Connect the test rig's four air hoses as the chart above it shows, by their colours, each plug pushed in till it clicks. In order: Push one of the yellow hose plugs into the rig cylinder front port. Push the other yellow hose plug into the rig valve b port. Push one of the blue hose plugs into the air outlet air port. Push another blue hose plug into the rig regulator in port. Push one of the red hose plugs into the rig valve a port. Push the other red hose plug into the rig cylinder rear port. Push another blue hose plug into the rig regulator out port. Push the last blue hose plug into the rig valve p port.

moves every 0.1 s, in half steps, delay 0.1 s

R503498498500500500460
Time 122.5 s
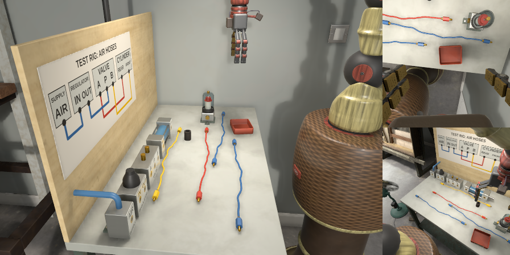C525 R543557550500600501495499600132e616444490

R491506494500506500460
R473520491500514500460
R448540485500522500500
R427556482500530500500
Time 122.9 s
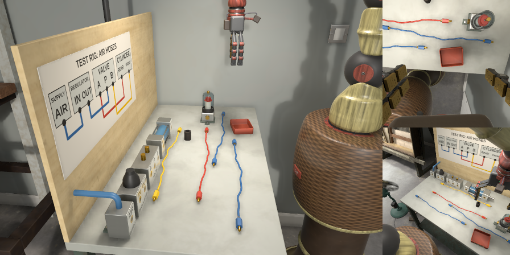C525 R539560549500600501501499600132e614444491

R415566478500538500460
R411570475501540502460
R410572474501540502460
R410572474499540503460
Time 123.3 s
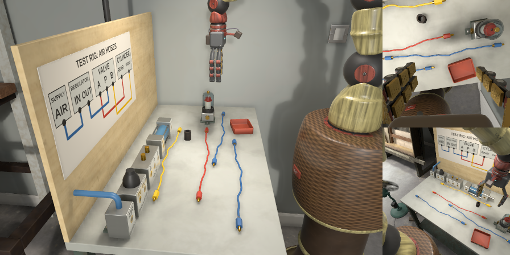C525 R519577544501600501531499595098e595452498

R409572475499542503460
R408572477501542502460
R410570476501540502468
R412568477500538504500
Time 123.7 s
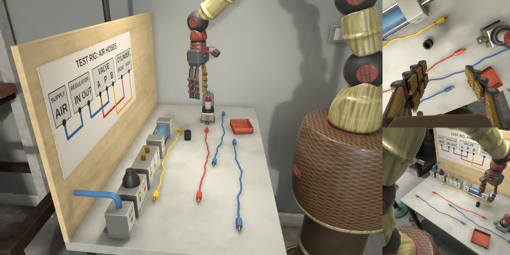C525 R500592540502600500557499582062e577464502

R425558478500534504500
R444544483499528503500
R468524490501516502500
R488506496
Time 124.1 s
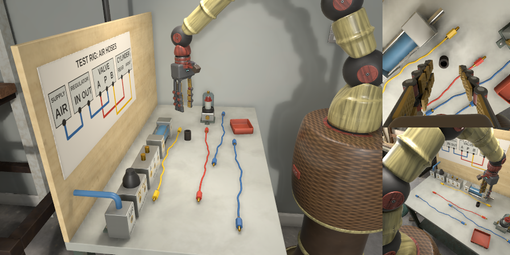C525 R487603537501600500572499569048e566472503

R499496498500502504500
hold
hold
hold
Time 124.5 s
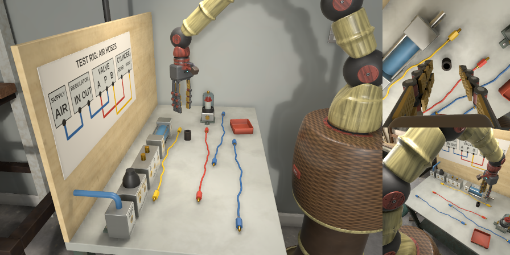C525 R487602537499600500573500569048e566472503

hold
hold
R504494495
hold
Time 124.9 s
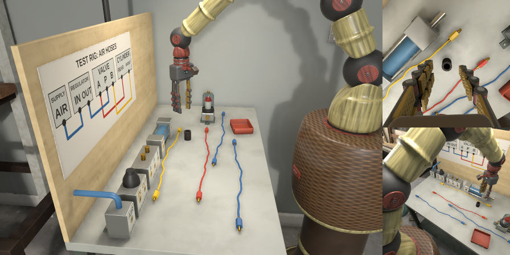C525 R486603536500600500573500569048e566472503

R503494498
hold
hold
R511532488
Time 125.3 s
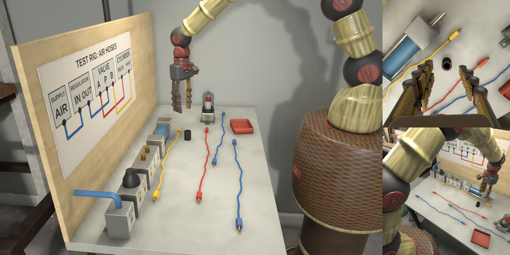C525 R487602536499600500573500569048e566472503

R521568480
R525598475
R518598479
R515586486
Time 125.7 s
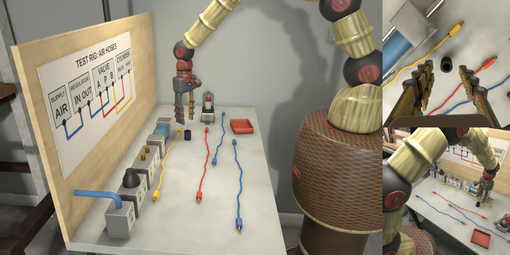C525 R490617533500600500573500569048e563476504

R510562494500500500500
R503538498
R503524498
R503510498
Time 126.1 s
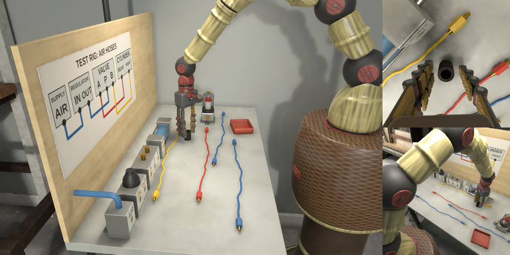C525 R491630532500600500573500569048e558483505

hold
hold
hold
R502496499500500500478
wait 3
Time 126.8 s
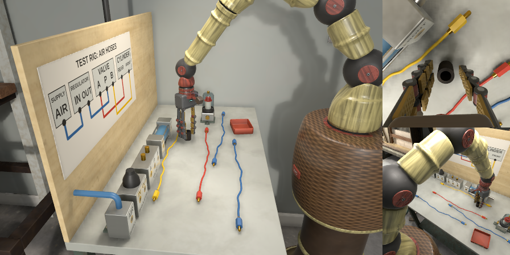C525 R491631532500600500573500569048e557484506

hold
hold
hold
hold
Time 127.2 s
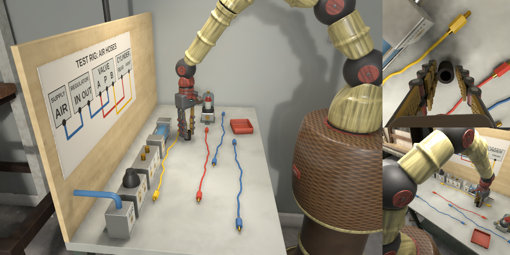C525 R491631532500600500573500569030e557484506

R501490494
R500476486
R499472472
R499482456
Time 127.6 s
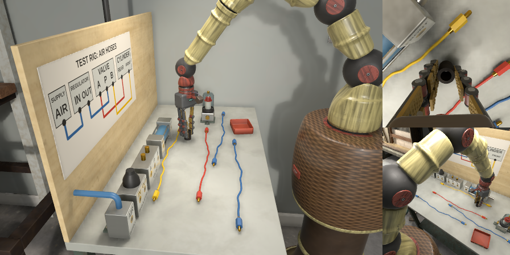C525 R491629531500600500573500569028e558483505

R499498453
R499510465
R501514483
R501514494500500500500
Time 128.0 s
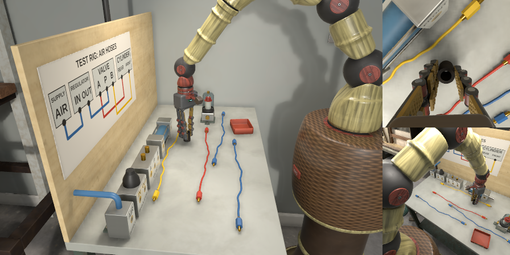C525 R490629523500600500573500569028e557483500

R502508499
hold
hold
R501498497500500500514
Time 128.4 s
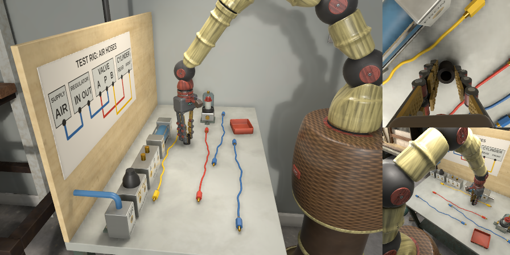C525 R490631523500600500573500569028e556483501

hold
hold
hold
hold
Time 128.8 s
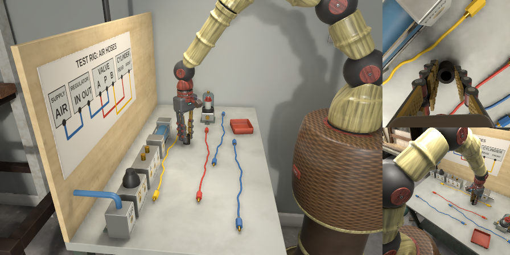C525 R490631522500600500573500569029e556484500

hold
hold
hold
R504492500
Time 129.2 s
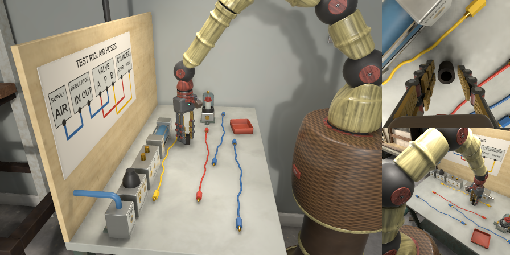C525 R490631522500600500573500569042e556484500

R502476499
R502458499
R501442497
R503442498
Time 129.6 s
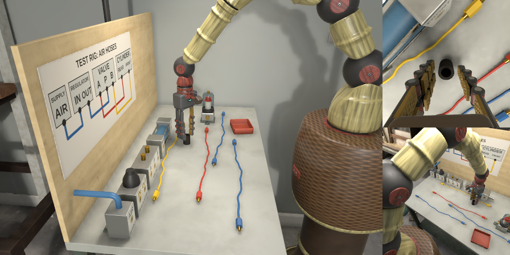C525 R490626522500600500573500569042e558481500

R502460499
hold
hold
hold
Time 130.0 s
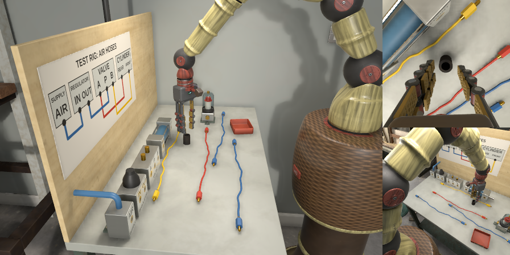C525 R490620522500600500573500569042e561477499

R512476497
R523456500501502502500
R521446511501512502500
R511456526500526500486
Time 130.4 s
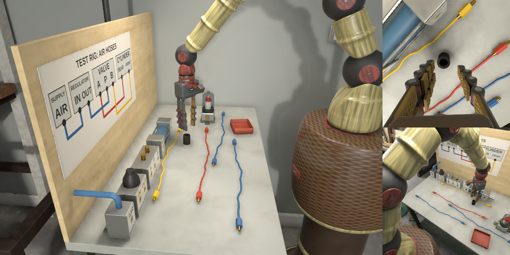C525 R493614523499600500575500566042e566472498

R493470545499540498500
R478484559499550498500
R471494563502556499500
R472496565502558499500
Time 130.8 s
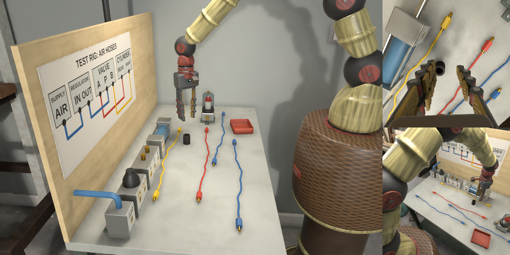C525 R490610532500600499590500543036e565473502

R471494563501558502500
R473494562501558502500
R476496555503552501500
R481496545503542501500
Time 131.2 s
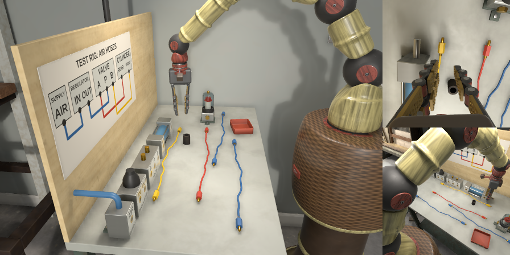C525 R484610546500600499600500503028e562479509

R489496524501524502500
R497494507
hold
hold
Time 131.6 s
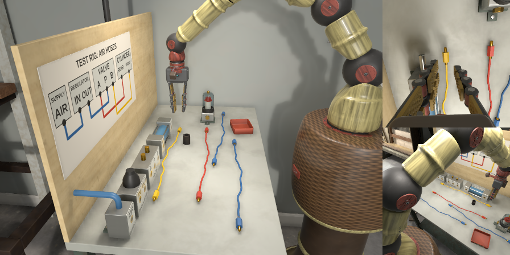C525 R481609551500600500599500488028e560481512

hold
hold
R506538491502500511497
R512576485503500520500
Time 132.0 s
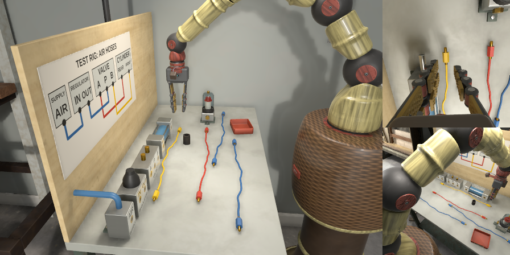C525 R481612551497600500599503488028e560481512

R515600483504498521500
R506588487503498520500
R502568492
R498546497500500504500
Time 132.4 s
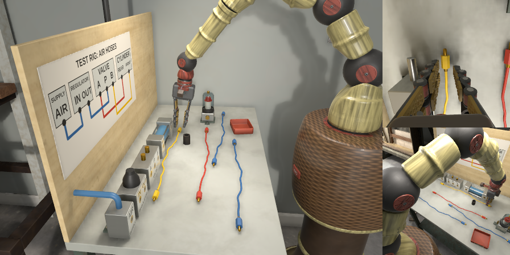C525 R483629548486599502598514489025e559485513

R497526499
R501518497
R502504499501500502500
hold
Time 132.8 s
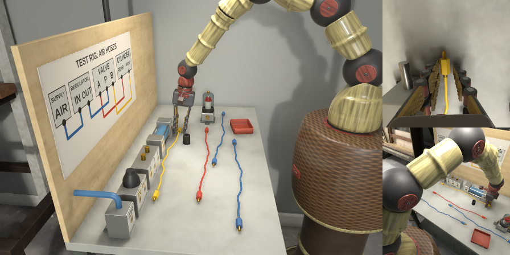C525 R482634548485599502598515489025e557490514

hold
hold
R502500499500500500475
hold
hold
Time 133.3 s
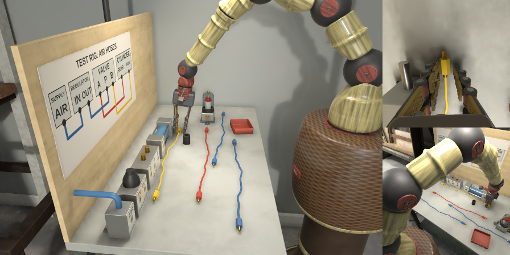C525 R482634548485599502598515489025e557490514

hold
hold
hold
hold
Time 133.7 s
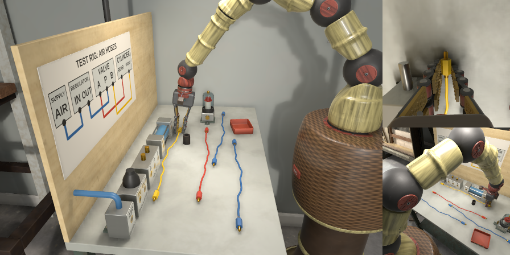C525 R482635548485599502598515489017e557490514

hold
hold
hold
R503494498
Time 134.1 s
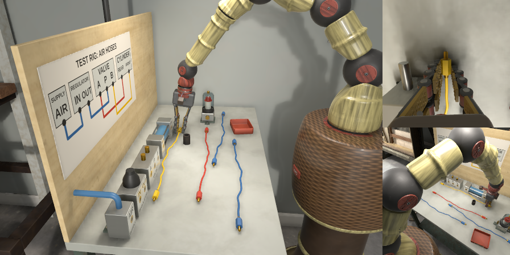C525 R482635548485599502598515489016e557490514

R504474500
R506446501
R508408502
R513388501500498500500
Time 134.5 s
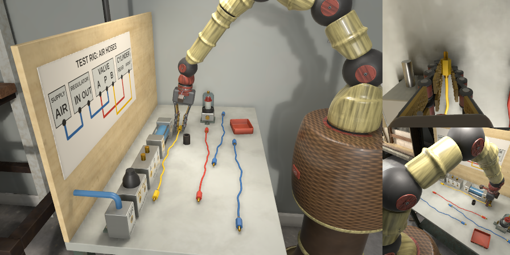C525 R482630548485599502598515489016e559487513

R514390503499484498500
R517406501500466496500
R529416501499450494500
R547420499500438493500
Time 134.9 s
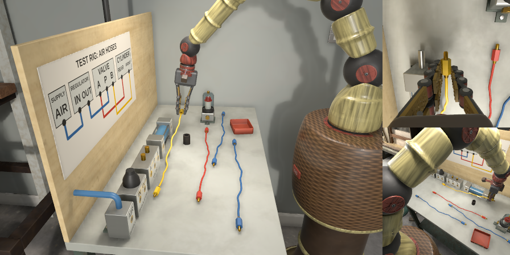C525 R486608549486599500599514504016e569473510

R573440497500432493500
R590462493503430493500
R597492489503430493500
R588514485503430493500
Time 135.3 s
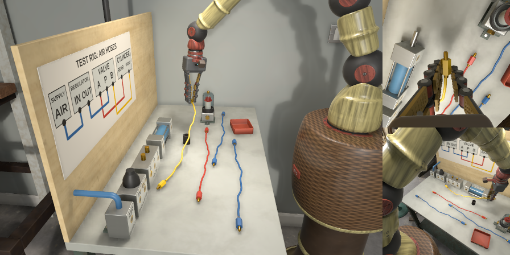C525 R498598549490599496589510544016e578466508

R548540475503432493500
R499556465506432494500
R457562461506432494500
R436556465507432496500
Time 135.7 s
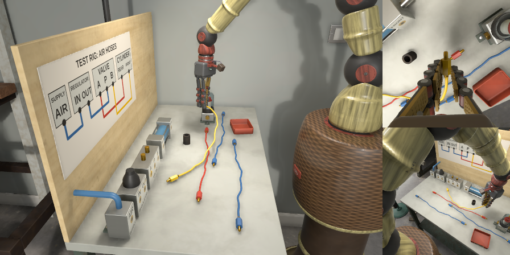C525 R508605545496600496558505581016e578467507

R435548472506438499500
R443544477506446501500
R447542483502466503500
R449544487501486502500
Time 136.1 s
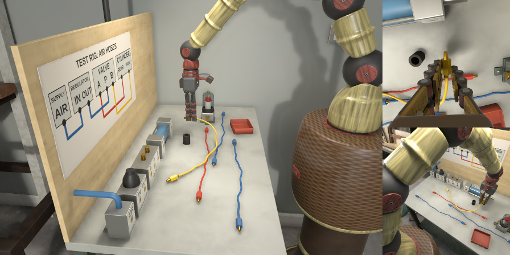C525 R493617538501600500514500599016e563479506

R460540492
R475530497501500502500
R490512499
hold
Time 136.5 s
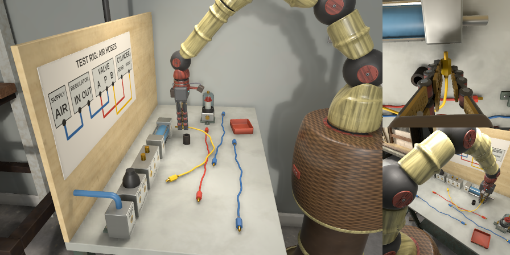C525 R486626537500600500511500599016e557485507

hold
hold
R502498499
R497498499500498500500
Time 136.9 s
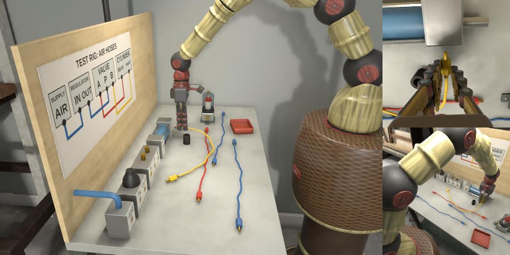C525 R486625537500600500511500599016e557485507

R488496500500494500500
R484496501501494502500
R482496502501496502500
R484496501
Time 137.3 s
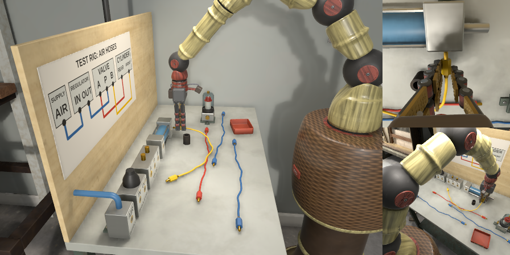C525 R483626538500600500509500600016e556486507

R479492501500500504500
R475492501501500506500
R469490503501500509500
R463486504502500511500
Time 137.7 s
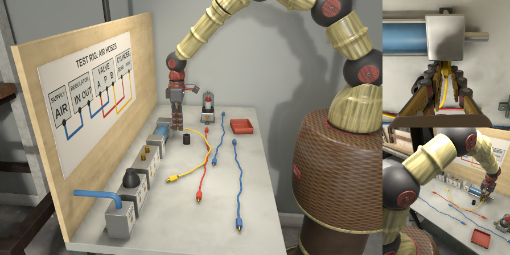C525 R480626538499600500508500600016e555488507

R454484505503500512500
R457482506503500512500
R457482506
hold
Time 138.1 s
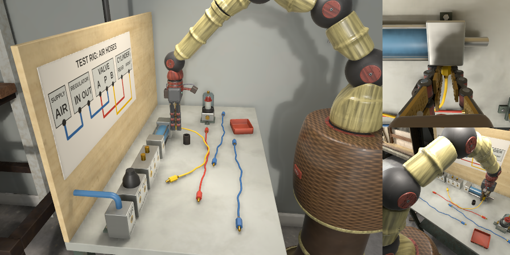C525 R479625538498600500508500600016e553490508

hold
R476488503503502508500
R494494501502502503500
R500496500501502502500
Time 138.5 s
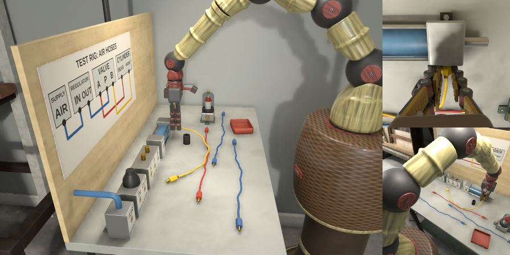C525 R479625538499600500507500600016e553490508

R504498500500502500512
R506498499
R506498499500500500500
hold
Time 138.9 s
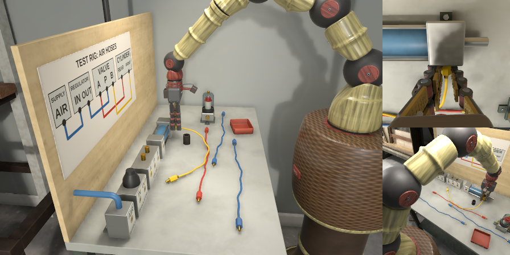C525 R479625538499600500508500600016e554489508

hold
hold
hold
hold
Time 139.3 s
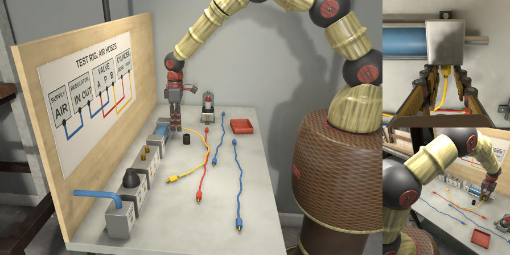C525 R479626538499600500508500600028e554488508

hold
hold
R513474494
R524450485
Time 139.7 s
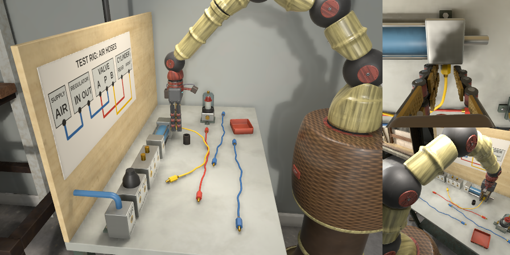C525 R479626538499600500508500600028e554488508

R523436450500490500500
R515442411500478500500
R500460382502472499500
R489474373501470497500
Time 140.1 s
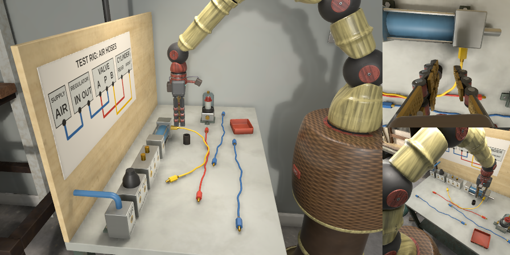C525 R483613523498600501495499600028e561477498

R484484369499470498500
R481482371497470499500
R485482370497470499500
R485480370499472498500
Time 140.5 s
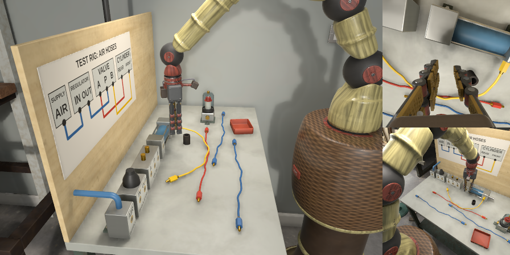C525 R479611496500600500474499597028e560475485

R485480370500472500500
R483482371498470501500
R483482374497470499500
R484482380497472499500
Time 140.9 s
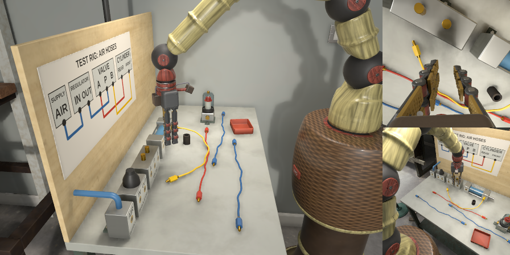C525 R475608469500600501455499589028e559475472

R486484402498478501500
R493490432498484501500
R498494466497492499500
R501496490
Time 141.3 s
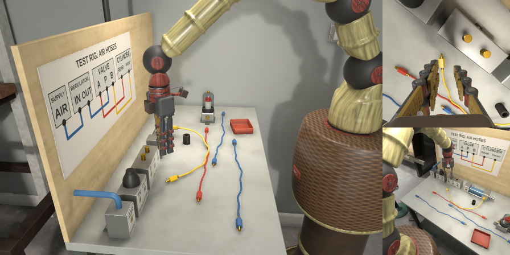C525 R473606454500600501444499583028e558476465

hold
hold
hold
hold
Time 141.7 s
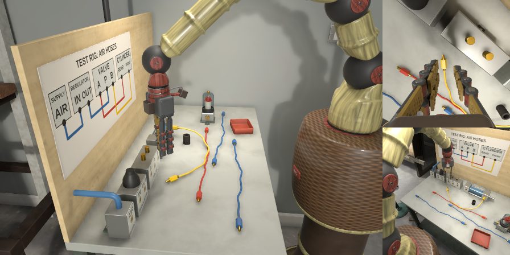C525 R473606453500600500444500583028e558476464

R503496505
hold
hold
R502496503
hold
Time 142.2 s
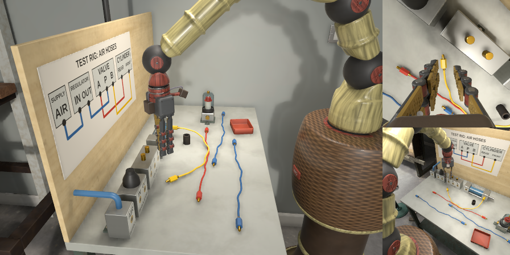C525 R473606454500600500444500583028e558476464

R504502502
R516528507500498500500
R530558510
R539586513500498500500
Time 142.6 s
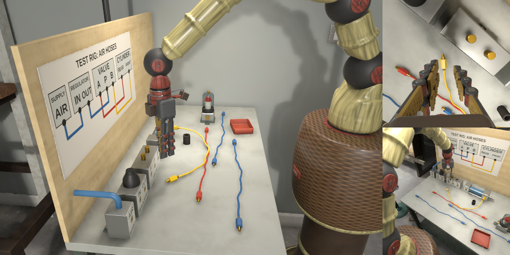C525 R475612454501600500444500583028e557477465

R536594513
R528586511500498500500
R516566507
R507544503
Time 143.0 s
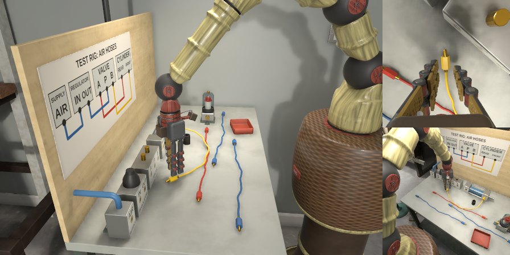C525 R480628456501600500443500582028e554483465

R506530501
R504518502
R502510503
R501504502
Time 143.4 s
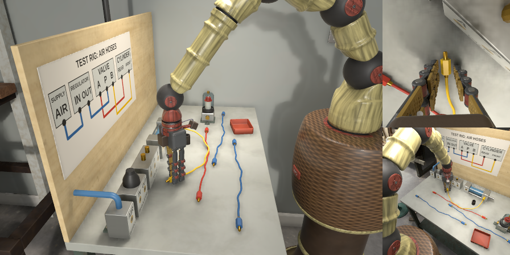C525 R481635456501600500443500582028e551487464

hold
Re489502497
hold
hold
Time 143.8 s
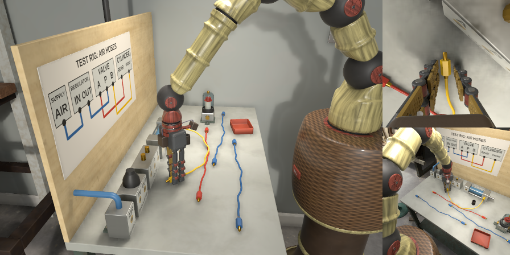C525 R481635456500600500443500582028e550487464

R504498502500500500490
R504498502500500500490
R504498502500500500490
hold
R501498502500500500474
hold
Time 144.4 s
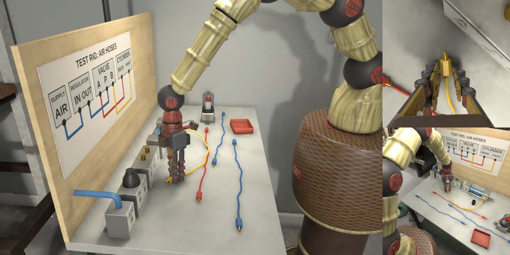C525 R481635456500600500443500582018e550487464

hold
hold
hold
hold
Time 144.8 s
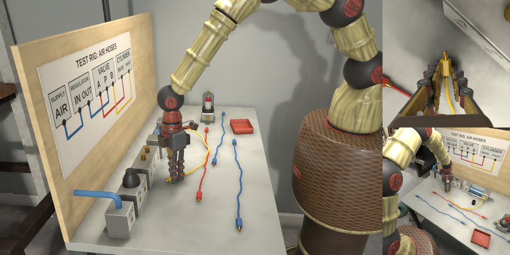C525 R481635456500600500443500582017e550487464

hold
hold
R502494503
R502478503
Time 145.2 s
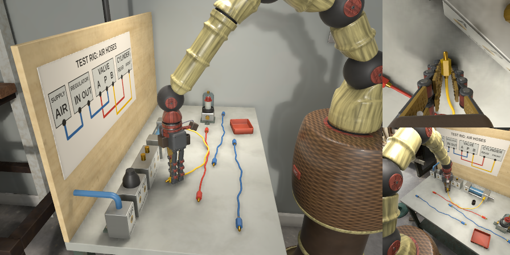C525 R481635456500600500443500582016e550487464

R502462503500504500500
R503452505500518500500
R505452511500534500500
R505456527499548498500
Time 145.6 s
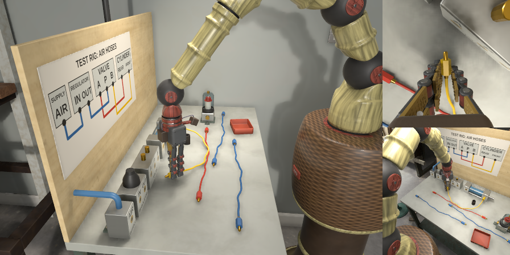C525 R481629456500600500447500585016e553484465

R505464542501556497500
R503478554501558497500
R504492559501556497500
R497504552502552499500
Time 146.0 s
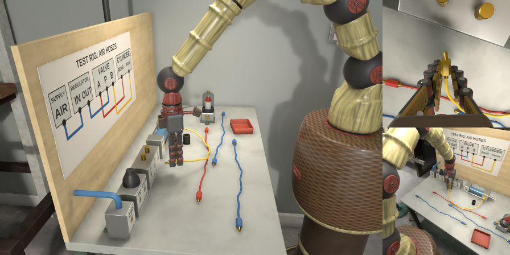C525 R482623465501600500486500599016e555480471

R489510540502542499500
R483512522502524499500
R483512511500510500500
R488506503
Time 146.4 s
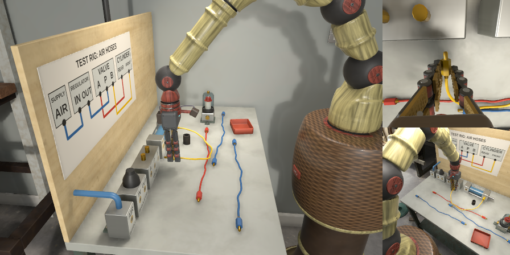C525 R479625472503600500511500599016e553482473

hold
hold
hold
R495496503501496502500
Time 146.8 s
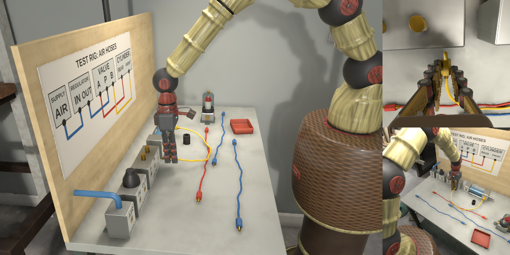C525 R478626472502600500512500599016e552483473

R488494503
R483494503500496500500
R483496503
R482496504499500503500
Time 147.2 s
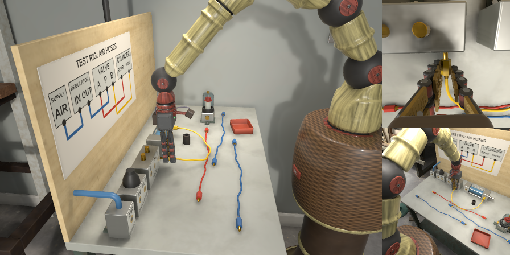C525 R475625473502600500509499600016e550485473

R480492506499500506500
R474488504501500509500
R465486505502500511500
R461484506502500511500
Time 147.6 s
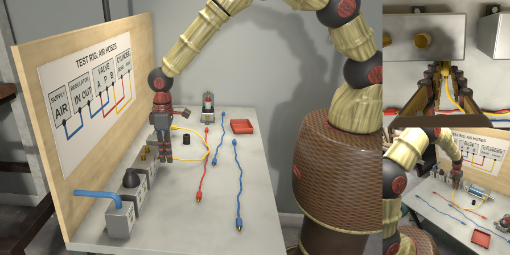C525 R472626473501600500509500600016e550486474

R455480507501500513500
R455480507
hold
hold
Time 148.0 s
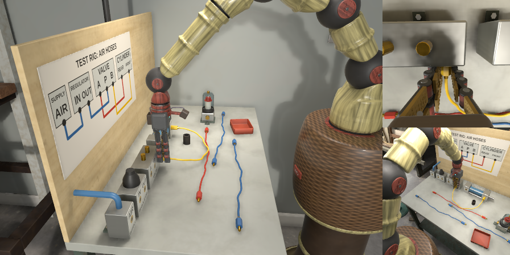C525 R471626473500600501509499600016e548488474

R479484504500502507500
R495490503499502503500
R502492503498500501500
R507494503499500498512
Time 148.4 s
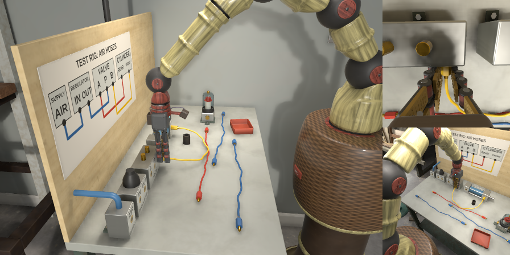C525 R471626473500600501509499600016e548487474

R507494503
hold
hold
hold
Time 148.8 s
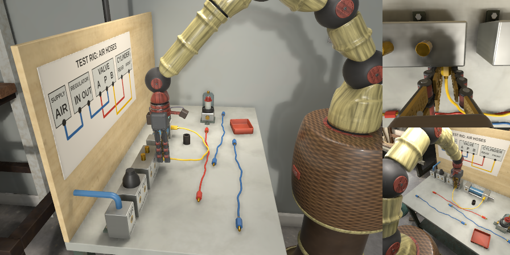C525 R471626473501600500509500600016e549486474

R506496501
hold
hold
hold
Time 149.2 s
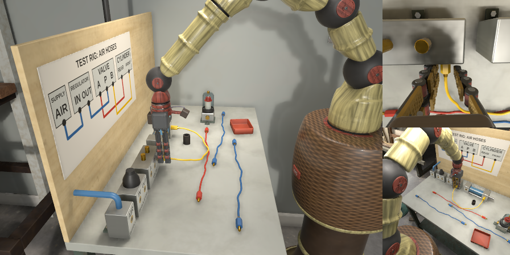C525 R472625473501600500509500600028e549486474

hold
R516474499
R531454500500498500500
R539446502500484500500
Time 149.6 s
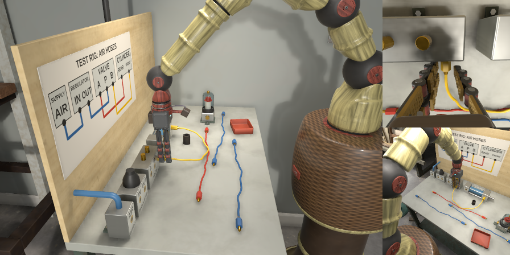C525 R473623473501600500509500600028e550485474

R544458506500466500500
R549470510499448498500
R555476513499440498500
R561482514500436500500
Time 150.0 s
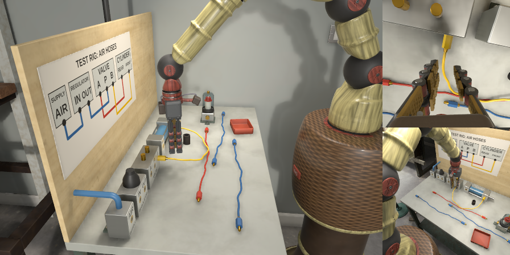C525 R484615474501600501476500597028e560474474

R563484517498436501500
R566488518498434501500
R563488517500434500500
R564488516499434498500
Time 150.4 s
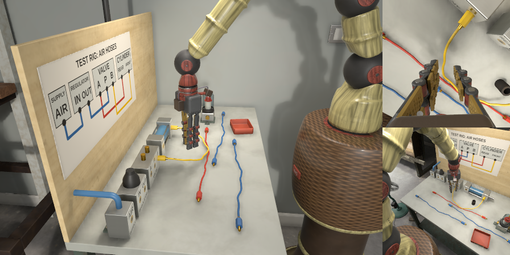C525 R497613478499600501435499576028e569468476

R564488516499436498500
R563488517500436500500
R563488517500436500500
R559488515499440498500
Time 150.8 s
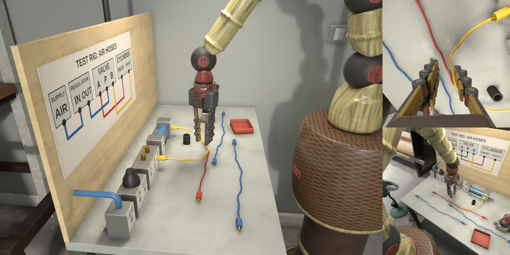C525 R508611481499600500410499544028e576463477

R548490513499450498500
R529494508500472500500
R511496503500490500500
hold
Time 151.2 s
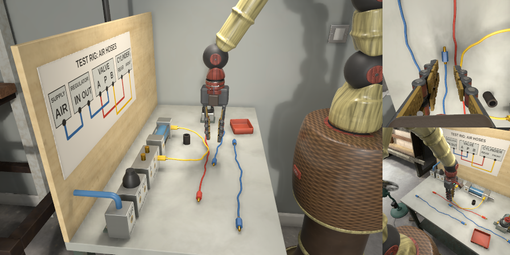C525 R516610483499600500401499517028e582460478

hold
R503538505500500500497e462522503
R506578510500498500500e438542506
R509600511e427556508
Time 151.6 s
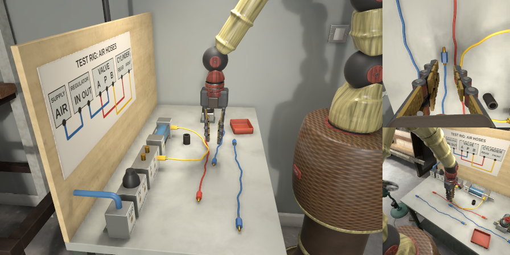C525 R516615483500600500401500516028e581461478

R504590507e438556506
R505566504e451544505
R506544501
R506524501
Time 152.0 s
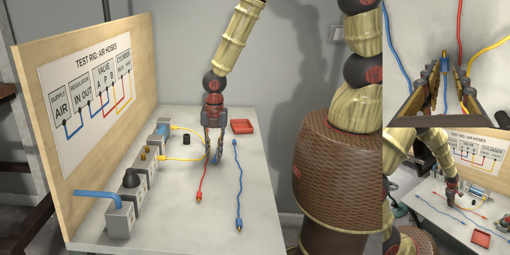C525 R516632484500600500401500516025e568471480

R504516500
hold
hold
hold
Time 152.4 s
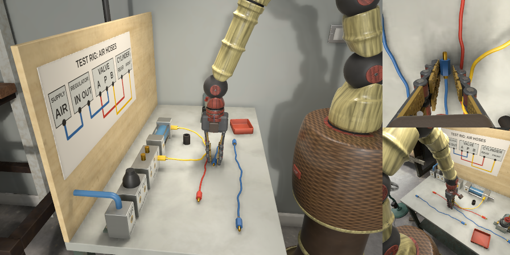C525 R517635484500600500401500516025e566474480

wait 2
R501500502
R501504502
R503498501
hold
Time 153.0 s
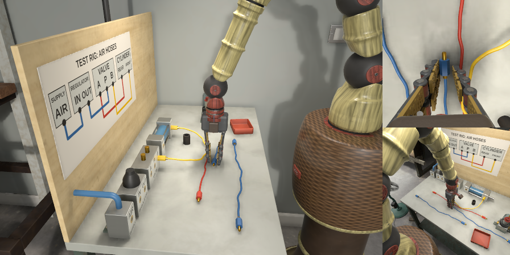C525 R516635484499600500401499516025e566474480

hold
hold
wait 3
R501500502500500500475
hold
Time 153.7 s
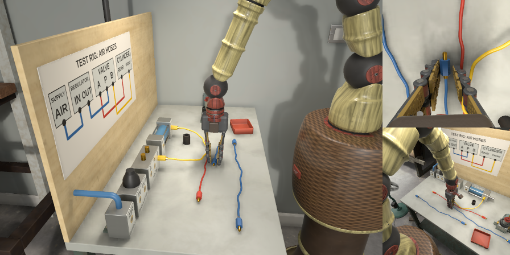C525 R517635484500600500401500516025e566474480

hold
hold
hold
hold
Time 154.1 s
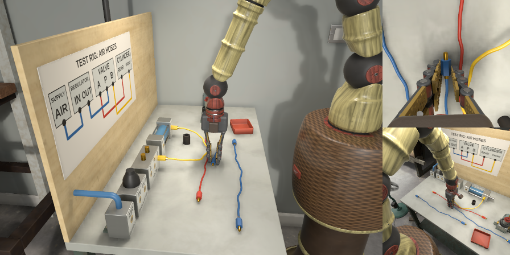C525 R516635484499600500401499516017e566474480

hold
hold
hold
hold
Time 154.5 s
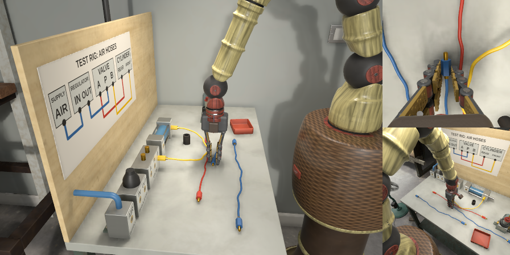C525 R516635484500600500401500516016e566474480

R503494501
R503476501
R499452498500506500500
R493424485500520500500
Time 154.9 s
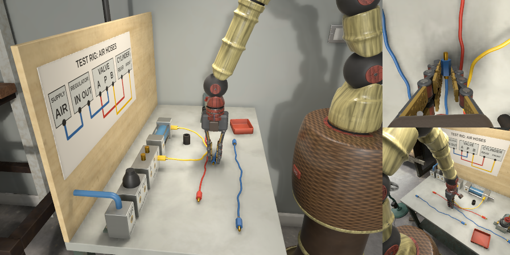C525 R517633484500600500401500516016e567473480

R487412468502536499500
R469432435502544499500
R453462407499548498500
R446488387499550498500
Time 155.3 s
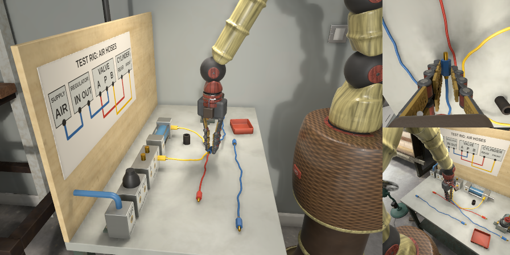C525 R512618475500600501409499541016e574465475

R444496384500550500500
R448500386500550500500
R448498386498550501500
R448498386498550501500
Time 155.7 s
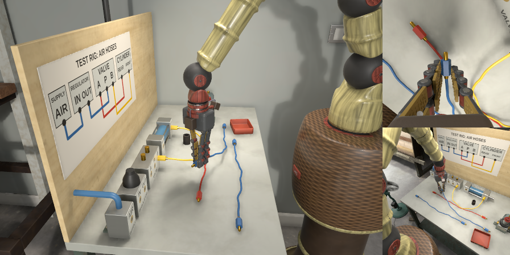C525 R499618448501600502432500573016e567470461

R446498387498550501500
R446498387498550501500
R446498387498552501500
R445498386498552501500
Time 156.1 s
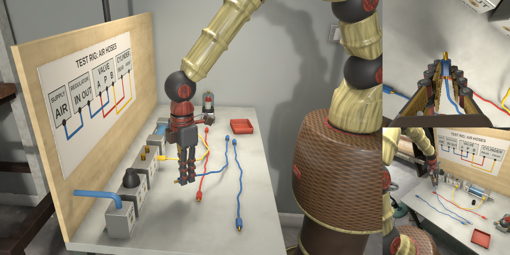C525 R489618427502600501458500591016e562476452

R446498387498550501500
R446502390499548503500
R445506397499548503500
R450520423498542501500
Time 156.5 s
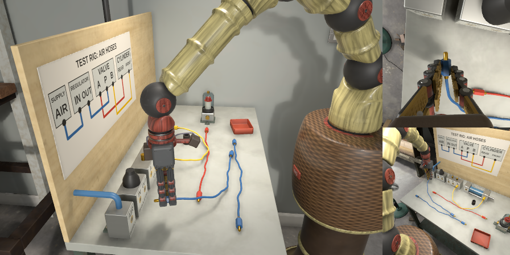C525 R478619404502600501492499600016e555486440

R457532454498532501500
R469534484497518502500
R481526500
hold
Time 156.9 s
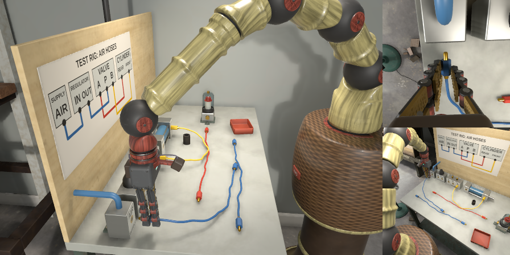C525 R469626395502600500511500599016e548498433

R500502504
R501496502500500500500
R501498502
hold
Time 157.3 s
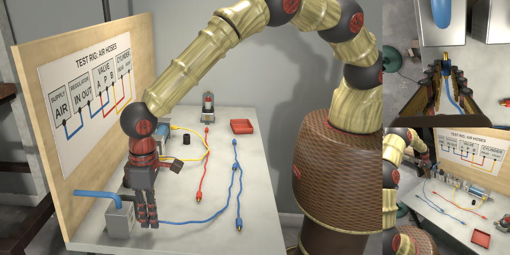C525 R469626395501600500511500599016e548499433

hold
hold
hold
R503496505
hold
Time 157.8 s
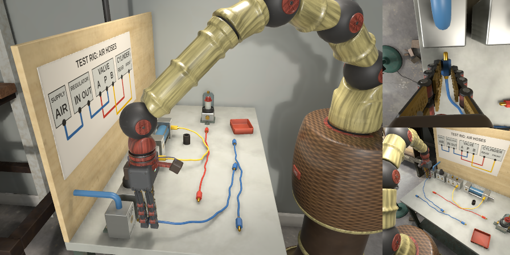C525 R468626395501600500511500599016e548499433

hold
hold
R494494501
R487492501501498502500
R482492504
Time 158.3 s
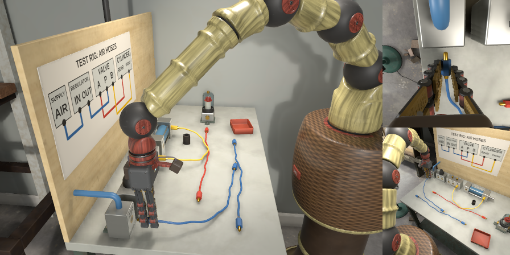C525 R468626396501600500511500599016e548499433

R482494504
R482492504499500503500
R482492504499500506500
R474488507501500509500
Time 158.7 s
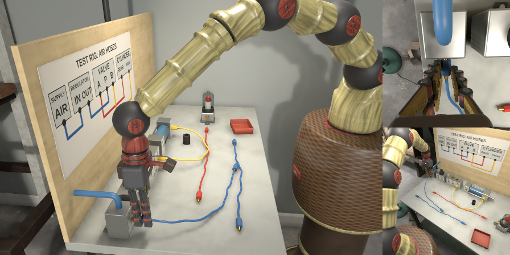C525 R464626396501600500510500599016e546501433

R467486507502500511500
R462482507500502512500
R455480507500502514500
R458480508
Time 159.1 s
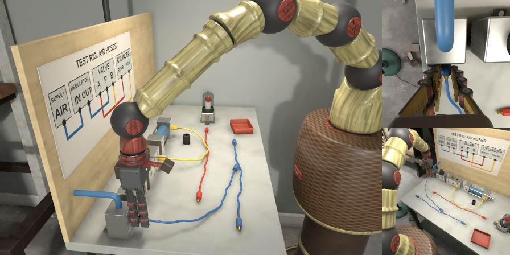C525 R461626396499600501510499600016e544504434

hold
hold
R479484504500502507500
R495490503498502501500
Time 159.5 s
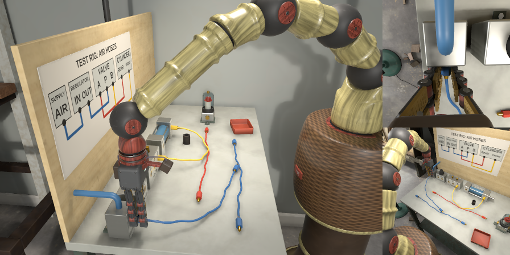C525 R461626396499600501509499600016e544505433

R504492502499502498500
R507494503499502498512
hold
hold
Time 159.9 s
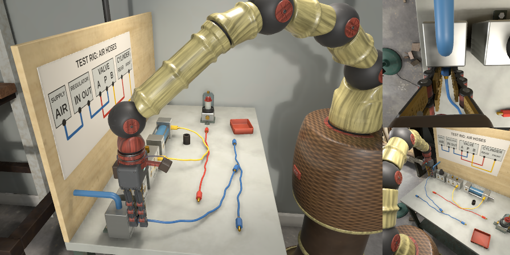C525 R461626396500600500509500600016e545503434

hold
hold
hold
R506496501
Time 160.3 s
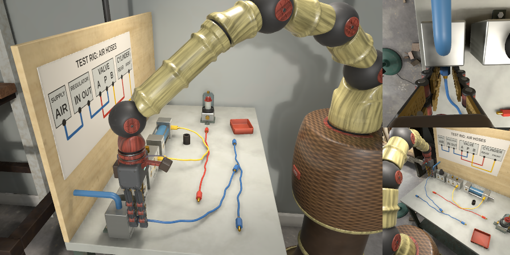C525 R462626397500600500510500599028e545503434

hold
hold
R503496501
hold
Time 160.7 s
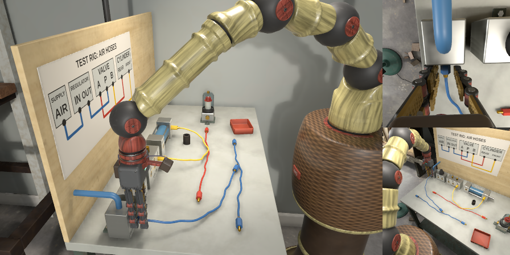C525 R462626396500600500510500599028e545502434

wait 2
R517472504
R533450508500504500500
R550438528500518500500
R564448554500536500500
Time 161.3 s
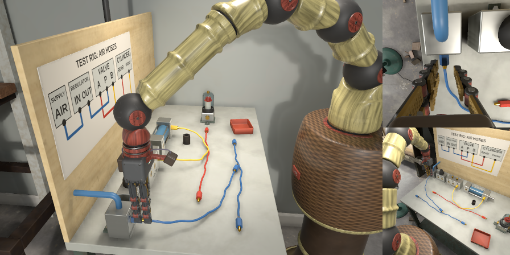C525 R466620397500600500512500599028e548497434

R571462583500550500500
R574476600501558497500
R576484610501560497500
R575484609502560499500
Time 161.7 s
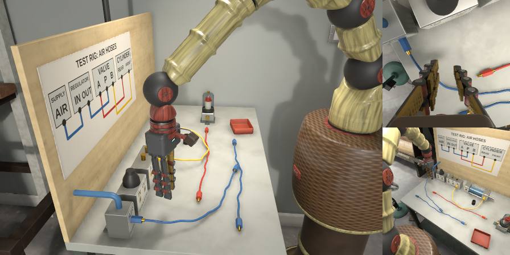C525 R483613417500600499551500586028e560478446

R578484609502560499500
R578484609502560499500
R576486610502560499500
R575484609502560499500
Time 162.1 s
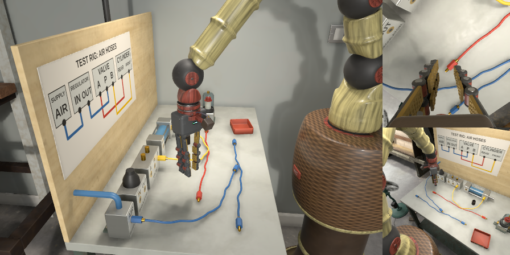C525 R496611436499600499579501561028e568470455

R575484609502560499500
R578484609502558499500
R576486610501558497500
R576484610502560496500
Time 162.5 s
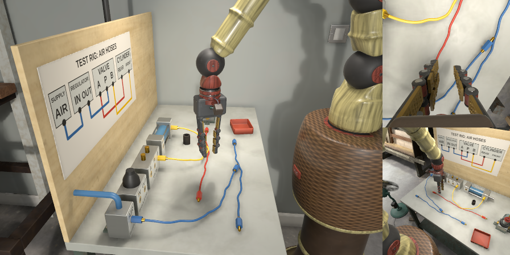C525 R512608458499600499597501523028e579461466

R574486607503560498500
R570486600503556498500
R559488583502544499500
R542490563502532499500
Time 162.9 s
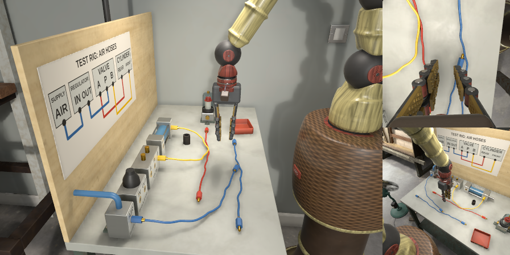C525 R527606479500600499598500482028e591456475

R524494535502518499500
hold
hold
hold
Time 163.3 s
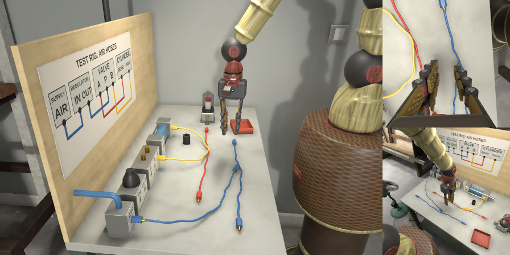C525 R531606485500600499596500471028e595454479

R501496502502500499500
hold
R504510488500502500497
R511536460500506500500
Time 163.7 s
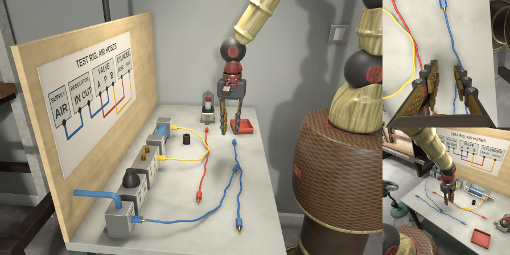C525 R531605485500600500596500471028e595454478

R515560437500508500500
R515576422501510502500
R514580432500510500500
R512574455498508501500
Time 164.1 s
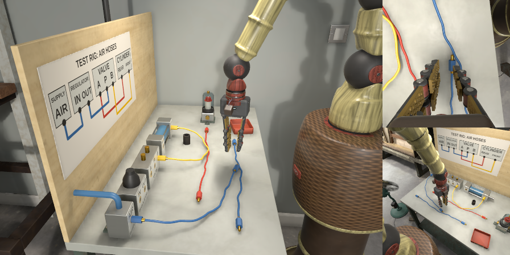C525 R533621470501600501594499465025e584461472

R508558479
R507542496
R501526502
R502518503
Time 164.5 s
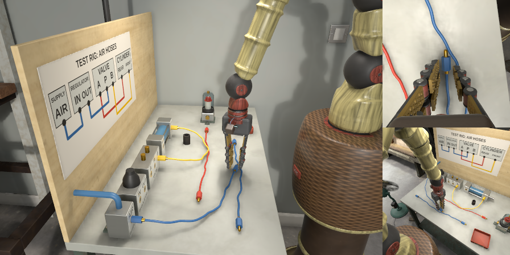C525 R534631468501600500593500463025e578466470

R497512502
R492508505
R490506506
R494510506
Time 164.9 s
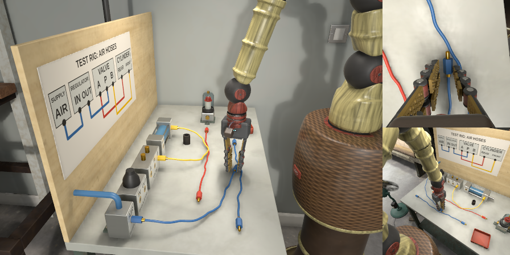C525 R533634468501600500593499463025e574469471

R498510504
hold
hold
hold
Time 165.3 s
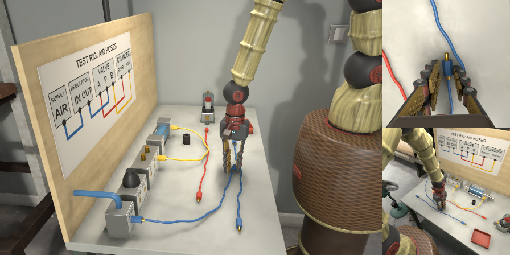C525 R532635468500600500593500463025e573470471

hold
R502496499
R501492497
R501496497
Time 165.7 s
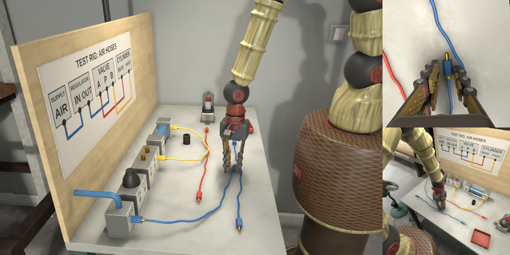C525 R532635468500600500593500463025e573470471

R502500499500500500475
R503502501
R501500502
hold
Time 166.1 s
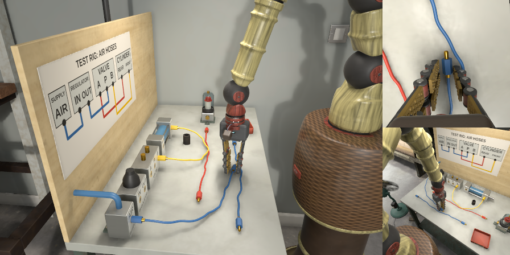C525 R532635467500600500593500463025e573470470

hold
hold
hold
hold
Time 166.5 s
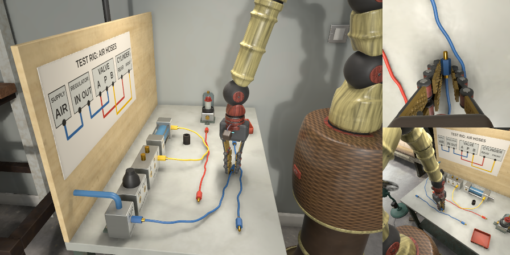C525 R532635468500600500593500463017e573470470

hold
hold
R504494502
R504476502500498500500
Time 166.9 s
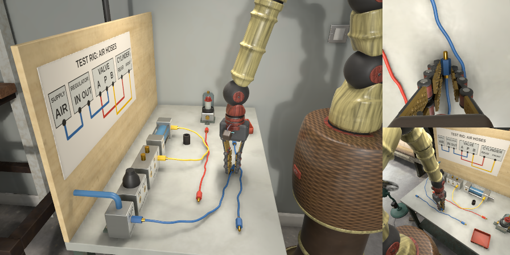C525 R532635468500600500593500463016e573470470

R498452501500492500500
R491428494500474500500
R480420484500456500500
R458434460500442500500
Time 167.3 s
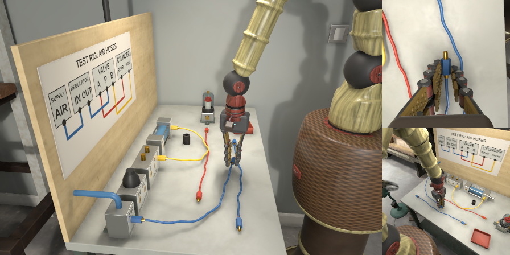C525 R531625467500600500597500475016e579465470

R436458439499436498500
R421482427499434498500
R417496424500434500500
R419498423498432501500
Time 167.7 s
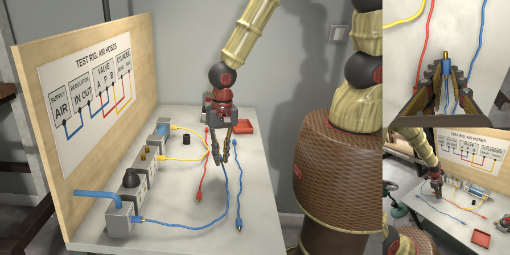C525 R515618452501600502597499525016e576465463

R419496423497432502500
R420496425497434502500
R422498424498434501500
R420498425498434501500
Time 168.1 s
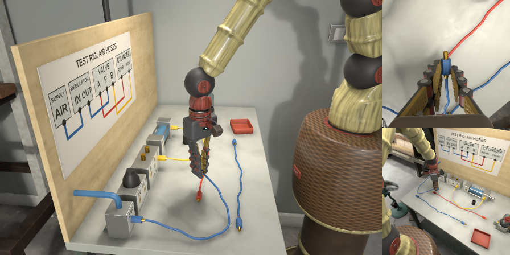C525 R500618438500600502578499563016e569470457

R419498423498434501500
R418500426497434502500
R420504429498434504500
R429518447497440502500
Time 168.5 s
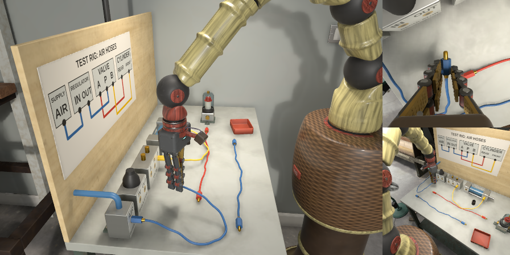C525 R483619422500600501540499592016e560479448

R441530466497452502500
R461534487498472501500
R477526500499488503500
R492512505
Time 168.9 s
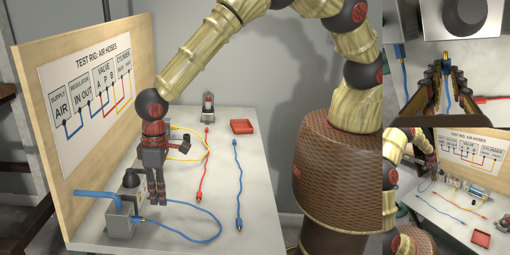C525 R472625415500600501512499599016e551490443

hold
hold
hold
hold
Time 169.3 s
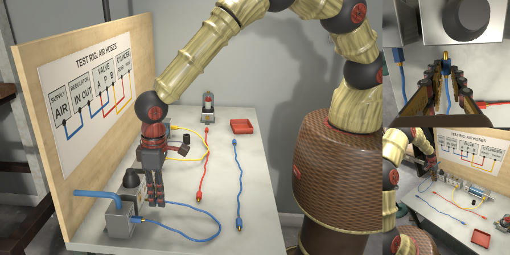C525 R471626415499600501512500599016e550492443

hold
hold
R501498502
hold
hold
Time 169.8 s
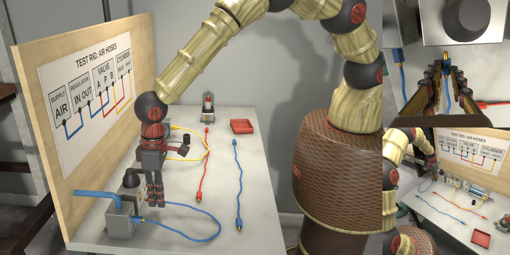C525 R471626415499600501512500599016e550492443

hold
hold
R497492502500498500500
R488492503500496500500
R483492503
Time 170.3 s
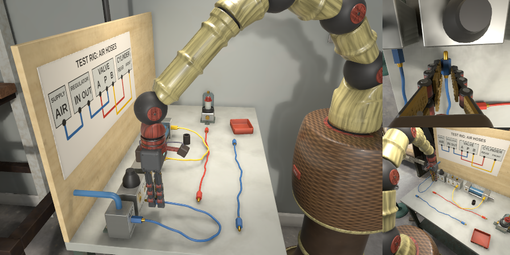C525 R470626415499600501511499599016e549492443

R483496506498498501500
R482492504499500503500
R480490506500500504500
R473488505501500509500
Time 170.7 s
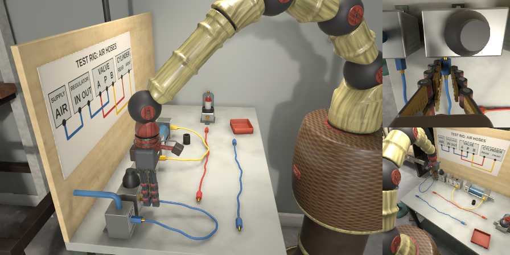C525 R467626416499600501510500600016e548494443

R464486506500500512500
R459484507500500512500
R452480506501500513500
R452480506
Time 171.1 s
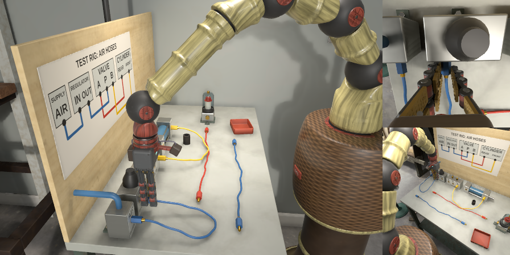C525 R465626416498600501509499600016e547496443

hold
hold
R480486503497502507500
R496492500497502502500
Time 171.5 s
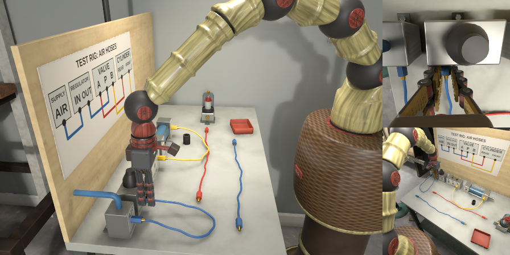C525 R464626416497600502509499600016e546497443

R503494501497502499500
R506496501499502498512
R507496503
hold
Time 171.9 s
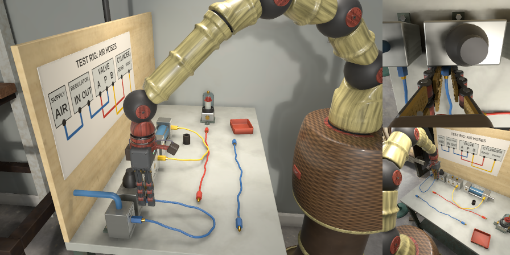C525 R464626416498600500509500600016e546496444

hold
R506496501
hold
hold
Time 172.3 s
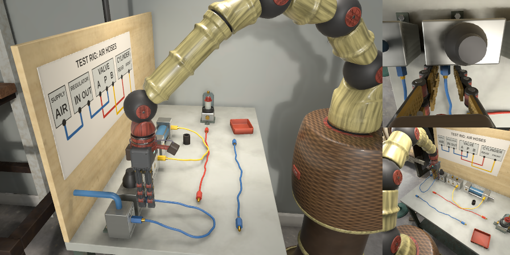C525 R464626416498600500510500600028e547495444

R503496501
hold
hold
hold
R517472501
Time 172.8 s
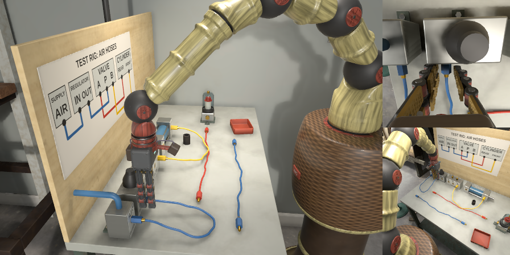C525 R465626416498600500510500600028e547495444

R532450501500496500500
R536444506500480500500
R538460512500460500500
R538474516499444498500
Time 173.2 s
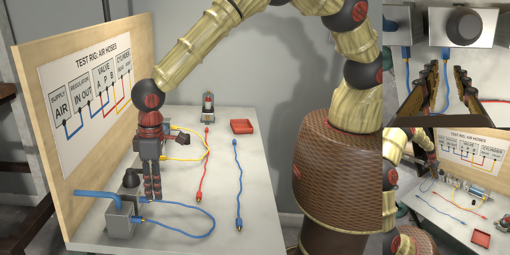C525 R471617416498600500496500600028e553486445

R542478521499436498500
R547480527501432497500
R550482528501432497500
R549484529499432498500
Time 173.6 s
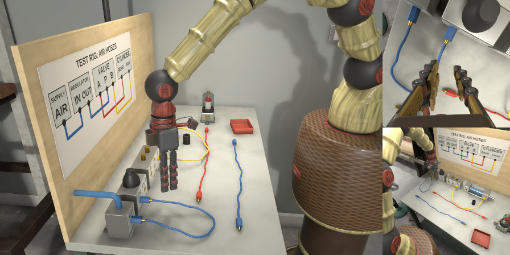C525 R480614421499600500451500587028e559479448

R549488529500430500500
R550488530500430500500
R550488530502432499500
R550488530501432497500
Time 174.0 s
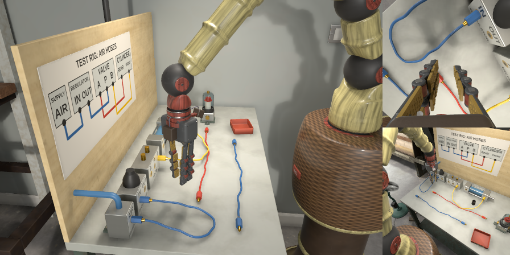C525 R489612426499600499419500558028e564474451

R549488529501432497500
R542488526500438500500
R537490522500448500500
R523494514502468499500
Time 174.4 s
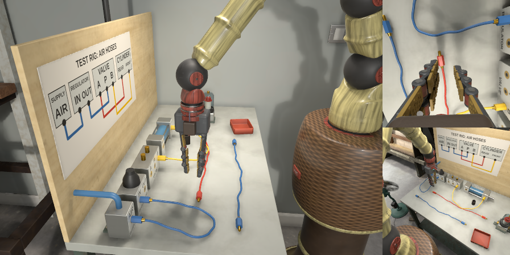C525 R499610432499600500401500512028e571468454

R509494506
hold
hold
R507538507497502499500
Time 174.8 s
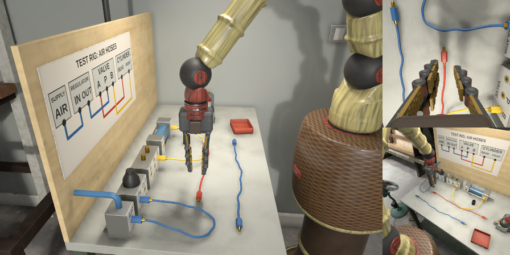C525 R499610432500600501400500507028e572468454

R509576511498504501500
R512600511
R505588508500502500500
R506566506
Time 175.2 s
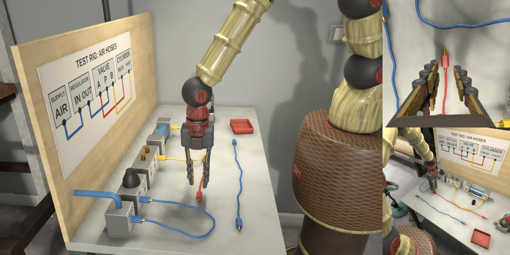C525 R501626434500600500400500509028e566474453

R505544504
R504524502
R504514502
R501506502
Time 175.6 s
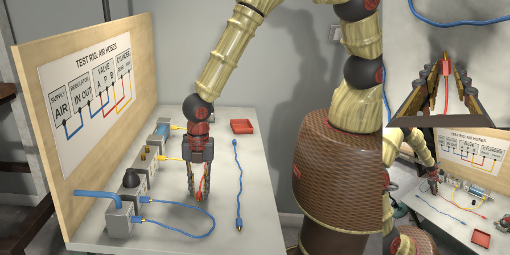C525 R501635434501600500400501509028e561481452

hold
hold
R504500502500500500472
hold
hold
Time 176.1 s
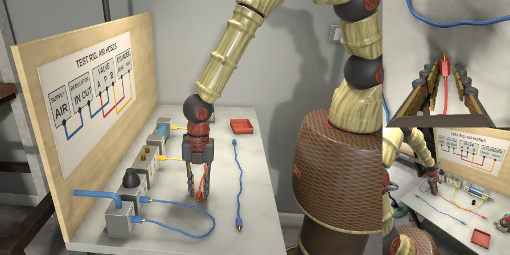C525 R501635434500600500400500509028e560481452

hold
R504500502
hold
hold
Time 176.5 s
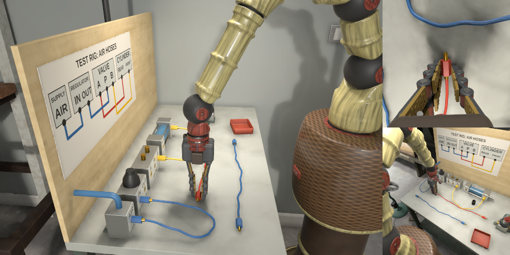C525 R501635434500600500400500509017e560481452

hold
hold
hold
R504488502500502500500
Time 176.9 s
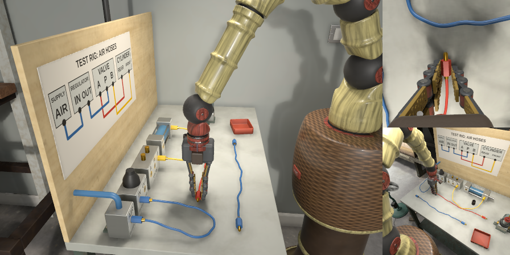C525 R501635434500600500400500509016e560481452

R504470502500504500500
R499456503500516500500
R496454505500534500500
R489460509500550500500
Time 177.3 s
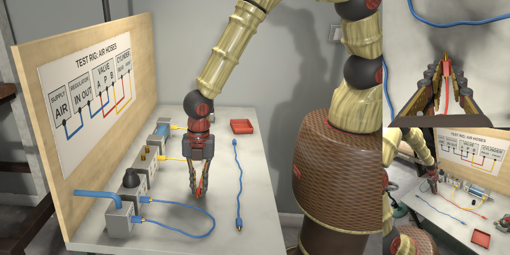C525 R501631434500600500401500514016e563478453

R479464515500560500500
R469470519500566500500
R467480523499566498500
R464488522500566500500
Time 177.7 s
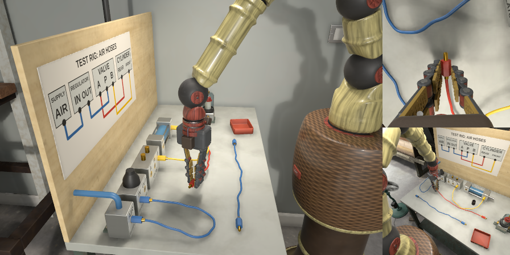C525 R496624437500600500418500557016e563476456

R464492525501566502500
R464496525501566502500
R464496525499566503500
R461498524499566503500
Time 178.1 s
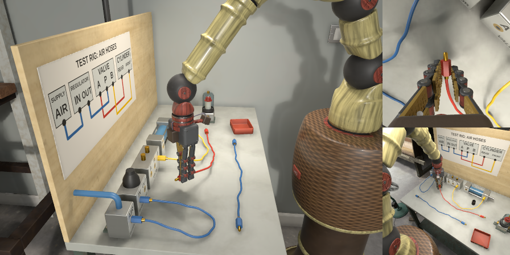C525 R488623442500600500452500588016e559478458

R461500524501566502500
R463502521501562502500
R467506518501556502500
R471508514501542502500
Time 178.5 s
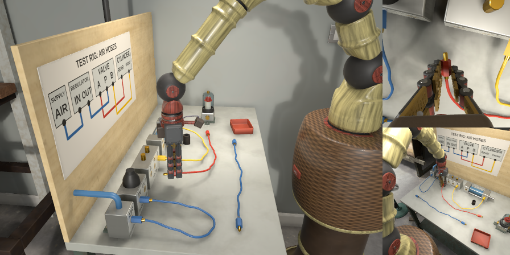C525 R481623446499600500491500600016e556481459

R475512509500524500500
R482508504
R492504503
hold
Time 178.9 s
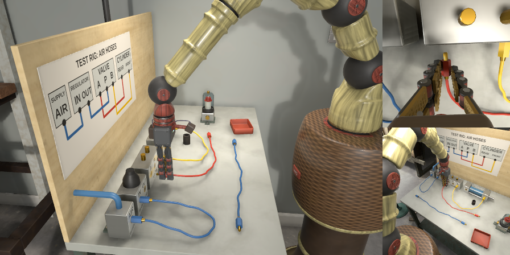C525 R475626447499600500511500599016e552486460

hold
hold
R501496502
R497496502
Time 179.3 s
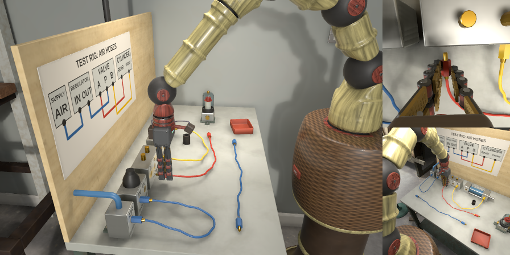C525 R475626447499600500511500599016e552485460

R489494505
R484494505500502500500
R482494504
R482494504
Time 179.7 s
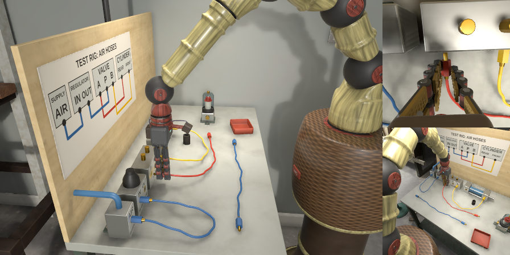C525 R472626448499600500512500599016e551486460

R480492506499500503500
R477492505500500507500
R470488505499500510500
R464484506500500512500
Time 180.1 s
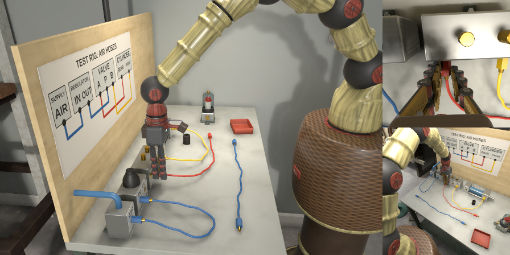C525 R469626448498600500512500599016e549489461

R455482507501500513500
R453480508
R457480506
hold
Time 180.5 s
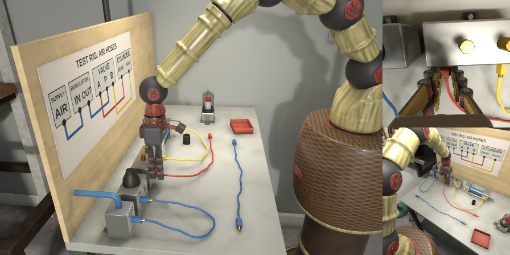C525 R468626448498600501511499599016e548490461

hold
R479486504499500510500
R492490503499500506500
R501492502499502503500
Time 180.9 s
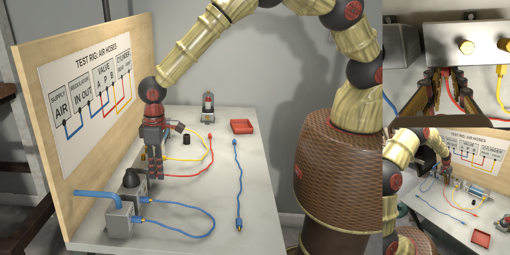C525 R468626448498600501511500599016e547490461

R504494502500502500511
R506496501
hold
hold
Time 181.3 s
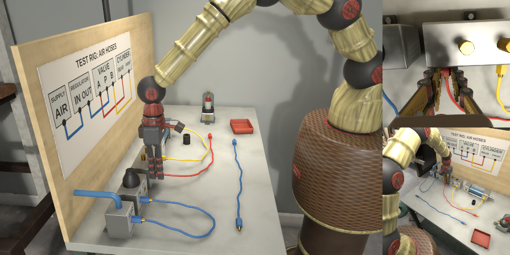C525 R467626448499600500512500599016e548489461

hold
R504494502
hold
hold
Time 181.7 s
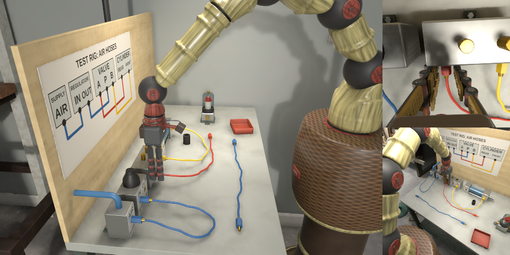C525 R468626448498600500512500599027e549489461

hold
R514474503
R529452508500502500500
R543438532500516500500
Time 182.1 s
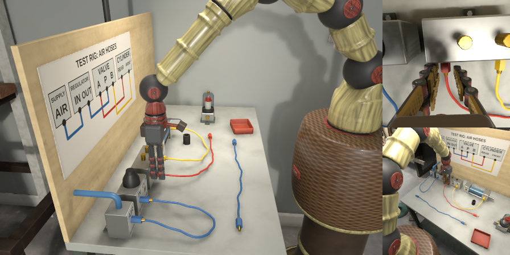C525 R469623448498600500512500599027e550487461

R554446563499530498500
R554462594499542498500
R553478611499548498500
R550488617501550497500
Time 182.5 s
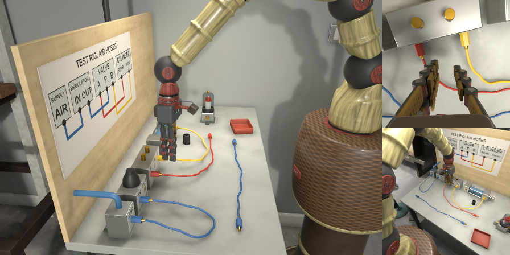C525 R481614465499600500538501592027e561475470

R549486616502548499500
R552486616502548499500
R552484616502548499500
R550484617501550497500
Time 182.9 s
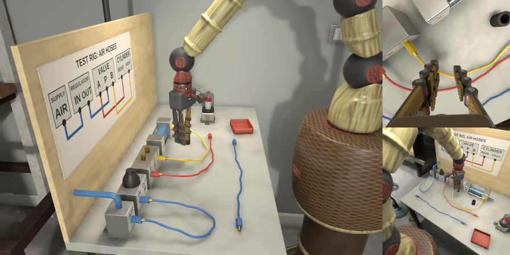C525 R490612486499600500564501577027e566471478

R550484617501550497500
R550486617502550499500
R550486617502548499500
R552486616502548499500
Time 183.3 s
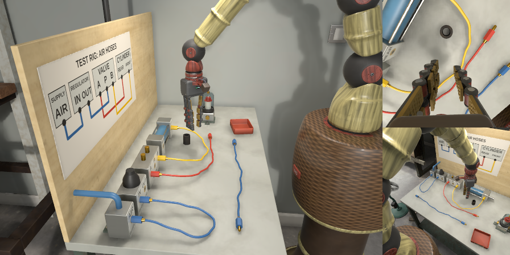C525 R500609510499600500587501550027e572467490

R550486615502548499500
R548484611502548499500
R545486606502544499500
R538488587502536499500
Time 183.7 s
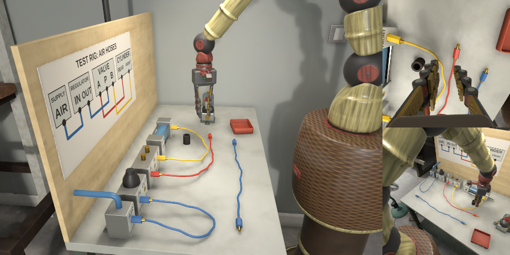C525 R510607534500600499598500518027e578466500

R528490563502528499500
R516494533
hold
R502496499502500499500
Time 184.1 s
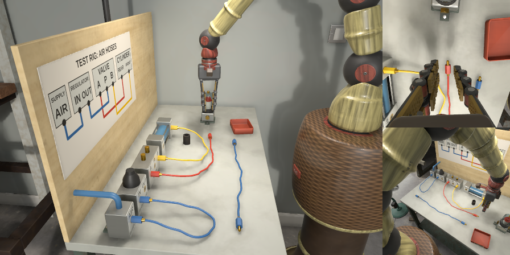C525 R515606545500600499600500502027e581466506

hold
hold
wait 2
R502496496
R501496494
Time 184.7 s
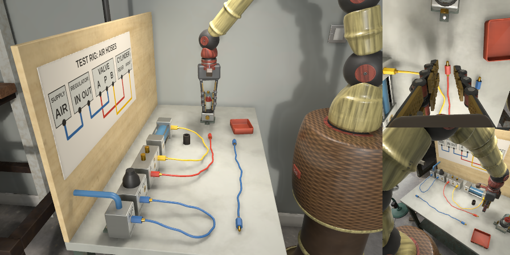C525 R515606545500600500600500501027e581466506

R501496494
hold
hold
hold
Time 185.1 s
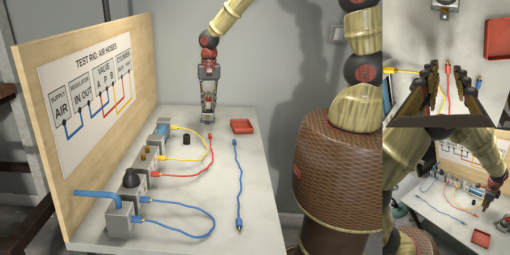C525 R514606545500600500600500501027e581465506

R505526478
R507558455500502500500
R508586438
R505592440501502502500
R507586455
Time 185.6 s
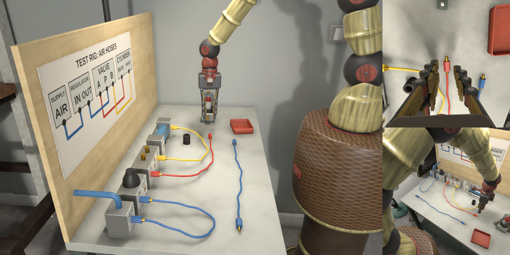C525 R515616538500600500600500500027e577469505

R507570474
R505548490
R504534495
R502520499
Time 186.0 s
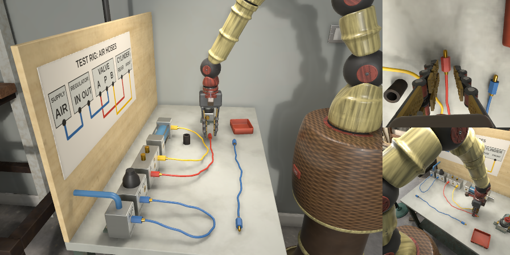C525 R516632532500600500600500500027e570477506

R503514498
hold
Re482502504
hold
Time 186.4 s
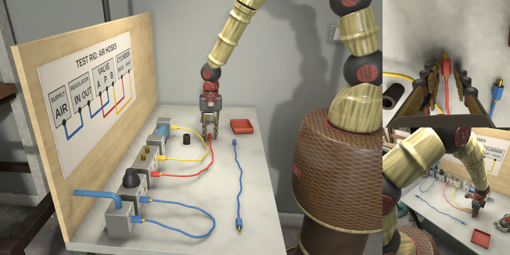C525 R516635532500600500600500500027e568479507

hold
R501500497499500498472
hold
R503500498
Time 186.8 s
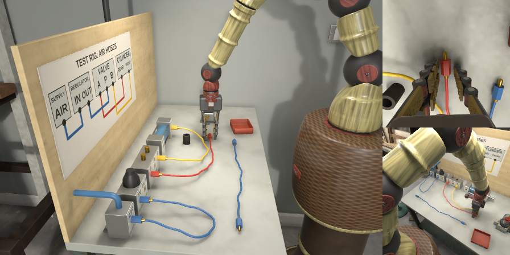C525 R516635532500600500600500500027e568478507

hold
hold
hold
hold
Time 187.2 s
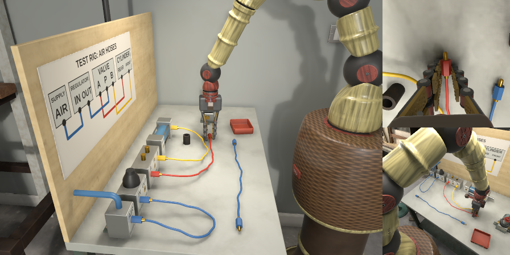C525 R515635532500600500600500500017e567479507

hold
hold
hold
R503494498
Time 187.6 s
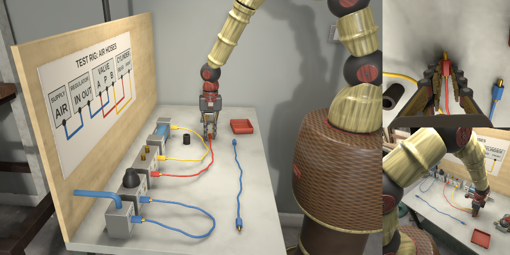C525 R515635532500600500600500500016e567479507

R503476498500498500500
R501452497501492502500
R495430492501472502500
R488424481500452500500
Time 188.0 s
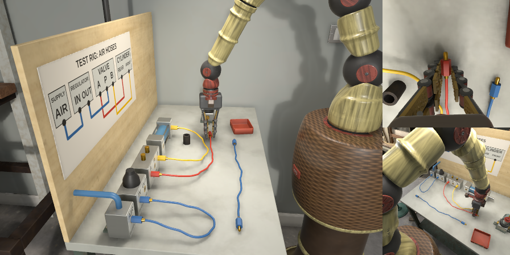C525 R515631532500600500600500502016e570476506

R470436460499438498500
R452456438499432498500
R441478424499430498500
R439490420498430501500
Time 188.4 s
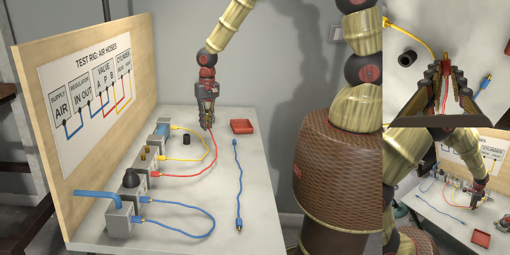C525 R510619524500600500591500541016e572470499

R439496421498430501500
R441498421498432501500
R440500422498432501500
R439504425498432501500
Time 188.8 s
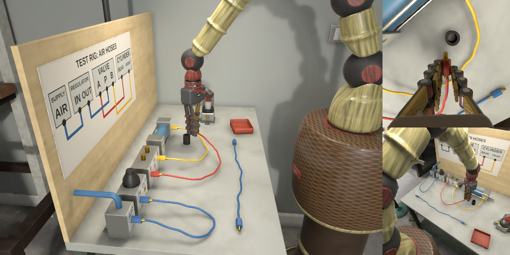C525 R497618508501600500560499580016e566472491

R440516441498436501500
R446530458497444499500
R461534479498464501500
R475528494498484501500
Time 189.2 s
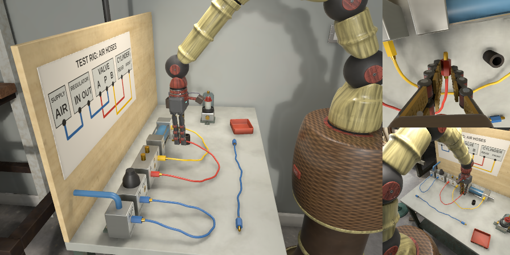C525 R484622495502600500519499598016e557479485

R492514503499496503500
hold
hold
hold
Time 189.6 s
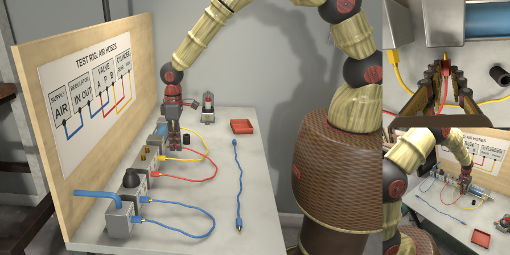C525 R480626495501600500511500599016e554483485

hold
R492496503500498500500
R484494505500496500500
R482494504500496500500
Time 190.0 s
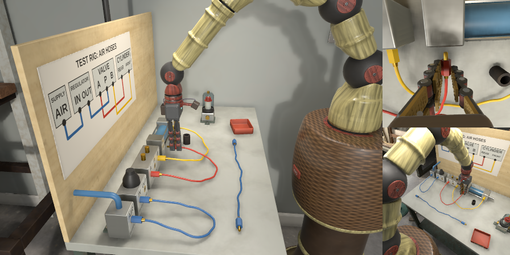C525 R480626495501600500511500599016e554483485

R483498503
R482496502499500503500
R480492503500500504500
R473490503500500507500
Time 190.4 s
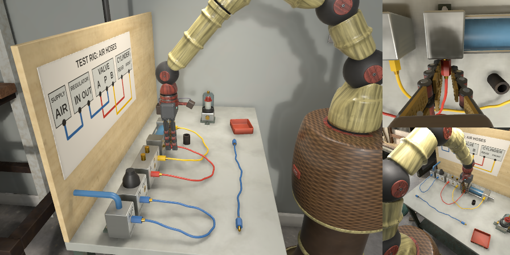C525 R476626495501600500509500600016e552485485

R465488505501500509500
R461484506502500511500
R454482505501500513500
R454482505
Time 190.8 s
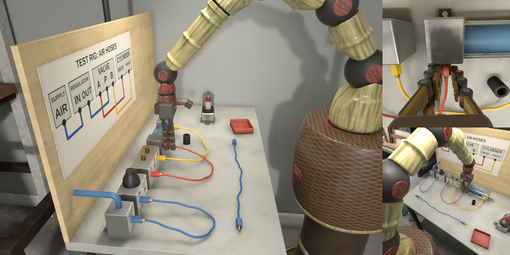C525 R474626496500600500509500600016e550486486

hold
hold
R479486504503502508500
R492490503502502503500
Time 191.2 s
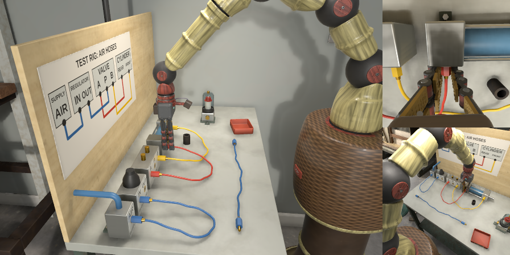C525 R473626496500600500509500600016e549488486

R500494500501502502500
R504496500500500500512
R506496501
hold
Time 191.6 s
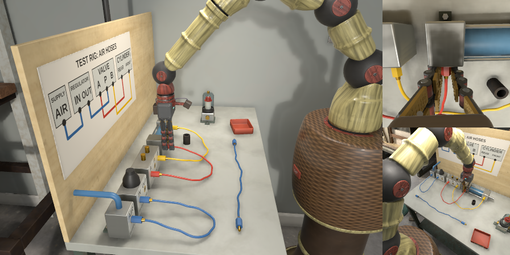C525 R473626496501600500509500600016e550486485

hold
hold
hold
hold
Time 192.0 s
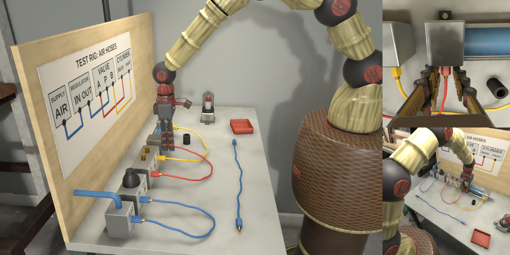C525 R474626496501600500509500600028e551486485

R502496499
hold
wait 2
R515474498
R530454491500498500500
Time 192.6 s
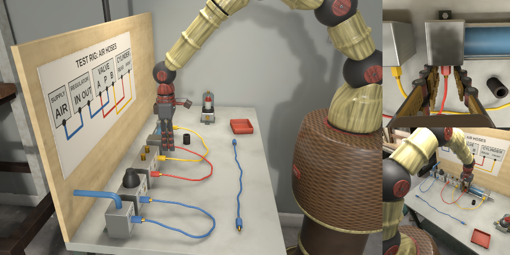C525 R474626496501600500509500600028e551486485

R545442467500484500500
R557450441499468498500
R558466412500456500500
R557482396500448500500
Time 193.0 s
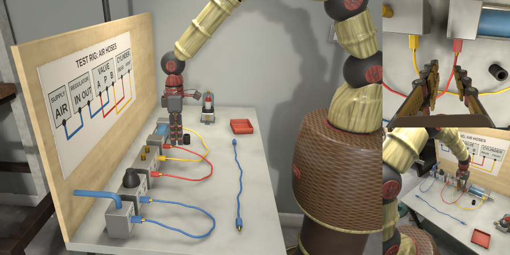C525 R483615487500600500494500600028e559476482

R558492386499444498500
R557492387499446498500
R559490387499446498500
R560488389497446499500
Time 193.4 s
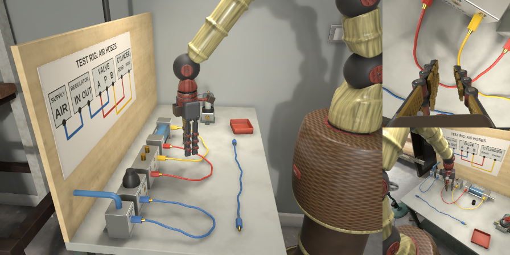C525 R496614461500600501453499588028e569469468

R560490389497444499500
R559492390497444499500
R558490388497446499500
R558490388497446499500
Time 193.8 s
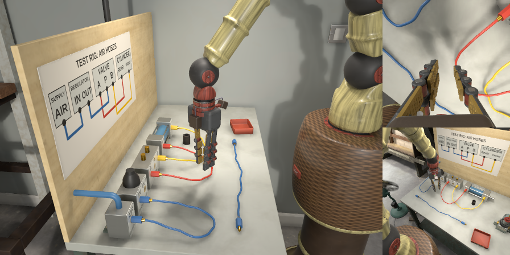C525 R507613441500600501426499567028e574466460

R559490390497446499500
R559490390499446498500
R557490391499446498500
R554490398496448498500
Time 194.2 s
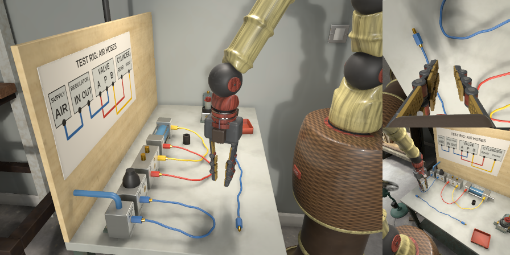C525 R518611418499600501406499535028e581464449

R544492416496458498500
R531492440497470499500
R516494469497484499500
R505496490
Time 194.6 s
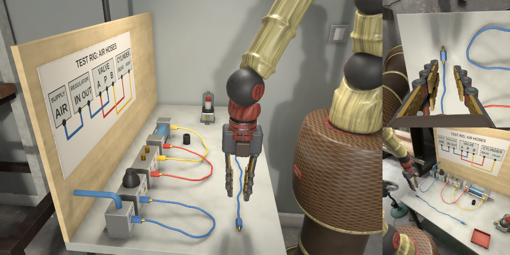C525 R527610402500600501400500508028e586464441

hold
hold
hold
hold
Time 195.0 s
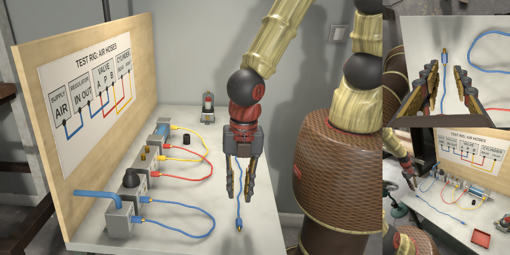C525 R527610401500600500400500508028e586464441

R502496503
hold
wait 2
R505536508500502500500
R510576515
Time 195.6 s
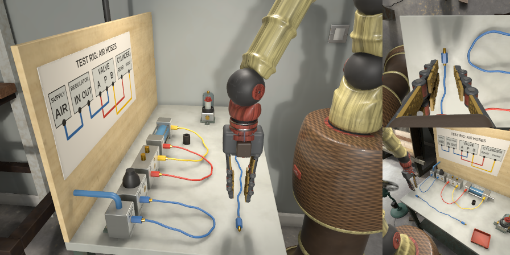C525 R527610401500600500400500508028e586464441

R511600517500504500500
R506588510
R507566507
R506544506
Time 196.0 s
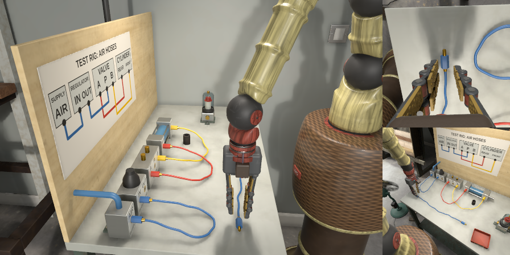C525 R527628404501600500400501510028e578473437

R505526504
R504516502
hold
R500500500
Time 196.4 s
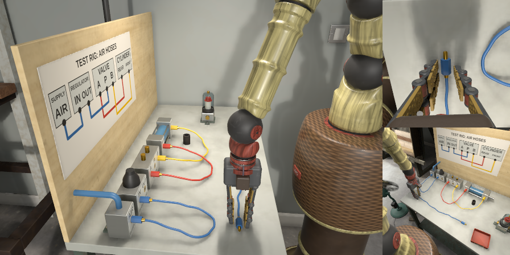C525 R528635404500600500400500510028e575477435

hold
hold
R501500502500500500472
hold
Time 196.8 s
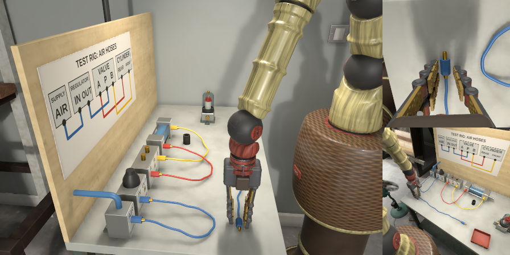C525 R528635404500600500400500510028e574477434

hold
hold
hold
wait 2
R503500501
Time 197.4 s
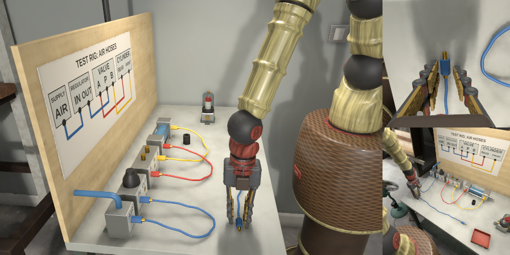C525 R528635404500600500400500510025e574477435

hold
hold
hold
hold
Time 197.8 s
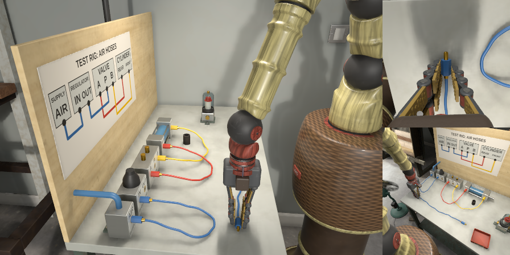C525 R528635404500600500400500510017e574477434

hold
hold
R504494502
R504478502500502500500
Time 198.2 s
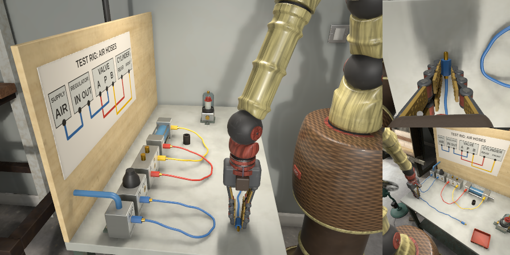C525 R528635404500600500400500510016e575477434

R501454502500508500500
R495432503500526500500
R485424510502544499500
R460436523502558499500
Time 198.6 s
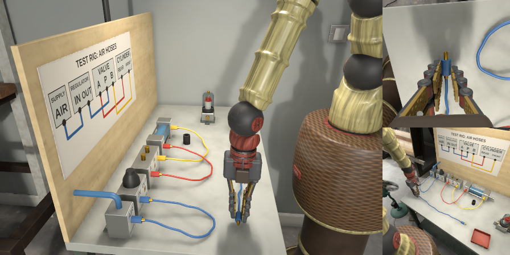C525 R527628404499600500402500518016e578472437

R433452532502564499500
R417476540502566499500
R411490542500566500500
R413498542501566502500
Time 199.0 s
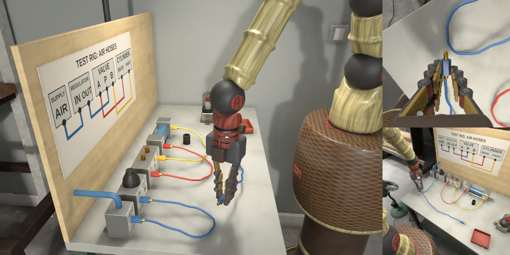C525 R515618410501600500418500558016e576470442

R413494542501566502500
R413494542501564502500
R412498543501564502500
R411502542501566502500
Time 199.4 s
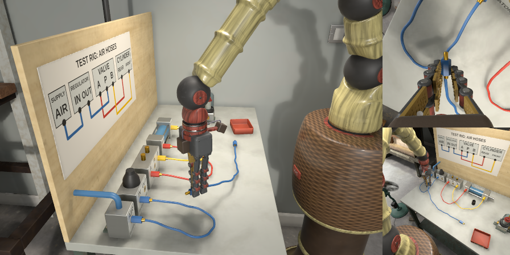C525 R497618418502600500453501589016e566475446

R414506540501566502500
R423518532501560502500
R439528524501550502500
R461532513501530502500
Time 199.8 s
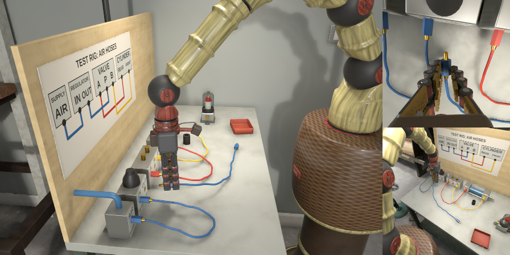C525 R479620426502600500498500600016e555484450

R478524507501512502500
R493514504
hold
R504496502498500501500
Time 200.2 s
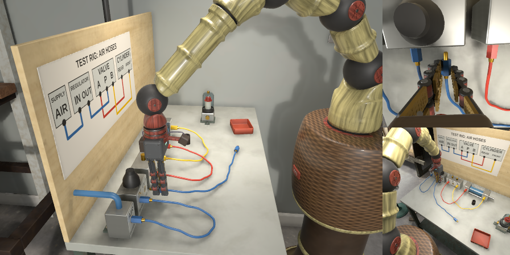C525 R472626427502600500511499599016e550490450

R503496501
hold
R501498502
hold
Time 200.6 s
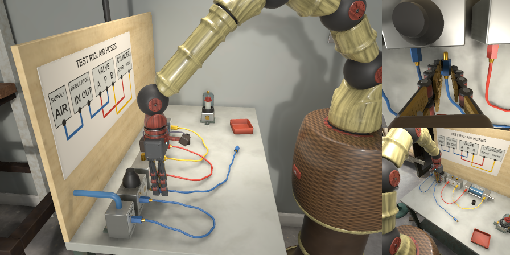C525 R472626427501600500512500599016e550490450

R498496504
R490494504500496500500
R484494505500494500500
R482496504
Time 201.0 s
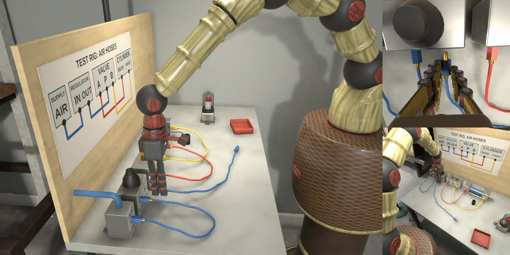C525 R471626428501600500511500599016e549490450

R482496504499500503500
R482492504500500504500
R474490504500500507500
R468490506501500509500
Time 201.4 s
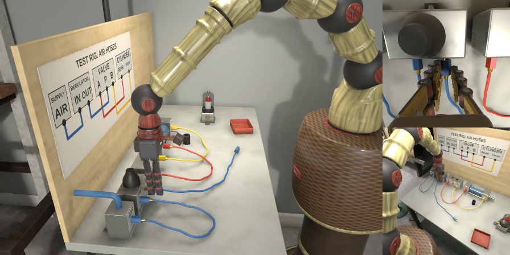C525 R468626428501600500509500600016e547493450

R464486506502500511500
R457484506501500513500
R454482505
R461482505
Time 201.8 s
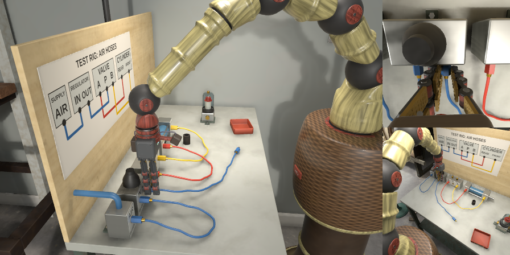C525 R465626428500600501508499600016e546495450

hold
hold
R479486504500502507500
R494492501499502503500
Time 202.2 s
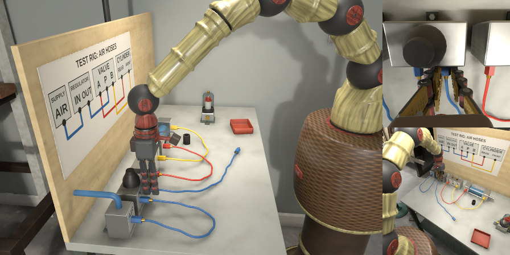C525 R465626428500600501508499600016e546495450

R501494502498502501500
R506496501499502498512
hold
hold
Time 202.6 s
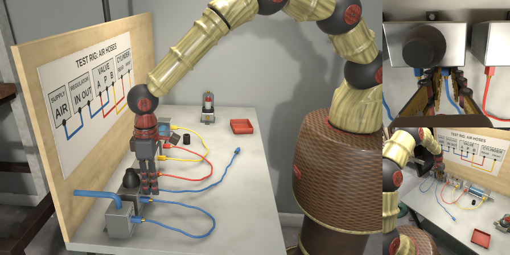C525 R465626428501600500508500600016e546494450

hold
hold
hold
hold
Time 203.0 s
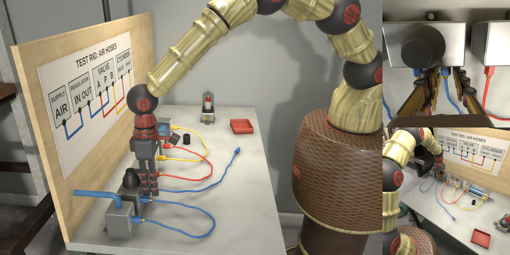C525 R465626429501600500509500600028e547494450

hold
R504496502
hold
hold
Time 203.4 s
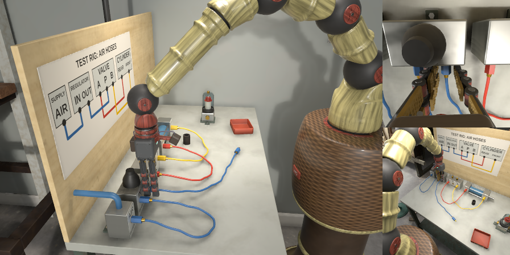C525 R466626428501600500509500600028e547493450

R517474501
R534450505500504500500
R553438524498520501500
R567448550500538500500
R577464577500552500500
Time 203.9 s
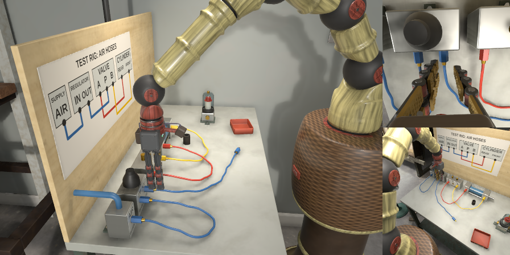C525 R472619430501600500514500599028e553485452

R583478595500560500500
R588484603501564497500
R588484603501564497500
R588484603502564499500
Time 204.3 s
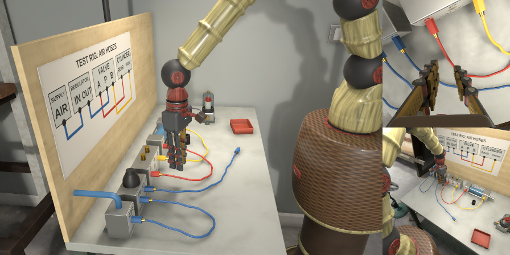C525 R490613450500600499557501582028e567470464

R588484603502564499500
R588484603502564499500
R586484604502564499500
R588486603502564496500
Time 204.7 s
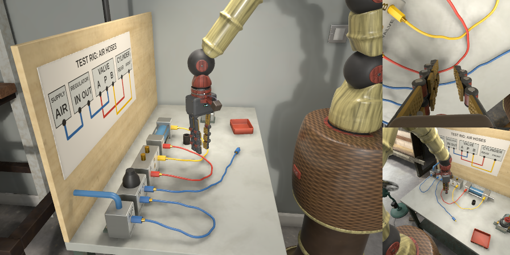C525 R506611468499600499584501553028e577464472

R585484602502564496500
R586486604502564499500
R586484604502564499500
R587484601503562498500
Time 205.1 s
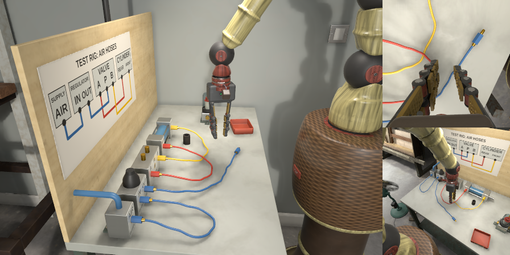C525 R524608489499600499599501511028e589458481

R581484596503560498500
R567490576503550498500
R548492557502536499500
R525494532501518497500
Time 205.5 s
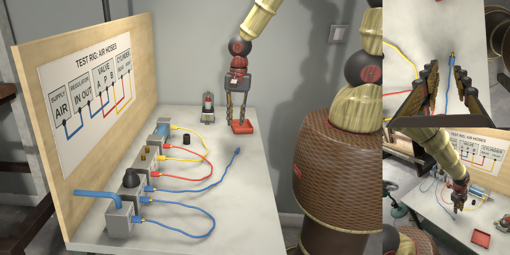C525 R541606509499600499594501466028e601454488

R510496513
R501498502503500498500
hold
R502496499
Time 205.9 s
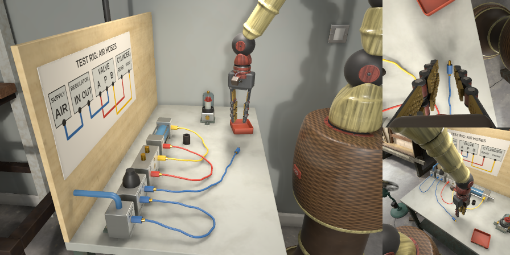C525 R543606512500600500592500462028e601454488

R501500494500500500500
R498526478500502500500
R492556460
R489584448500504500500
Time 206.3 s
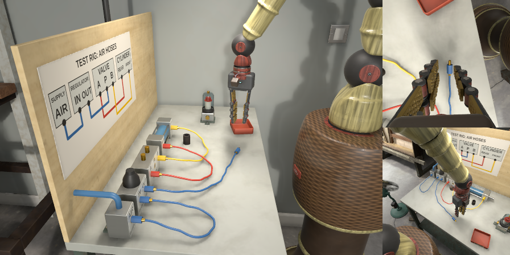C525 R543608511500600500592500461028e600454488

R487592445
R494586457499504503500
R499570475
R502548492499502503500
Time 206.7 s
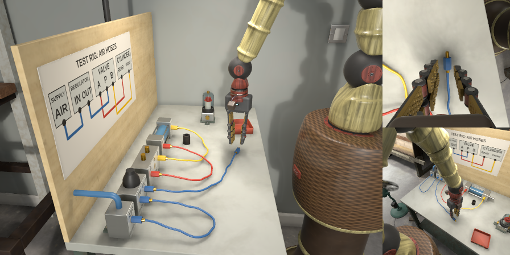C525 R540628500501600500591500459028e583466488

R502532499
R501520502
R500514500
R500506500
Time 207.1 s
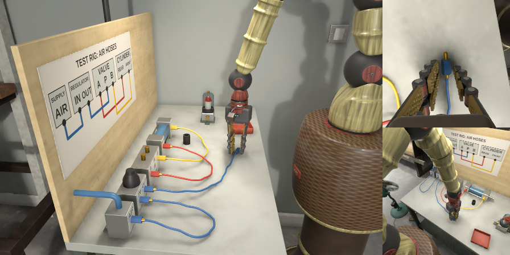C525 R540634499500600500591500458028e579469489

hold
hold
R502496499
R501492497
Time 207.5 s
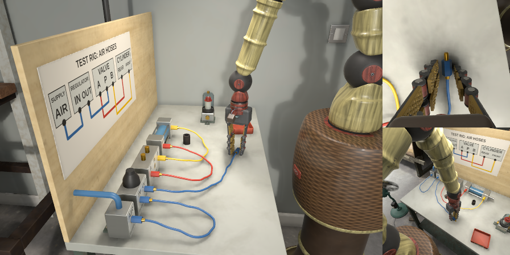C525 R540635499500600500591500458028e578470489

R501496497
R501502497500500500472
hold
hold
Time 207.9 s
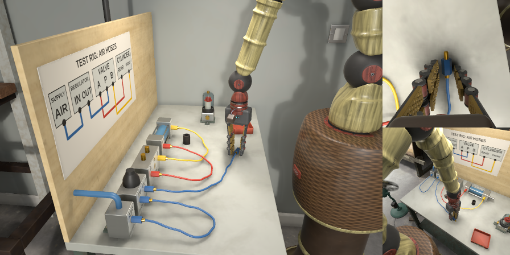C525 R540635499500600500591500458028e578470489

hold
hold
hold
hold
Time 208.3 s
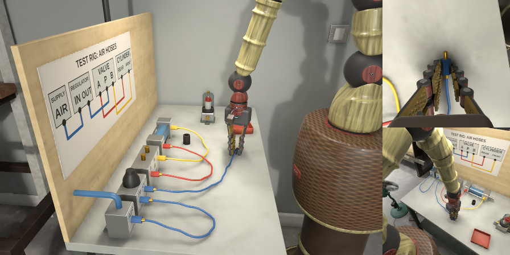C525 R539635499500600500591500458017e578470489

hold
hold
hold
hold
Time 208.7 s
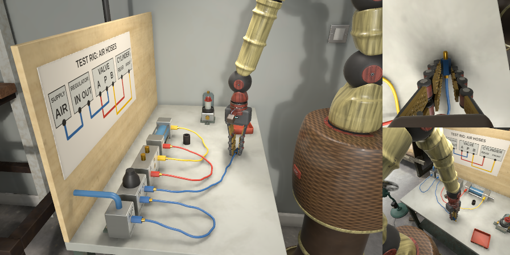C525 R539635499500600500591500458016e578470489

hold
R503494501
R503476501500498500500
R500454500500492500500
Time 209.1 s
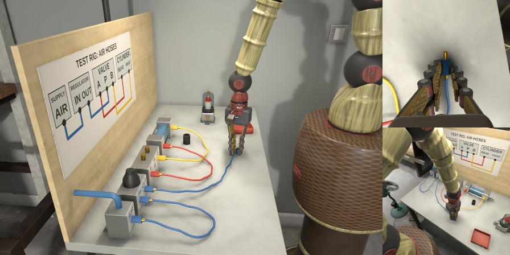C525 R540635499500600500591500458016e578470489

R492432495500472500500
R484424486500454500500
R459434472500440500500
R436454455499434498500
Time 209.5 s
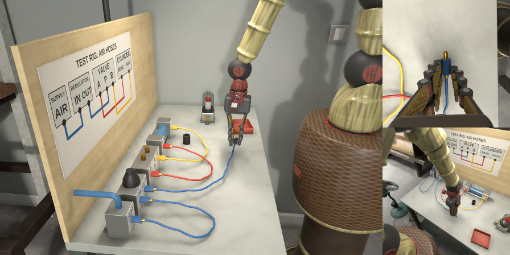C525 R536620496499600501599501486016e587461484

R418478445499432498500
R415492443497432499500
R415498443496432500500
R416498441497432502500
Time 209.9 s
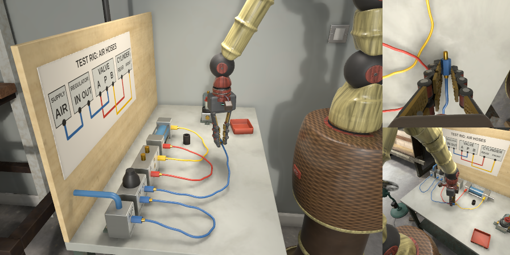C525 R520618486501600500596499528016e581463480

R417496443497432502500
R417498443498432501500
R415498443498434501500
R415498443498434501500
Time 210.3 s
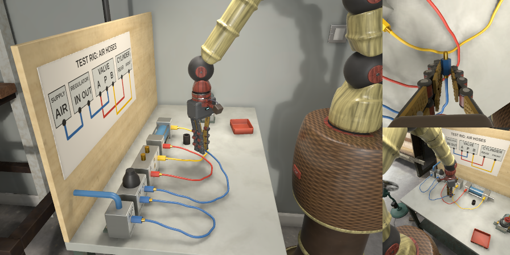C525 R503618474501600500571499570016e571468475

R415500443497432502500
R418504448497434502500
R425518460498438501500
R437530475498448501500
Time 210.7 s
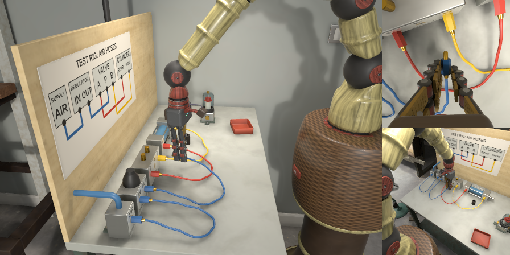C525 R483620461502600500527499596016e558478468

R459534490498468501500
R477526500499486503500
R493514504
R499502503499500503500
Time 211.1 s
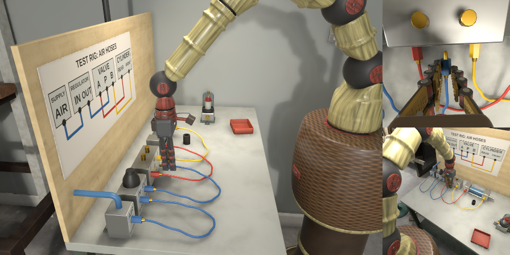C525 R476626460501600500511500599016e552485467

hold
hold
R494496506500498500500
R488496507500496500500
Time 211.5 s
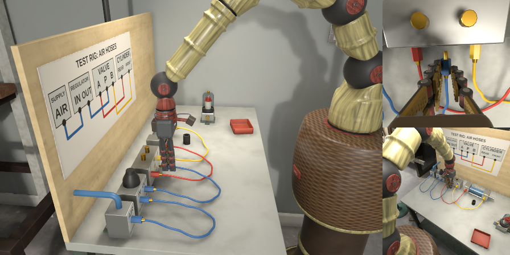C525 R476626460501600500511500599016e552485467

R483496506
R483498503
R480494503499500503500
R480492506500500504500
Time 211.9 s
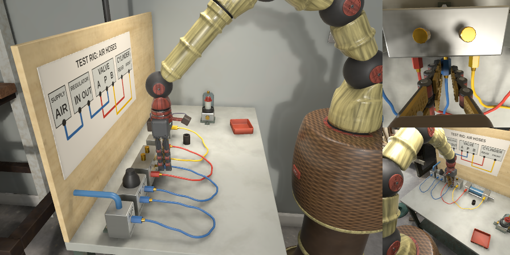C525 R472626460501600500510500600016e550487467

R474490507500500507500
R467488507501500509500
R462484507500500512500
R455482507501500513500
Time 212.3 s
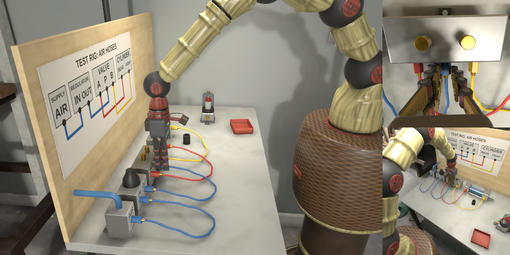C525 R470626461500600500509500600016e549488467

hold
R464482506
hold
hold
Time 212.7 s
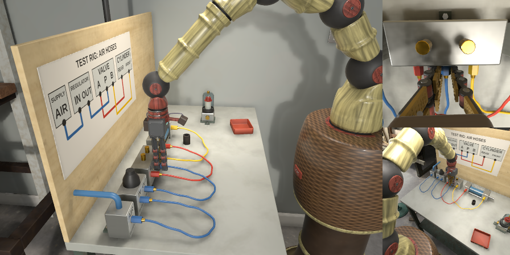C525 R469626461499600500509500600016e548489467

R480486506500502507500
R495490503499502503500
R502494503500502500500
R507496503499502498512
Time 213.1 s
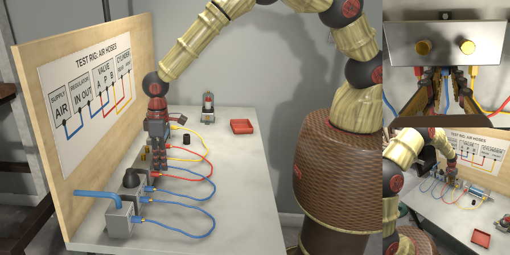C525 R469626461500600500509500600016e548489467

R507496503
R507496503
hold
hold
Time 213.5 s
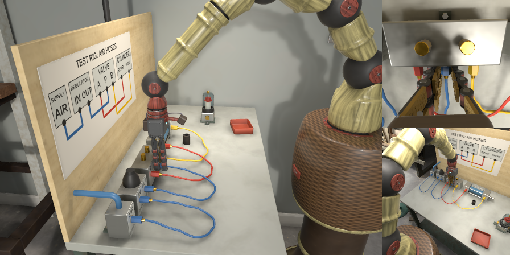C525 R470626461501600500509500600020e549488468

Re483504496
hold
hold
hold
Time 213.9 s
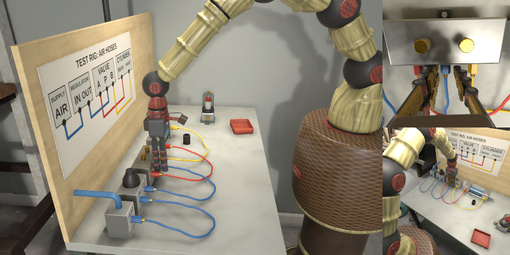C525 R470626461501600500510500600028e549487467

hold
R514476500
R528454499500500500532
R547428496
R562418494
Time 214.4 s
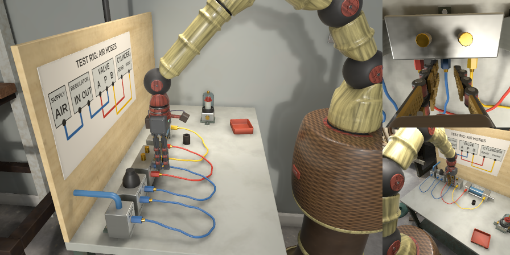C525 R472622461500600500510500600028e552484467

R576412493
R583414493
R581422494
R574430494
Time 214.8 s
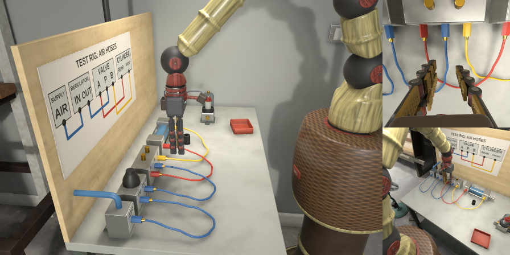C525 R487605459500600500510500600040e567468467

R558446494
R542460495
R523478500
R508490502500500500500
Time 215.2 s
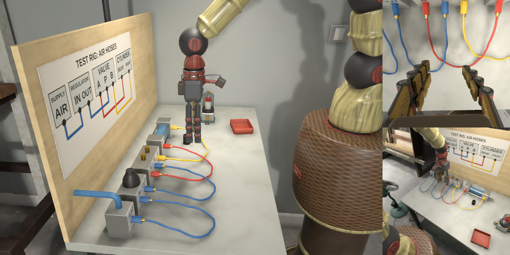C525 R500594457500600500510500600060e581459467

hold
hold
hold
hold
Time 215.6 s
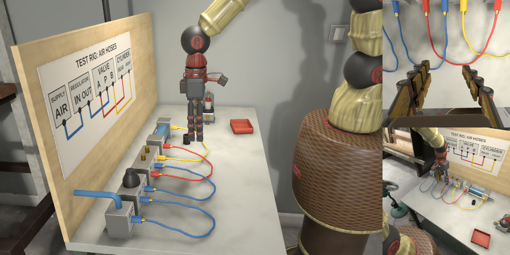C525 R500593457500600500509500600060e581459467

hold
hold
hold
hold
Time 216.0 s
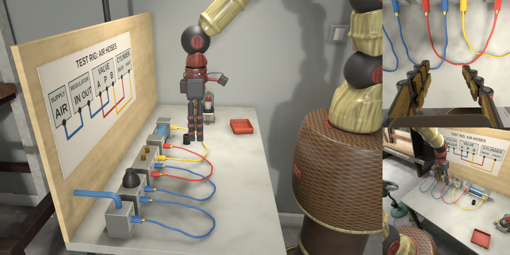C525 R500593457500600500509500600060e582459467

hold
hold
hold
hold
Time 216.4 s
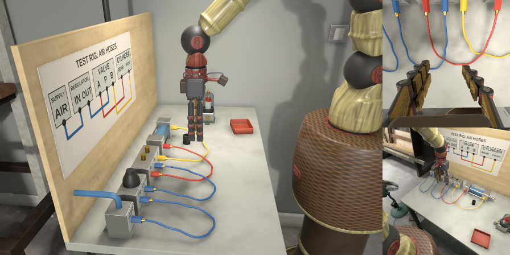C525 R500593457500600500509500600060e581459467

done
